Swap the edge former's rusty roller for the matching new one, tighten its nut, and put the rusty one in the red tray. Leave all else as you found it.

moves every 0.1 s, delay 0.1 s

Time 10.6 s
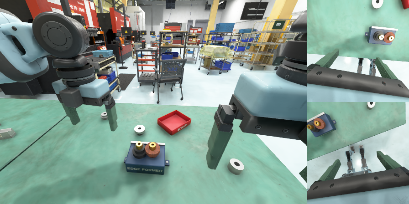C530 R537544273500600500597500477110e608509252 L460558315501600500598499478110e388519289

hold
B505499494
B518495479
B532491462
B541488451
B542488451
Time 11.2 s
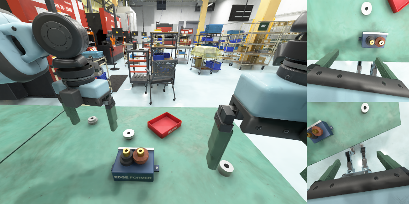C530 R537544273500600500597500477110e608509251 L460558315501600500598499478110e388519289

B533491461
B518495479
hold
hold
hold
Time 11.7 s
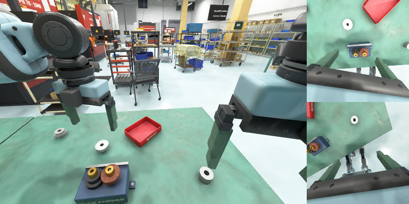C530 R537544274500600500597500477110e608509252 L460558315501600500598500478110e389519289

hold
hold
hold
hold
L502501497500508500500
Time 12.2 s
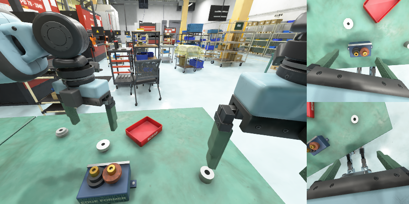C530 R537544273500600500597500477110e608509252 L460558315501600500598499478110e388519289

L504503495500517500460
L506505493500525500460
L507506492500530500460
L507508490500532500460e502503503
L508510490500532500466
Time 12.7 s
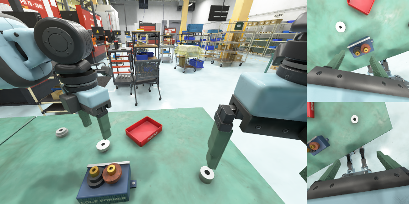C530 R537544273500600500597500477110e608509252 L463561310501600500576500435061e389522290

L508511490500531500500
L508511491500531500500
L507511491500532500500
L506513492500532500500e503506504
L506514493500532500500e503506504
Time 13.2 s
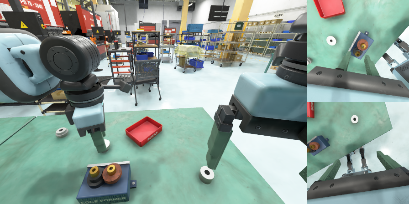C530 R537544273500600500597500477110e608509252 L468567305501600500525500403042e391526293

L505514493500532501500e504507505
L505514494500532501500
L504515495500532500500
L503516497500532500500
L502515498499531500500
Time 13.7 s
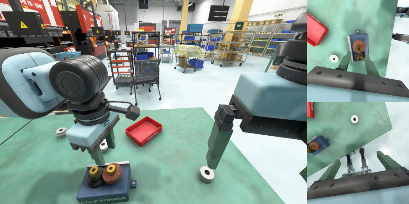C530 R537544273500600500597500477110e608509252 L470575302500600501465500407042e393531296

L501514498499532500500e500508502
L501512498500531500500
L500509499500526500500
L500506500500520500500
L500503501500511500500
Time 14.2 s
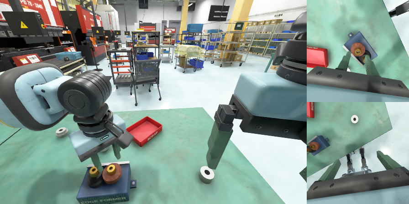C530 R537544273500600500597500477110e608509252 L470581301500600500423500437042e393536297

hold
hold
L500507499500500500500
L500515499
L500518500
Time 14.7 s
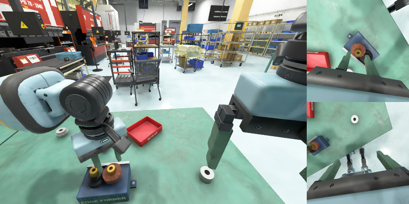C530 R537544273500600500597500477110e608509252 L470584301500600500421500439042e393536298

L500516500
L500513500
L500508500
L500504500
hold
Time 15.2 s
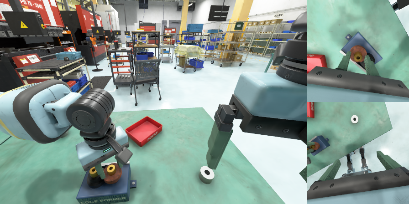C530 R537544273500600500597500477110e608509252 L470591301500600500421500439042e393540298

hold
L500500500500500500471
Le500496499
hold
hold
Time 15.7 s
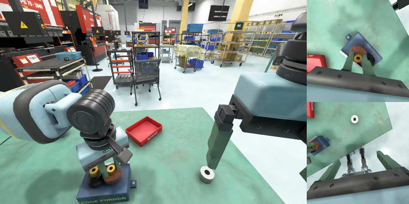C530 R537544273500600500597500477110e608509252 L470591301500600500421500439024e393540298

L500499500500498500500
L500499500501489500500
L500499500501477500500
L501499500500464500500
L501499500500454500500e500496500
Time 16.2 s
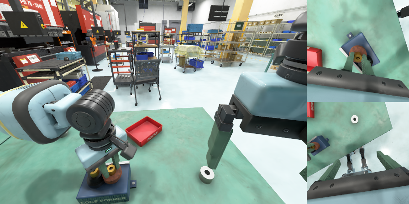C530 R537544273500600500597500477110e608509252 L470591301500600500445500417024e393539298

L501499500501450500500
L501499500501450500500e500493499
L501499500501451499500
L501499501501451499500
L501499501501450500500e499494499
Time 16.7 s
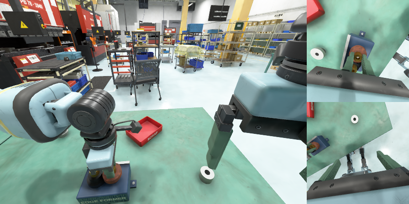C530 R537544273500600500597500477110e608509252 L470591301500600500535500406024e393537297

L501499501501450500500
L501499501501450500500
L501499501502450500500
L501499501502450500500e500494499
L500499501501450500500
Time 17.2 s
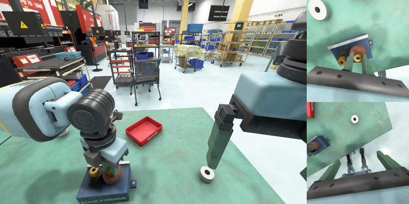C530 R537544273500600500597500477110e608509252 L471591301500600500597500475024e393535297

L500499501501451500500e502494499
L500499501501451500500
L500499501501450500500e502494499
L500499501501450501500
L500499501501450501500e501493499
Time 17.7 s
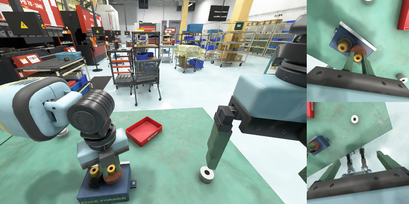C530 R537544274500600500597500477110e608509252 L470591301500600500583500556024e393533297

L500499501501454500500
L500499501501471500500
hold
hold
hold
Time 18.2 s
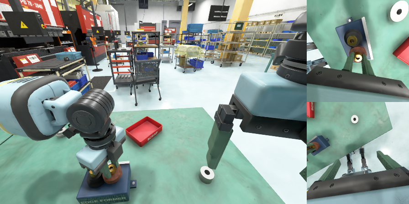C530 R537544273500600500597500477110e608509252 L470591301500600500542500591024e393531296

L500499501500525500510
L500499501500550500508e501503501
L500500500500558501500
L500501499500559500500e500504501
L500501499500559500500
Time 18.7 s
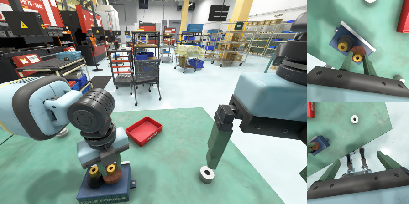C530 R537544273500600500597500477110e608509252 L471590302500600500591500542032e393533297

L500500500500559500500
L500500500500558500500e501505501
L500500500500558501500
L500500500500559501500e501502501
L500500500499559500500
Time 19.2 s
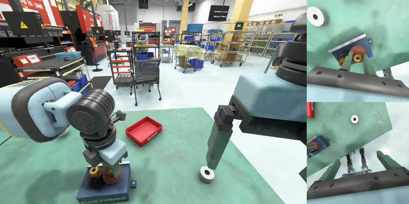C530 R537544273500600500597500477110e608509252 L471591301500600501569501428032e393536297

L500500500499559500500
L500500500499559501500e500506502
L500500500500559501500
L500500500500558500500e499503500
L500501500499557500500
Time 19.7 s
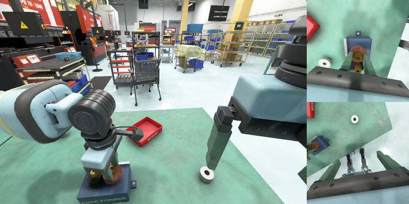C530 R537544274500600500597500477110e608509252 L471591301500600500466500406032e393539298

L500500500500557500500e500502500
L500500500500556500500
L500500500500556500500
L500500501500556501500e501503502
L500500500499556501500
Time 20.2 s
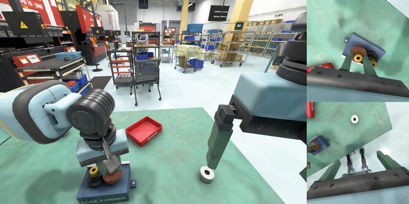C530 R537544273500600500597500477110e608509252 L471591301500600500403500475032e393541298

L500499500499556500500
L500500500499556500500e498503500
L499501500500555500500
L500500500500556500500
L500500500500531500486
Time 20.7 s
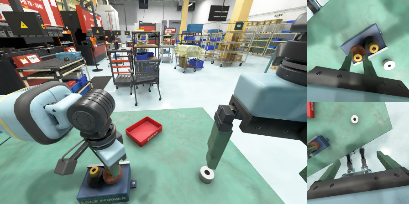C530 R537544274500600500597500477110e608509252 L470591301500600500440500580032e393544299

L500500500500485500500e501498500
L500500500500454500500
L500500500500444500500e499493499
L500500500501444500500
L500500500501444500500
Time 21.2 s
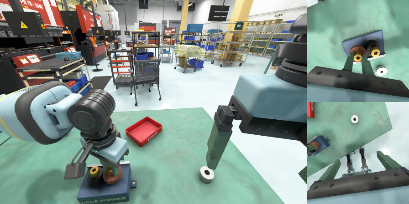C530 R537544274500600500597500477110e608509252 L471591302500600500405500532024e393543299

L500500500501444500500e499496500
L500500500501444500500
L500500500500444500500
Re499500500 L501500500500444500500e500494499
L501500500501444500500
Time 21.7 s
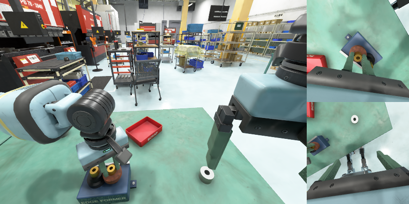C530 R537544274500600500597500477110e608509252 L470591301500600500434500425024e393539298

L501500500501443500500
L501500500501442499500e500496499
L501500500501441499500
L501500501501441499500e499493498
L501500501501442500500
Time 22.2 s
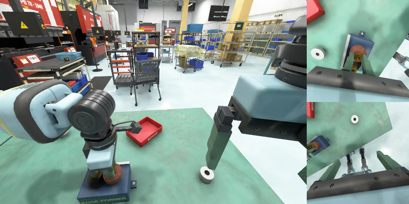C530 R537544274500600500597500477110e608509252 L470591301500600500528500404024e393538298

L501500501501441500500
L501500501501441499500e499494498
L501500501501441499500
L501500501501441500500
L501500501501441500500e501493499
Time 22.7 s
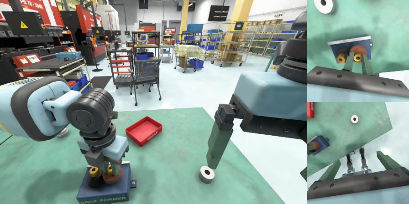C530 R537544273500600500597500477110e608508252 L470590301500600500600500494024e393534297

L500500501501441500500
L500500501501441500500
L500500501501442500500e501492498
L500500501501446500500
L500500501501466500500
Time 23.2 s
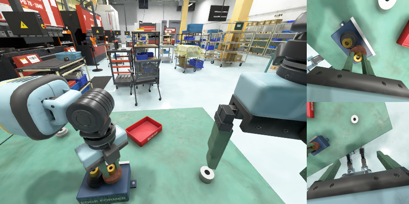C530 R537544273500600500597500477110e608508252 L470590301500600500559500581024e393531296

L500500501500488500500
hold
hold
L500500501500525500510
L500500501500550500508
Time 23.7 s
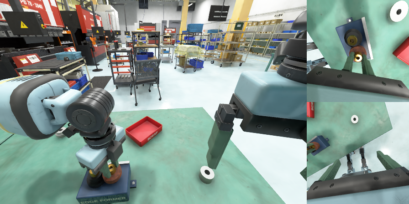C530 R537543273500600500597500477110e608508252 L470590301500600500555500584026e393531296

L500500500500559500500e500504501
L500500500500559500500
L500500500500558500500
L500500500500559501500e501505502
L500500500500559501500
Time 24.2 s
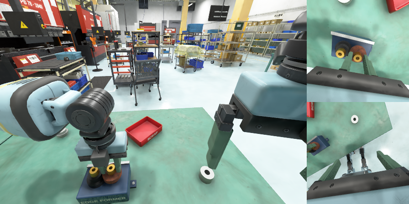C530 R537544273500600500597500477110e608509252 L471590302500600501599500487032e393534297

L500500500499559500500e501504501
L500500500499559500500
L500500500500558500500
L500501499500558501500e500503501
L500500500500559501500
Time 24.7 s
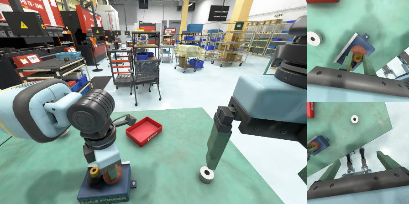C530 R537544274500600500597500477110e608509252 L471591301500600500532500405032e393537298

L500499500499559500500
L500500500499559500500e501505501
L500501500500558500500
L500500500500556500500e500503500
L500500500500556501500
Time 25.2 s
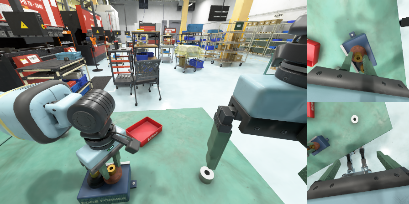C530 R537544274500600500597500477110e608509252 L471590301500600500429500429032e393540298

L500500500500556501500e501503502
L500500500499556500500
L500500500499556500500
L500500500500556500500e499502500
L500500500500556500500
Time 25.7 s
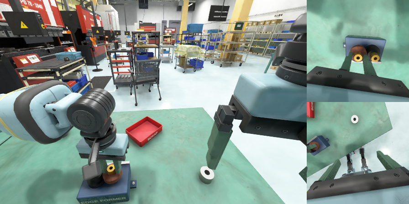C530 R537544274500600500597500477110e608509252 L471590301500600500402500518032e393542298

L500500500500555500500
L500500500499556501500e499503501
L500500500499531500486
L500500500500485500500
L500500500501454500500
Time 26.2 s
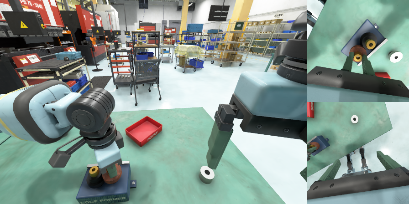C530 R537544273500600500597500477110e608509251 L471590301500600500441500581024e393543298

L500500500501445500500e498494499
L500500500501444500500
L500500500501443500500
L500500500501444500500
L500500500501444500500e499495500
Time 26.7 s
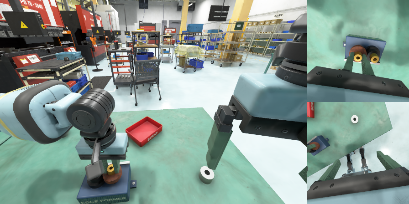C530 R537544274500600500597500477110e608509252 L470590301500600500402500479023e393542298

L500500500501444500500
L501500500501444500500e500493499
L501500500500444500500
L501500500500443499500
L501500500501442499500e501495499
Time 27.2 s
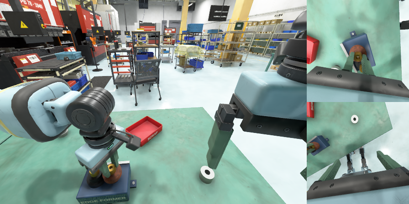C530 R537543273500600500597500477110e608508251 L470590301500600500472500404023e393538298

L501500500501441500500
L501500500501441500500e500493499
L501500501501441500500
L501500501501441500500
L501500501501441500500e501494499
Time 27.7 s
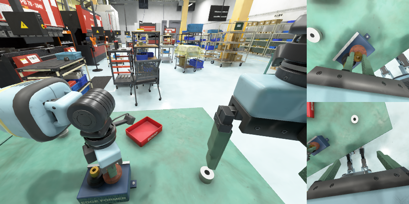C530 R537544274500600500597500477110e608509252 L470590301500600499574500433023e393536297

L501500501502441500500
L501500501502442500500
L501500501501441500500e500494499
L500500501501441500500
L500500501501441500500e500492498
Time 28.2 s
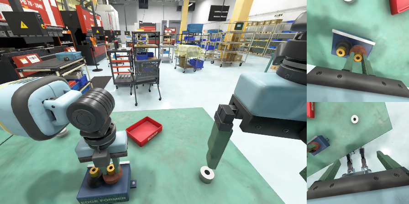C530 R537544274500600500597500477110e608509252 L470590301500600500593500538023e393533297

L500500501501441500500
L500500501501445500500
L500500501501466500500
hold
hold
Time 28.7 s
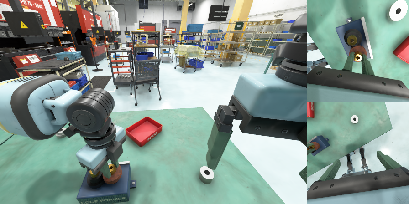C530 R537544274500600500597500477110e608509252 L471590301500600500542500591023e393531296

hold
L500500501500525500510e501499500
L500500501500550500509
L500500500500558500500
L500500500500558500500e499505501
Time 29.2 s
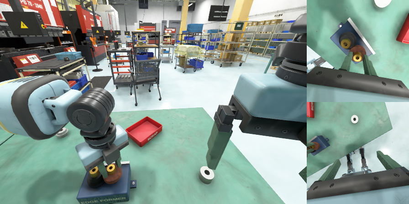C530 R537544274500600500597500477110e608509252 L471590302500600500579500561032e393532296

L500500500500559500500
L500500500500559501500
L500500500500558501500e499503501
L500500500500558500500
L500500500499559500500
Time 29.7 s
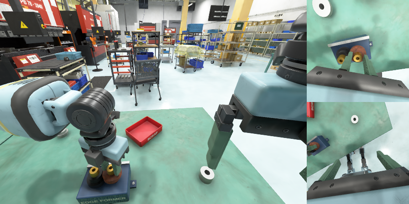C530 R537544273500600500597500477110e608508252 L471590301500600501584500446032e393535297

L500500500499559500500e500505501
L500500500500559500500
L500500500500558500500
L500501500500559501500e501502501
L500500500500559501500
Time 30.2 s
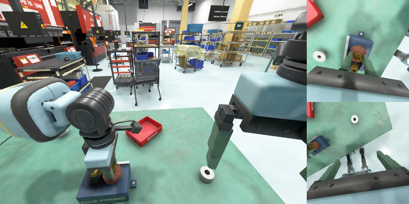C530 R537544273500600500597500477110e608509252 L471590301500600500487500401032e393538298

L500499500499558500500
L500500500499558500500e500506501
L499501500500558500500
L500500500500557500500e500503501
L500500500500556501500
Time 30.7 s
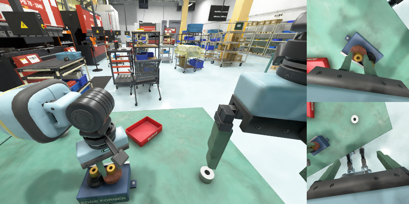C530 R537544273500600500597500477110e608509252 L470590301500600500406500467032e393541298

L500500500500556501500
L500500500499556500500e499502500
L500500500499555500500
L500500500500555500500
L500501500500556500486
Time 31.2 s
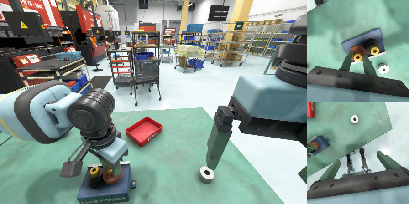C530 R537544274500600500597500477110e608509252 L470590302500600500419500558032e393542299

L500500500500527500500
L500499500500480500500e501496500
L500499500500452500500
L500499500501445500500e499492499
L500499500501444500494
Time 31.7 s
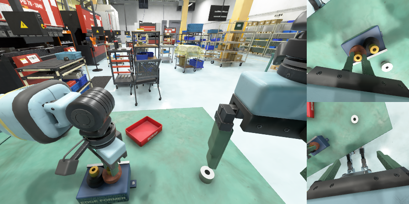C530 R537544273500600500597500477110e608508251 L471590301500600500408500540023e393542298

L500499500500444500500
L500499500500443500500
Re499500500 L500498500501442500500e500493499
L500498500501442500500
L501498500501442500500
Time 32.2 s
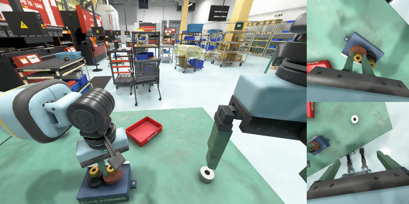C530 R537544273500600500597500477110e608508251 L470590301500600500422500437023e393540298

L501498500501441499500e501494499
L501498500501441499500
L501498500501441500500e501492499
L501498500501441500500
L501497500501441499500
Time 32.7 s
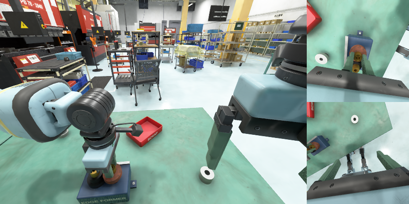C530 R537544273500600500597500477110e608509251 L470590301499600500523500403023e393537298

L501497501501441499500e500492498
L501497501501442500500
L501497501501441500500
L501497501501441500500e499491498
L501497501502441500500
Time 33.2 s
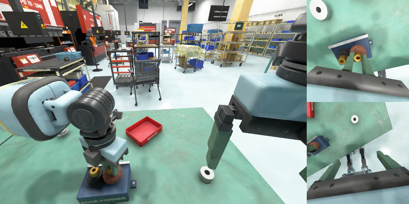C530 R537544273500600500597500477110e608508251 L470590301500600499595500468023e393535297

L501497501502441500500
L500497501501441500500e499493498
L500496501501441500500
L500496501501441500500
L500496501501451500500e500492498
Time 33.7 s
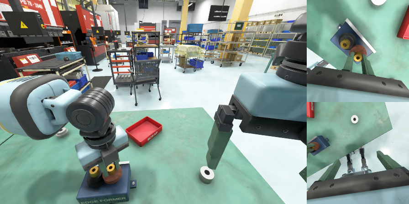C530 R537544273500600500597500477110e608508251 L470590301500600500570500571023e393531296

L500496501501474500500e501492498
hold
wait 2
L500500500500500500500
hold
hold
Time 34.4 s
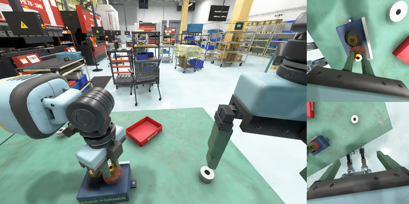C530 R537544273500600500597500477110e608508252 L471590301500600500542500591023e393530296

hold
L500498500500524500510
L500497500500548500509
L500497500500556500500e500504501
L499500500500558500500
L499501500500559500500e501506501
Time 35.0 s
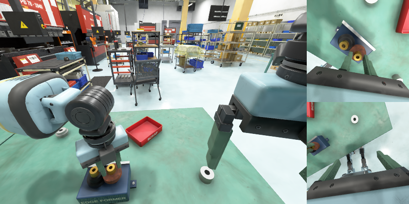C530 R537544273500600500597500477110e608509252 L471589301500600500590500544032e393531296

L500501500499558501500
L500500500499559501500e502504502
L500501500500559500500
L500501500500558500500
L500500500499559500500e501504501
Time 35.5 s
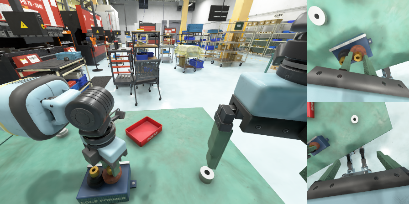C530 R537544273500600500597500477110e608508252 L470589301500600500571500430032e393536297

L500500500499559500500
L500500500500558500500
L500500500500559501500e502504502
L500500500500559501500
L500501500500559500500e499503500
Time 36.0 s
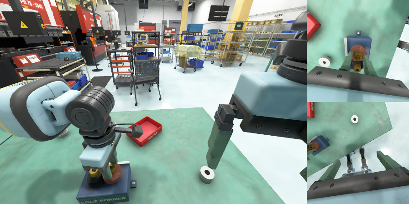C530 R537544273500600500597500477110e608509251 L471589301500600500478500402032e393538298

L500501500499559500500
L500500500499558500500
L500500500500558500500e501505501
L500501500500558500500
L500500500500557501500e500502501
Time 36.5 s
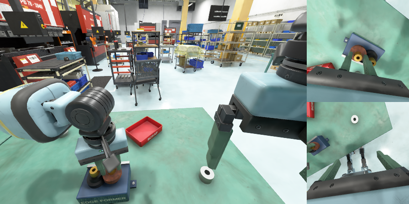C530 R537544273500600500597500477110e608509251 L470589301500600500403500477032e393541298

L500500500500556501500
L500500500499556500500
L500501500499556500500e499503500
L500501500500555500486
L500500500500526500500
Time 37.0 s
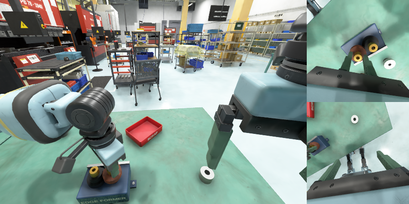C530 R537544273500600500597500477110e608508251 L471590301500600501441500581025e393543299

L500500500500480500500
L500499500500452500500
L500499500500445500500e498493499
L500499500501444500494
L500499500501444500500
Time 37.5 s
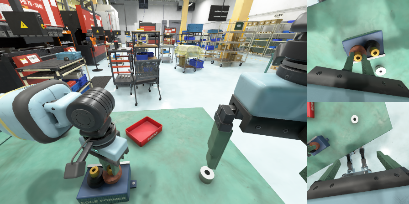C530 R537544274500600500597500477110e608509251 L470590301500600500404500530024e393542298

Re499500500 L500499500501444500500e499495499
L500499500501443500500
L500499500501442499500
L500498500501441499500e499493498
L500498500500441500500
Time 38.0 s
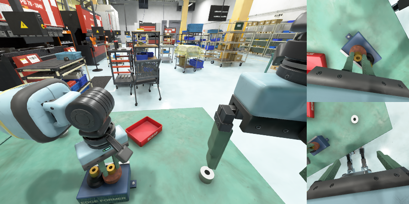C530 R537544273500600500597500477110e608508251 L470590301500600500438500422024e393539298

L501498500500441500500
L501498500501441500500e501492499
L501498500501441500500
L501498500501441500500
L500498500501441499500e500494498
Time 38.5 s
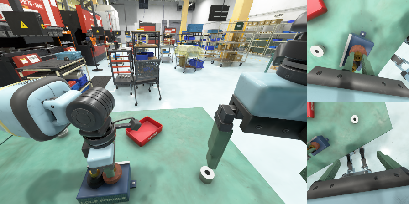C530 R537544273500600500597500477110e608508251 L470589301500600500534500406024e393537297

L500498500501441499500
L500497500501442500500e500492498
L500497500501442500500
L500497500501441500500
L500497500501441500500e500491498
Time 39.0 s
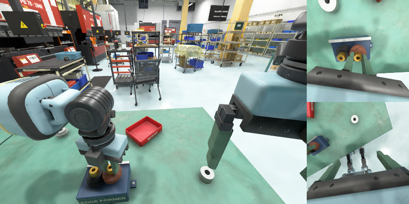C530 R537544273500600500597500477110e608508251 L470589301500600500599500489024e393533296

L500497500500441500500
L500499500500441500500
L500500500500442500500e500492498
L500499500501451500500
L500500500501473500500
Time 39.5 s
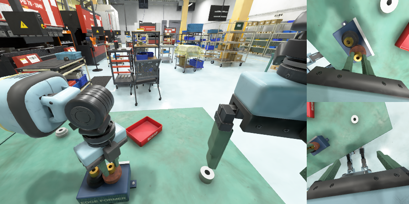C530 R537544273500600500597500477110e608508251 L470588301500600500554500584024e393530296

hold
L500500500
hold
L500498500500502500500
L500495500500507500500
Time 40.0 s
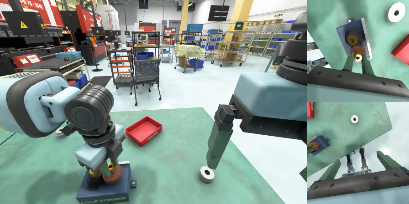C530 R537544273500600500597500477110e608508251 L470588301500600501543500590024e393529296

L502493501500512500500
L506495505499516500500
L511498511499519500500
L517501516500520500500
L521503520501520500500
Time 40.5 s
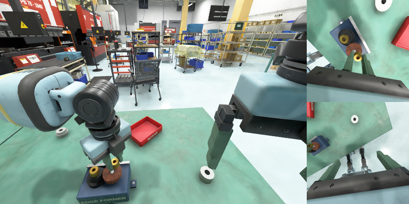C530 R537544273500600500597500477110e608508251 L475586306500600500568500573024e398529298

L525506523500520500500e526502513
L527509525500520500500e529503513
L527514525500520500500e529509513
L525520524500520500500e527513512
L521525521501520499500e524515510
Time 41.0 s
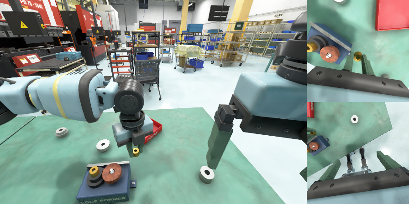C530 R537544273500600500597500477110e608508251 L490593319499600500591501542024e413533305

L517529517501520499500e519517508
L511532511500520500500e515518506
L507530507500519500500e509516504
L503525503500516500500e503512502
L501519501500511500500
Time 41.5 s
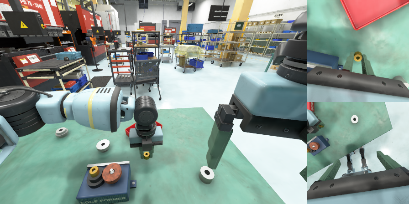C530 R537544273500600500597500477110e608508251 L495609324500600500600500507024e420542308

L500512500
L500506500
hold
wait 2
L500500500
L500501500500500500512
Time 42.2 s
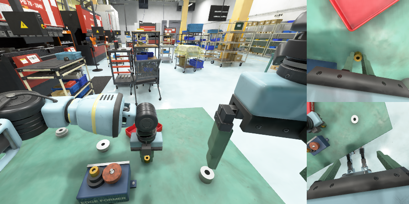C530 R537544273500600500597500477110e608508251 L496613324500600500600500503024e421544309

hold
hold
hold
L500499500500502500500
L500491499500508500500
L499482499500514500536
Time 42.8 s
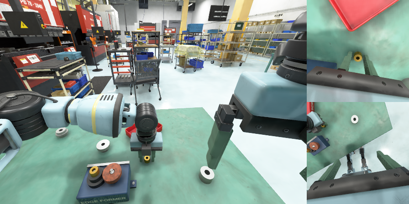C530 R537544273500600500597500477110e608508251 L496613324500600500600500501036e421544309

L495475495500520500500
L490472491500526500500
Re500500500 L484471485500528500500e481485493
L479472480499528500500e476484491
L475475477499528500500
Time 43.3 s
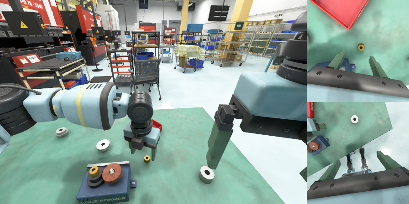C530 R537544273500600500597500477110e608508251 L491600320500600501592500461072e414538307

L473479475500527500500
L473483474499527501500
L473486474499527501500
L475495476499523500500
L479504481500517500500
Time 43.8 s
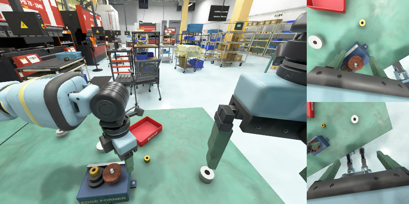C530 R537544273500600500597500477110e608508251 L475588305500600501556500417072e396535299

L488512489500510500500e489505494
L496515496e497503498
L500513500e500505501
L500509501500499500475e501504501
L500505500e502503501
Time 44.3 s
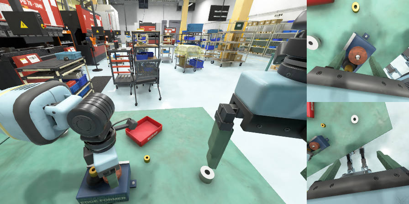C530 R537544273500600500597500477110e608508251 L470594301501600501545500411069e392537297

Le500501500
hold
hold
L500500500500500500492
hold
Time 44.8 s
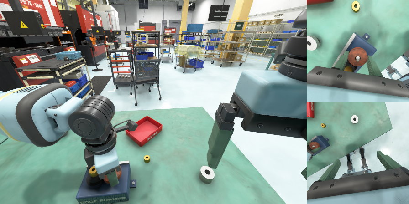C530 R537543273500600500597500477110e608508251 L470594301501600501546500411054e392537297

hold
L500492500
L500483500
L500473500
L501468501
L503464508
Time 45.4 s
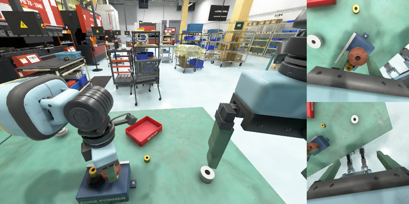C530 R537543273500600500597500477110e608508251 L470587301501600500546500411054e392535297

L505469518
L509482532e513493506
L513496543e519497510
L514503548e523501512
L514505549e525502512
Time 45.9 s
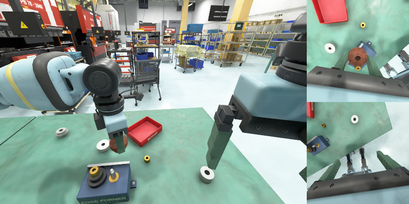C530 R537544274500600500597500477110e608508251 L476578320500600500546500411054e401531300

L514506549
L514508549
L514511549
L514513548
L514516547e537507510
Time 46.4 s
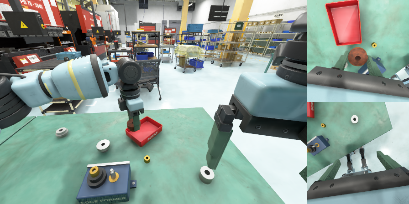C530 R537544273500600500597500477110e608508251 L484583347500600500546499411054e417535307

Re501501500 L514518545e539508508
L512519539e537510507
L509520530
L505519520
L503515511
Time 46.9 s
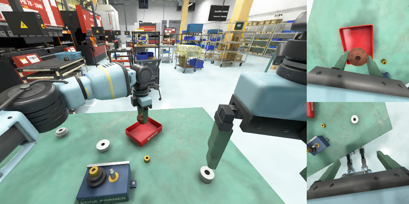C530 R537544273500600500597500477110e608508251 L490592364500600500546500411054e433539309

L501508504
hold
L500500500
hold
L500500499
L500505495
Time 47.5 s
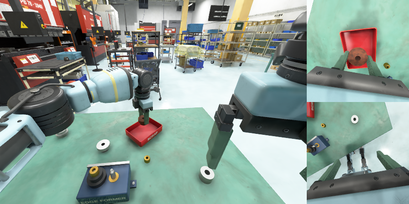C530 R537544273500600500597500477110e608508251 L490596366500600500546500411054e436541310

L499512492
L499519494
L500523497499500500500
L500521499
L500515500
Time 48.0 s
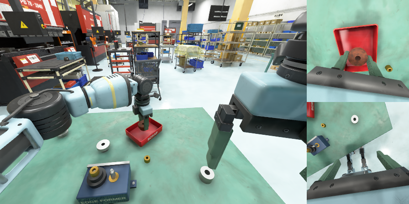C530 R537544273500600500597500477110e608508251 L490605363500600500546500411054e433547310

L500509500
L500504500
L500502500
L500500500
hold
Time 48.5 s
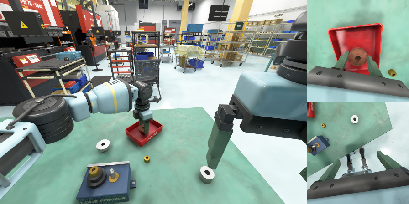C530 R537544273500600500597500477110e608508251 L490609363500600500546500411054e433548310

hold
hold
L500500500
L500501500500500500511
hold
hold
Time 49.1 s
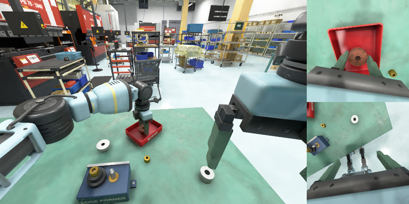C530 R537544273500600500597500477110e608508251 L490609364500600500546500411062e434548310

hold
L500499500
L500491500
L500481499e500487500
L495472497
L489468493500500500512
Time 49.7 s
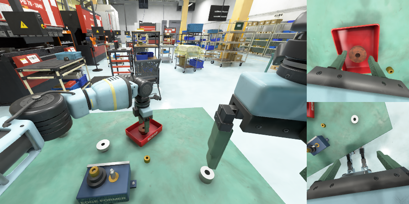C530 R537544273500600500597500477110e608508251 L490603363500600500546500411065e433546310

L478472487
L468479482
L462486479
Re500500500 L460492477e454493487
L460498476
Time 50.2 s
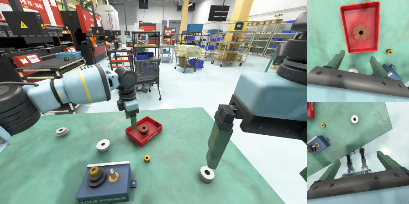C530 R537544273500600500597500477110e608508251 L472591354500600500546500411077e410538305

L460502476
L460506477
L462510479
L468515482
L476517486
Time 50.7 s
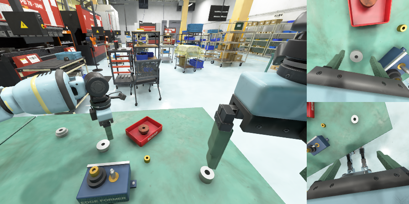C530 R537544273500600500597500477110e608508251 L451595342500600501546500411077e388541295

L485516491e488504492
L493514496
L498508499
hold
hold
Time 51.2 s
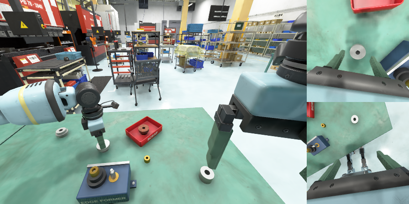C530 R537544273500600500597500477110e608508251 L446601339500600500546500411077e384543292

hold
L500507500
L499514500
L499517500
L500516500
L500513500
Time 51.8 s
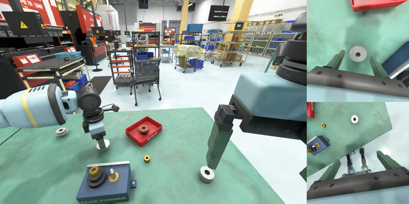C530 R537544273500600500597500477110e608508251 L446606339500600500546500411077e384546293

L500509500
hold
hold
L500500500500500500470
hold
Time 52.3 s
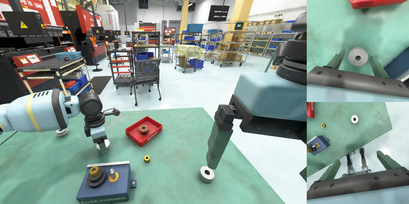C530 R537544273500600500597500477110e608508251 L446610340500600500546500411077e384547293

hold
hold
hold
hold
L500500500500500500492
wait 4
L501489499
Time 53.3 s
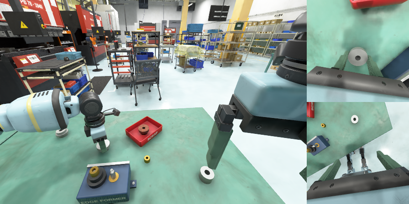C530 R537544273500600500597500477110e608508251 L446610340500600500546500411054e384547293

L502477497
L505468493e500484499
L508464487
L514462478
L518465471
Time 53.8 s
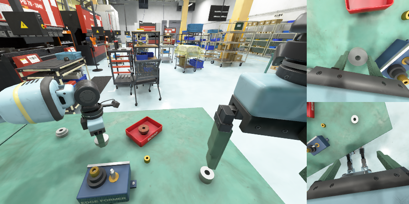C530 R537544274500600500597500477110e608509251 L450593333500600500546500411054e384540292

L521469467
L523473464
L525478462e509484503
L525484461
L523491464500500501500
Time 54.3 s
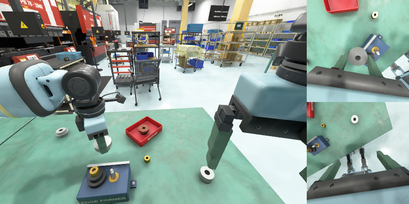C530 R537544273500600500597500477110e608508251 L462580315500600500546500411054e387534293

L520497468
L516505476
L511510484
L506511491
L502509497
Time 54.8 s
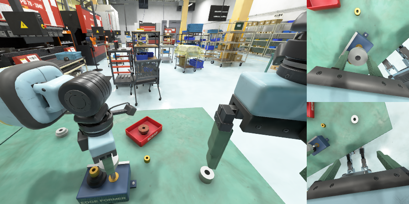C530 R537544273500600500597500477110e608508251 L470582302499600500546501411054e393531296

L500505499
hold
hold
hold
L500501501
L500503501
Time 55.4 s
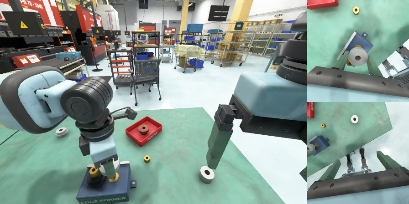C530 R537544273500600500597500477110e608508251 L470584301499600500546500411054e393532297

L500504501
L500505500
L500505499
L500504500
L500504500
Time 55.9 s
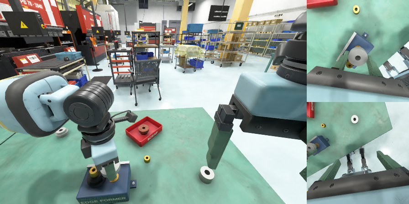C530 R537544273500600500597500477110e608508251 L470587301499600500546500411054e393534297

L500504500
L500504500
L500504500
L500505500
L500505500e500499500
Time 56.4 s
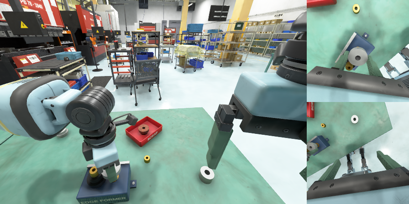C530 R537544273500600500597500477110e608508251 L470589301499600500546500411054e393535297

L500505500
L500504500
L500504500
L500504500
L500504500
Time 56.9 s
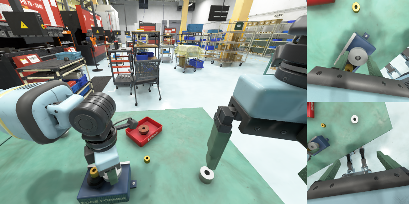C530 R537544274500600500597500477110e608509252 L470593301499600500546500411054e393537298

L500505500
L500505500
L500504500
L500502500
hold
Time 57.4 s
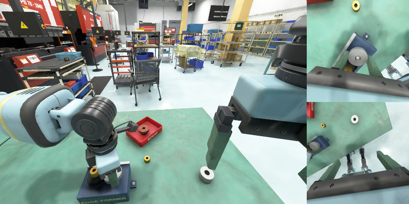C530 R537544274500600500597500477110e608509252 L470595301500600500546500411054e393538298

hold
L500499500
hold
hold
hold
L500500500500500500511
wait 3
L500497500
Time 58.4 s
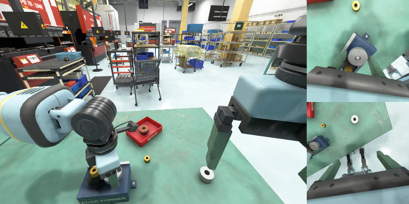C530 R537544274500600500597500477110e608509252 L470595301499600500546500411065e393538298

L500490500
L503484502500497500500
L509482508500491500500
L517486516500484500500
L524495522500477500500
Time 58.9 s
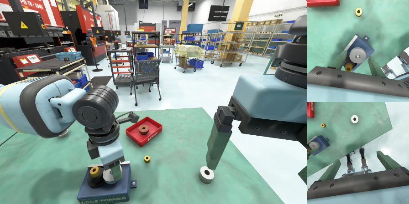C530 R537544274500600500597500477110e608509252 L475588305500600500558500418065e397534299

L527504526500474500479e527495512
L528511526501473500500
L528514525501472500500
L526518524501472499500
L523521522501472499500
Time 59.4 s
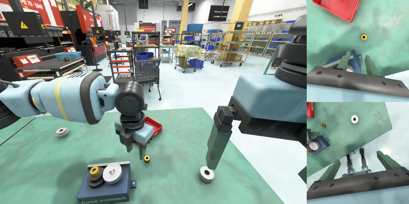C530 R537544274500600500597500477110e608509252 L488593317499600500589500453044e410534305

L517523517501472500500
L512520511501475500500
L506516506501479499500e506504502
L503512502500485499500
L501505501500492500500
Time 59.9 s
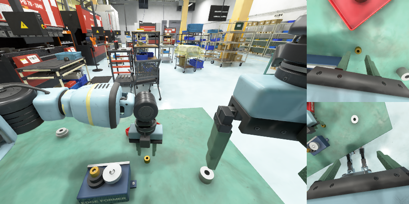C530 R537544274500600500597500477110e608509252 L496604324500600500600500500044e420539308

L500502500500498500500
hold
hold
L500507500
L500514501
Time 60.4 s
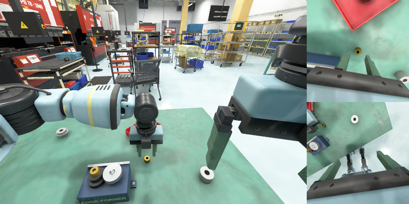C530 R537544274500600500597500477110e608509252 L496605324500600500600500502044e420539308

L500518501
L500517500
L500513500
L500507500
L500504499
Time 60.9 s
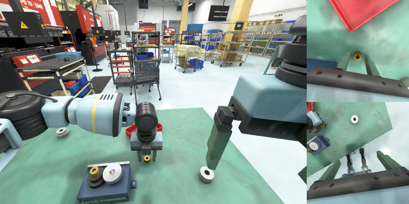C530 R537544274500600500597500477110e608509252 L496613324500600500600500502044e421544309

hold
L500500500
L500500501500500500473
hold
L500500500
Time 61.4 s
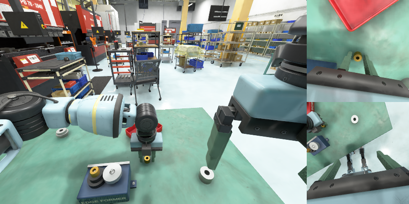C530 R537544274500600500597500477110e608509252 L496614325500600500600500502029e421545309

hold
hold
L500500500500500500493
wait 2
L500490500500494500500
L499480499500488500500
Re500500500 L498473498500483500500e496482497
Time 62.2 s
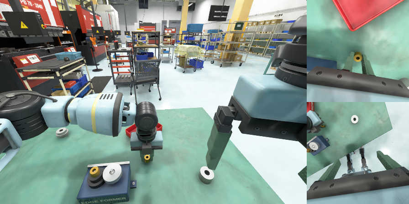C530 R537544274500600500597500477110e608509252 L495610324500600500599500511023e420543308

L496469496500479500500
L491466491500478500500
L487467487500478500500
L482472483500478500500
L478478479500478500500
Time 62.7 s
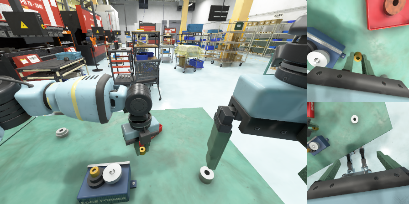C530 R537544274500600500597500477110e608509252 L490592319500600500586500550023e413533305

L474484476500478500500
L473489475500477500500e472489486
L475494476499477500500
L478498479499479500500
L482500483500482501500
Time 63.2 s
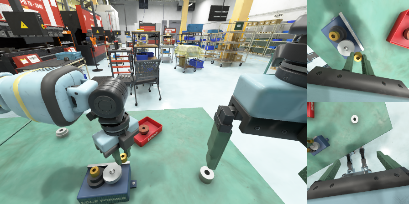C530 R537544274500600500597500477110e608509252 L477587307501600500561499579023e400529300

L486501487500486501500
L490501490500492500500
L493500493
L496500497
hold
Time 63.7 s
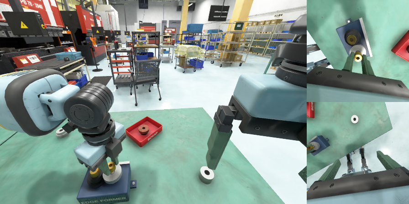C530 R537544274500600500597500477110e608509252 L470587301500600500546500589023e393529295

hold
hold
L501501500
L501503500
L501504501
L500505500
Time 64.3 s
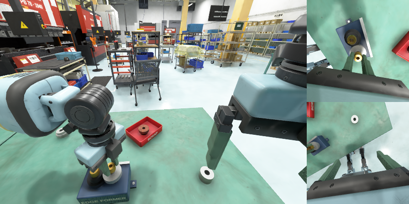C530 R537544274500600500597500477110e608509252 L471588301500600500546500589023e393529296

L500505500
L500505500500502500500
L500503500500511500500
L500502500500523500500e499501500
L500502500500537500500
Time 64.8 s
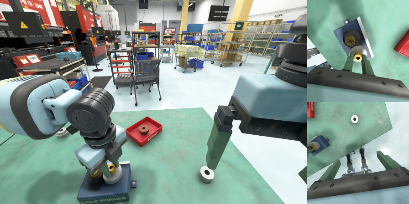C530 R537544274500600500597500477110e608509252 L471590301500600500561500579023e393530296

L500502500499547500500
L500502501499551500500e500504501
L500502501500553500500
L500502501500553500500
L500502501499552501500
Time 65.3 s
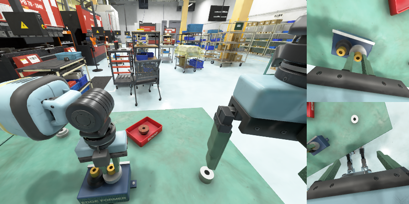C530 R537544274500600500597500477110e608509252 L470590302500600500600500497023e393533297

L501502501500552501500e500504502
L501502501500552500500
L501502501500552500500
L501502501500553500500e500504501
L501502501500553500500
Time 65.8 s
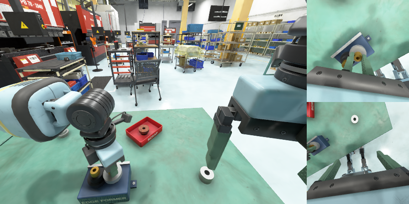C530 R537545274500600500597500477110e608509252 L470590302500600500561500421023e393536297

L501502501500552500500
L501502501500552500500e501504501
L501502500500552501500
L501502500500552501500
L501502500499552500500e501504501
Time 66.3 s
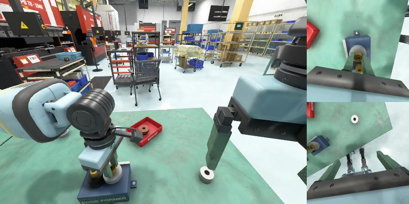C530 R537545274500600500597500477110e608509252 L470590302500600500458500409023e393539298

L501502500499553500500
L501502500499553500500
L501502500499552500500e501505501
L501502500499552500500
L501502500499553500500e501503501
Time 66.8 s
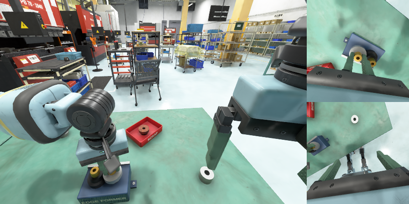C530 R537545274500600500597500477110e608509252 L471591302500600500401500485023e393541298

L501502500499552500500
L500502500499552500500
L500502500500552501500e500504501
L500502500500552501500
L500502500499549501500
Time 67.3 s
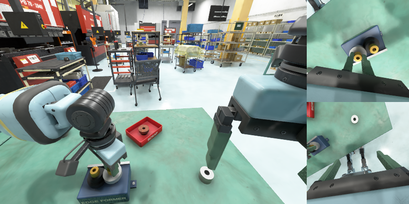C530 R537544274500600500597500477110e608509252 L470591302500600500433500574023e393543298

L500502500499531501500
L500502500500511500500e501500500
hold
hold
L500500500
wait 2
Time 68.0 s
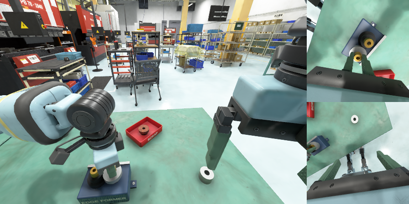C530 R537545274500600500597500477110e608509252 L471591301500600500455500589023e393543299

hold
L500501500500477500510
L500502500500453500509
L500502500500445500500e501497500
L500500500501444500500
L500499500501444500500e500494499
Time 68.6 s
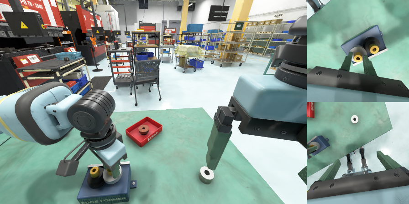C530 R537544274500600500597500477110e608509252 L471591301500600500415500552032e393542298

L500499500500444500500
L500500501500444500500
L500501500500444500500e500496500
L500500500501444500500
L500499500501444500500
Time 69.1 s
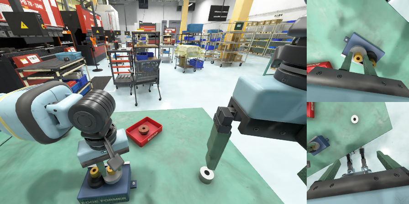C530 R537545274500600500597500477110e608509252 L471591302500600500419500441032e393541298

L500500500500444500500e500495499
L500500500500444500500
L500500500501444500500
L500499500501443500500e501494499
L500499500500442500500
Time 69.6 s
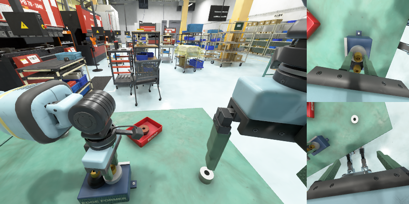C530 R537545274500600500597500477110e608509252 L471591302500600500513500401032e393538298

L500500500500441500500e500494499
L500500500500441500500
L500500500501441500500
L500500500501441500500e501494499
L500499500501441499500
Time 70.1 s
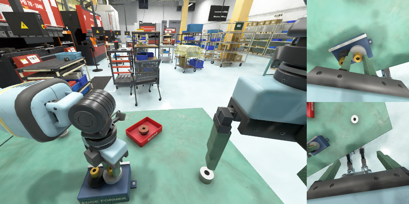C530 R537545274500600500597500477110e608509252 L471591302500600500591500459032e393536297

L500499500500441499500e500494498
L500500500500442500500
L500500500500442500500e501492498
L500500500500441500500
L500499500501464500486
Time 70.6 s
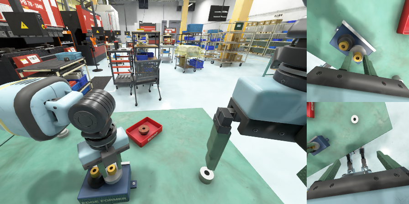C530 R537545274500600500597500477110e608509252 L470591302500600500569500572032e393531296

L500500500500511500500
L500501500500546500500
L501501500500557500500e499504501
L501501500499559500500
L501501500499559500494
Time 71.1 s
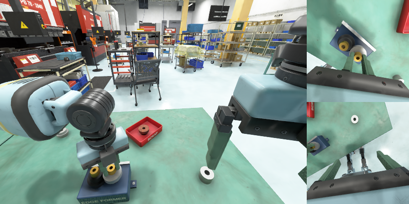C530 R537544274500600500597500477110e608509252 L470590301500600500594500533023e393533297

L500501500499559500500e499505501
L500501500499559500500
L500501500500559500500
L501501500500559500500e500504501
L501501500499559500500
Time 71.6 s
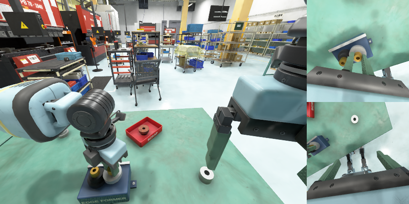C530 R537545274500600500597500477110e608509252 L470591302500600500578500438023e393536297

L501501500499559500500
L500501500499558500500e501505501
L500500500500557500500
L500500500500556500500
L500500501499556501500e500502501
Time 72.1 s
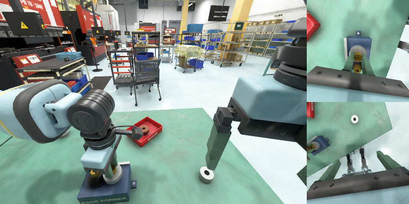C530 R537545274500600500597500477110e608509252 L470591302500600500469500405023e393540298

L501500501500556501500
L500500501500556500500
L500500501499556500500
L500500501500556501500e500502501
L500500501500556500500
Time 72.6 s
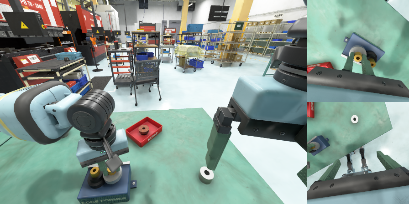C530 R537545274500600500597500477110e608509252 L470591302500600500402500482023e393542298

L501500501500556500500
L500500501500555501500e501501501
L500500501500556500500
L500500501500554500500
L500500501500537501500
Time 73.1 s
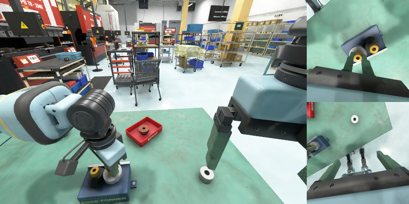C530 R537545274500600500597500477110e608509252 L470591302500600500429500570023e393543298

hold
L501500501500503500500
L501500501500500500500
L500500501500498500510
L500500501500480500509e499495499
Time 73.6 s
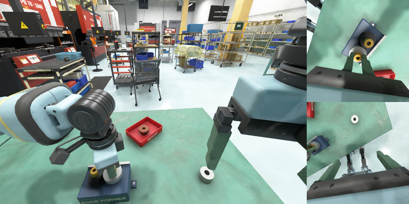C530 R537545274500600500597500477110e608509252 L471591302500600500456500590023e393544299

L500500501500457500500
L500500500501446500500
L500501499501445500500e501496500
L501500499500444500500
L500500500500444500500
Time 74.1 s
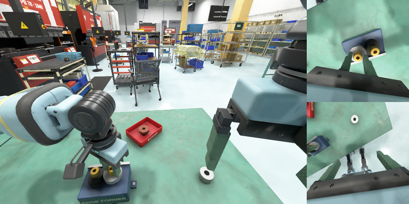C530 R537545274500600500597500477110e608509252 L471591302500600500404500526032e393542299

L500500500500444500500e499494500
L500500500501444500500
L500499500501444500500
L500500500500444500500e499496499
L500500500500444500500
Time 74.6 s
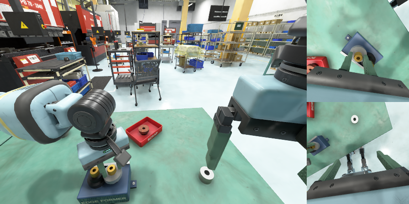C530 R537545274500600500597500477110e608509252 L471591302500600500431500428032e393540298

L500500500501445500500
L500500500501444500500e499495499
L500500500500442499500
L500500500500442499500e499494498
L500501500500442500500
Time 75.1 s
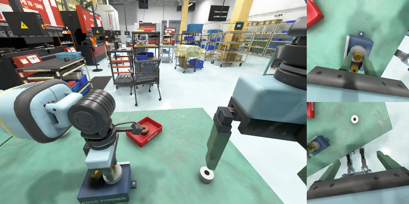C530 R537545274500600500597500477110e608509252 L471591302500600500521500402032e393538298

L500500500500441500500
L500500500500441500500e501494499
L500500500500442500500
L500499500501442500500
L500500500501441500500e500495499
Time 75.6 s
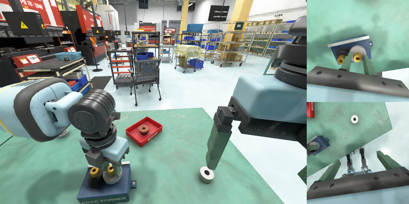C530 R537545274500600500597500477110e608509252 L471591302500600500597500475032e393535297

L500500500500441500500
L500500500500441500500e499492498
L500500500500441500500
L500500500501456500486
L500500500500501500500
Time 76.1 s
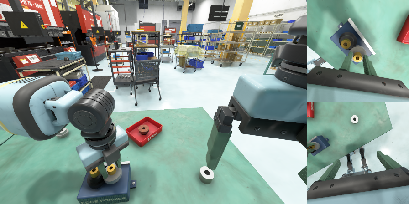C530 R537544274500600500597500477110e608509252 L471591302500600500557500582032e393531296

L500500499500541500500e500504501
L501500500500557499500
L500500500499560500500e500505501
L500500500499559500494
L500500501499559500500e500505501
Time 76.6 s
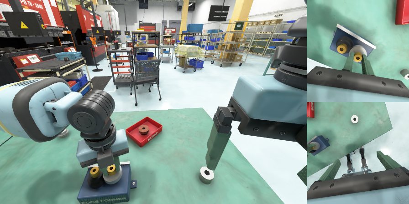C530 R537545274500600500597500477110e608509252 L470591301500600500599500515023e393535297

L501500501500559500500
L501500501500558500500e501503501
L501500500499558500500
L501500500500559500500
L501500500500559500500e500504501
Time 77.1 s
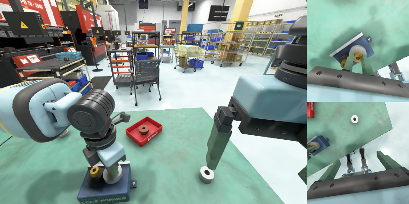C530 R537544274500600500597500477110e608509252 L471591301500600500566500425023e393536297

L501500501499559500500
L501500501499557500500
L501500501500556500500e501504501
L501500500500556500500
L501500500500556500500e500502500
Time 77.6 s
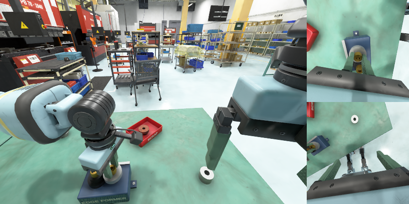C530 R537545274500600500597500477110e608509252 L471591302500600500463500407023e393540298

L501500500499556500500
L501500500499556500500
L501500500500556500500e502504501
L501500500500556500500
L500500500499556501500e501501501
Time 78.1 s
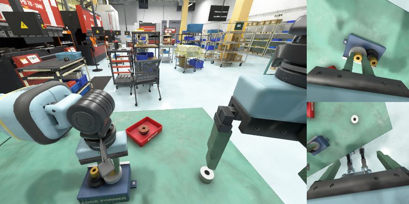C530 R537544274500600500597500477110e608509252 L471591301500600500400500499023e393542298

L500500500499556501500
L500500501500556500500
L500500501500556500500e500503500
L500500501500541501500
L501500501500518500500
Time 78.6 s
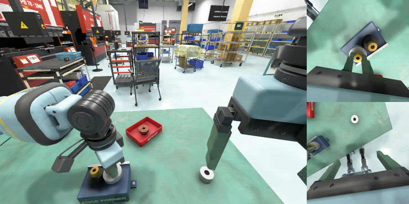C530 R537545274500600500597500477110e608509252 L471592302500600500448500585023e393545299

hold
hold
L500500500500476500510
L500500500500453500509
L500500501500445500500e499495499
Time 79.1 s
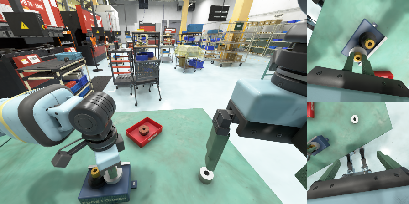C530 R537546274500600500597500477110e608509252 L471592302500600500435500576030e393545299

L500500500501445500500
L500500500501445500500
L500501499500446500500e500496500
L500500500500446500500
L500499500500445500500
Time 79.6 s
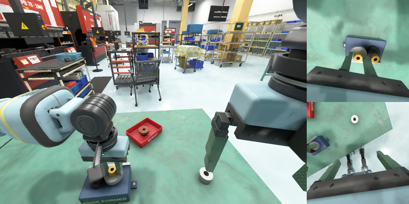C530 R537546274500600500597500477110e608509252 L471593302500600500402500482032e393543299

L500498501501445500500
L500500500501445500500e500493500
L500500500500445500500
L500500500500445500500
L500500500500446500500
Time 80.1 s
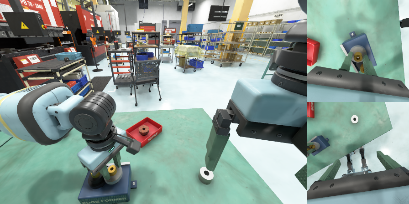C530 R537546274500600500597500477110e608509252 L471592302500600500467500406032e393541298

L500500500501446500500e500494499
L500500500501445500500
L500500499500445500500
L500500499500445499500e500497499
L500500500500445500500
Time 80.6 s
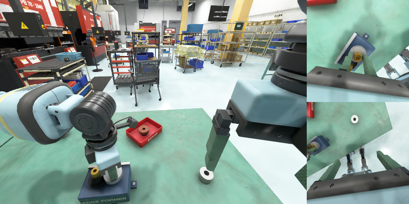C530 R537546274500600500597500477110e608509252 L471592302500600500557500418032e393539298

L500500500500445500500e500495499
L500501500501446500500
L500500500501446500500e499496499
L500500500500445500500
L500500500500445500500e500494499
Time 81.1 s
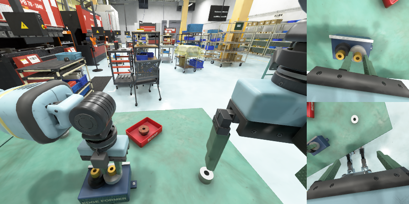C530 R537546274500600500597500477110e608509252 L471592302500600500598500518032e393537298

L500500500501453500486
L500500500500492500500
L500500500500533500500
L500500501500551499500e500504500
L500500501499555500500
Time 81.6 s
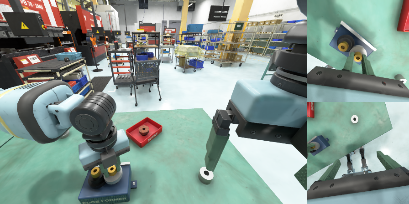C530 R537546274500600500597500477110e608509252 L471593302500600500595500532023e393537298

L500500501499555500494
L501500501500555500500e500504501
L501500501500555500500
L501500501500555500500e500501500
L501500501500554500500
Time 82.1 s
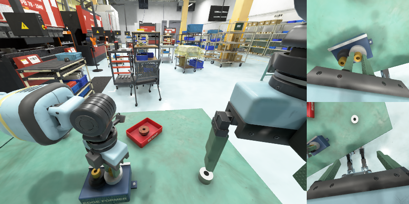C530 R537546274500600500597500477110e608510252 L471593302500600500575500434023e393539298

L501500501500555500500
L501500501500555500500e501503501
L501500501500555500500
L501500501499555500500
L501500500499555500500e501503501
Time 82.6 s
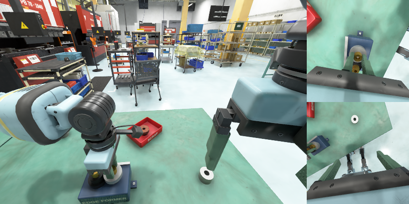C530 R537545274500600500597500477110e608509252 L470592302500600500480500402023e393541298

L501500500500555500500
L501500500500555500500
L501500500500555500500e502503501
L501500500500554500500
L501500500499555501500e500501501
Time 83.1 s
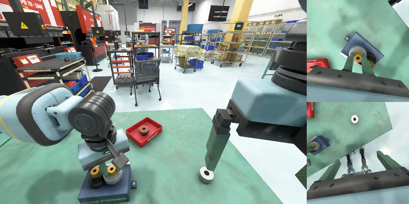C530 R537545274500600500597500477110e608509252 L471592302500600500405501468023e393543298

L501500500499555501500
L501500500500555500500
L500500500500555500500
L500500500499555501500e501501501
L500500500499551501500
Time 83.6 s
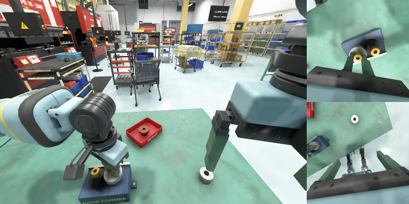C530 R537546274500600500597500477110e608510252 L471593302500600500425500566023e393545299

L500500500500531500500
L500500500500511500500
hold
hold
L500500500500476500510
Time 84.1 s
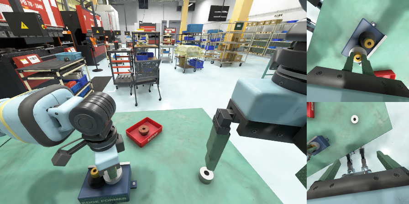C530 R537546274500600500597500477110e608509252 L471593302500600500456500590023e393545299

L500500500500453500509e501497500
L500500500501446500500
L500500500501445500500e499494499
L500499501501445500500
L500500501500445500500
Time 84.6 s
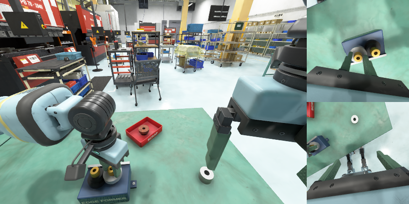C530 R537545274500600500597500477110e608509252 L471592302500600500403500523032e393543299

L500501500500445500500
L500500500500445500500e498494499
L500500499501446500500
L500500500501446500500
L500500500500445500500
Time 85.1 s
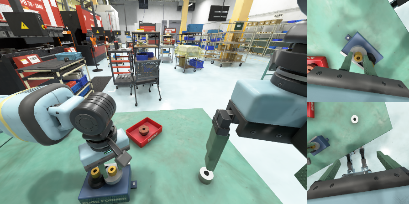C530 R537546274500600500597500477110e608509252 L471593302500600500431500428032e393542299

L500500500500445500500e499496500
L500500500500445500500
L500500500501445500500e500495499
L500500500501445500500
L500500500500445500500
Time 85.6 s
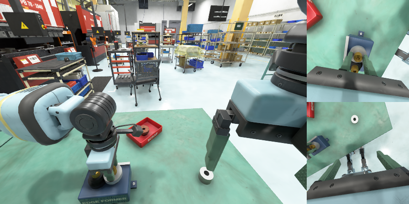C530 R537546274500600500597500477110e608509252 L471593302500600500518500402032e393540298

L500499500500445499500e499493498
L500500500501445500500
L500500500500446500500
L500500500500446500500
L500500500501445500500e500494499
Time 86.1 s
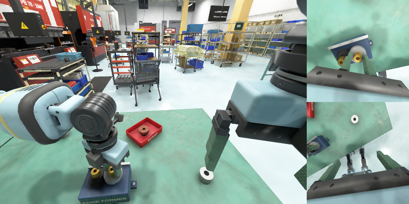C530 R537546274500600500597500477110e608509252 L471593302500600500594500466032e393538298

L500500500501453500486
L500500500500491500500
L500500500499533500500
L501500500499552500500e499504501
L501500500500555500500
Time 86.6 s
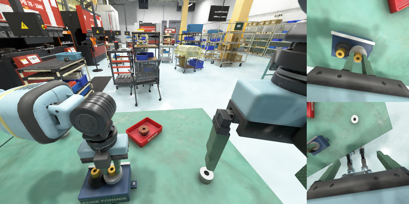C530 R537546274500600500597500477110e608509252 L471593302500600500600500491024e393538298

L500500500500555500494e499503500
L500500500499555500500
L500500500499555500500
L500500500499555500500e499502500
L500500500500555500500
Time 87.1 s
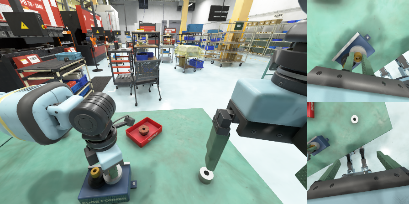C530 R537546274500600500597500477110e608509252 L471593302500600500542500409024e393540298

L500500500500552500500
L500500500500539500500
L500500501500526500500e501499501
L500500501500519500500
L500500501500518500500
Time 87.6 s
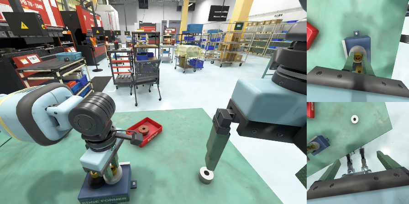C530 R537546274500600500597500477110e608509252 L471593302500600500472500404024e393541298

L500500501500518501500
L500500501500520500500
L500500501500533500500
L500500501500547500500e500501500
L500500501500554500500
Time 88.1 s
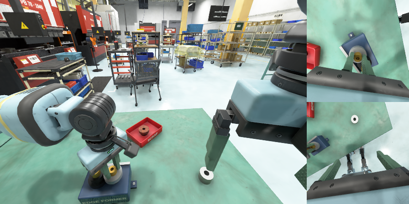C530 R537546274500600500597500477110e608509252 L471593302500600500426500432024e393542299

L500500501500552500500
L500500500500495500500e501498500
Le501497500
hold
hold
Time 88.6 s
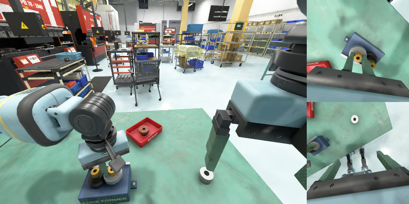C530 R537546274500600500597500477110e608509252 L470593302501600500411501455023e393543298

hold
L501500500500514500490
L501500500500528500500
L500500500500532500500
L500500500500530500500e501500500
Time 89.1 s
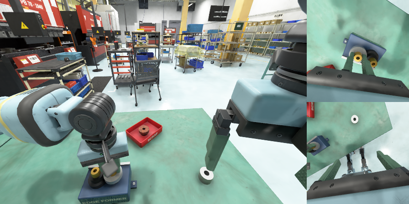C530 R537546274500600500597500477110e608509252 L471593302501600500401501484024e393544299

L500500500500525500500
L500500499500520500500
L500500500500511500500
L500500500
hold
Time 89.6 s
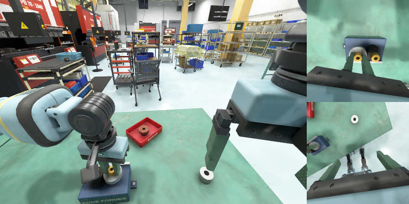C530 R537546274500600500597500477110e608509252 L471593302501600500401501512023e393544298

hold
L500500500500508501500
L500500500500514501500
L500500500500511500500
hold
hold
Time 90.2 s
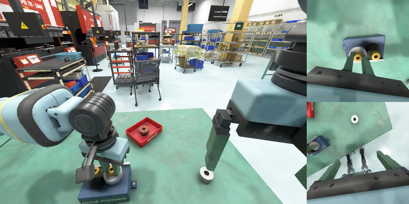C530 R537546274500600500597500477110e608509252 L471593302501600500403500524023e393544299

L500500500500501500519
hold
hold
hold
L500499500
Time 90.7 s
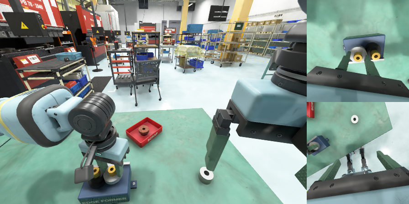C530 R537546274500600500597500477110e608509252 L471593302501600500403501525042e393544299

L500493500
L500485500
L500478500e502487500
L500473500e503484499
L500467500e504483499
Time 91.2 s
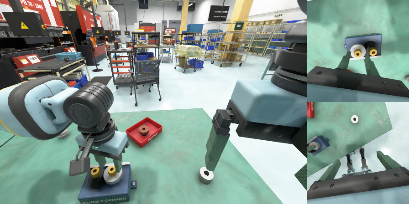C530 R537546274500600500597500477110e608509252 L471585302501600501403500525042e393542298

R500500500 L500464500e504483499
L500471500e504485499
L500481500
L500492500
hold
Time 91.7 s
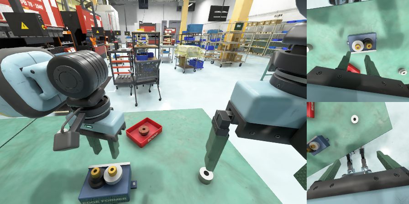C530 R537546274500600500597500477110e608510252 L471571302501600500403501525042e394534298

hold
hold
hold
hold
hold
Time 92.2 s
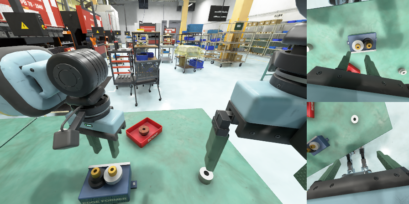C530 R537546274500600500597500477110e608509252 L471571302501600500403501525042e395533298

hold
hold
hold
hold
hold
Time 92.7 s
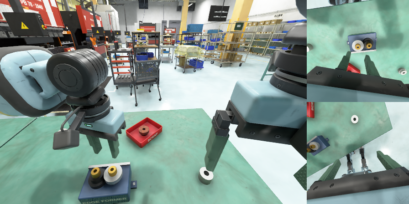C530 R537546274500600500597500477110e608509252 L471571302501600500403501525042e395533298

done
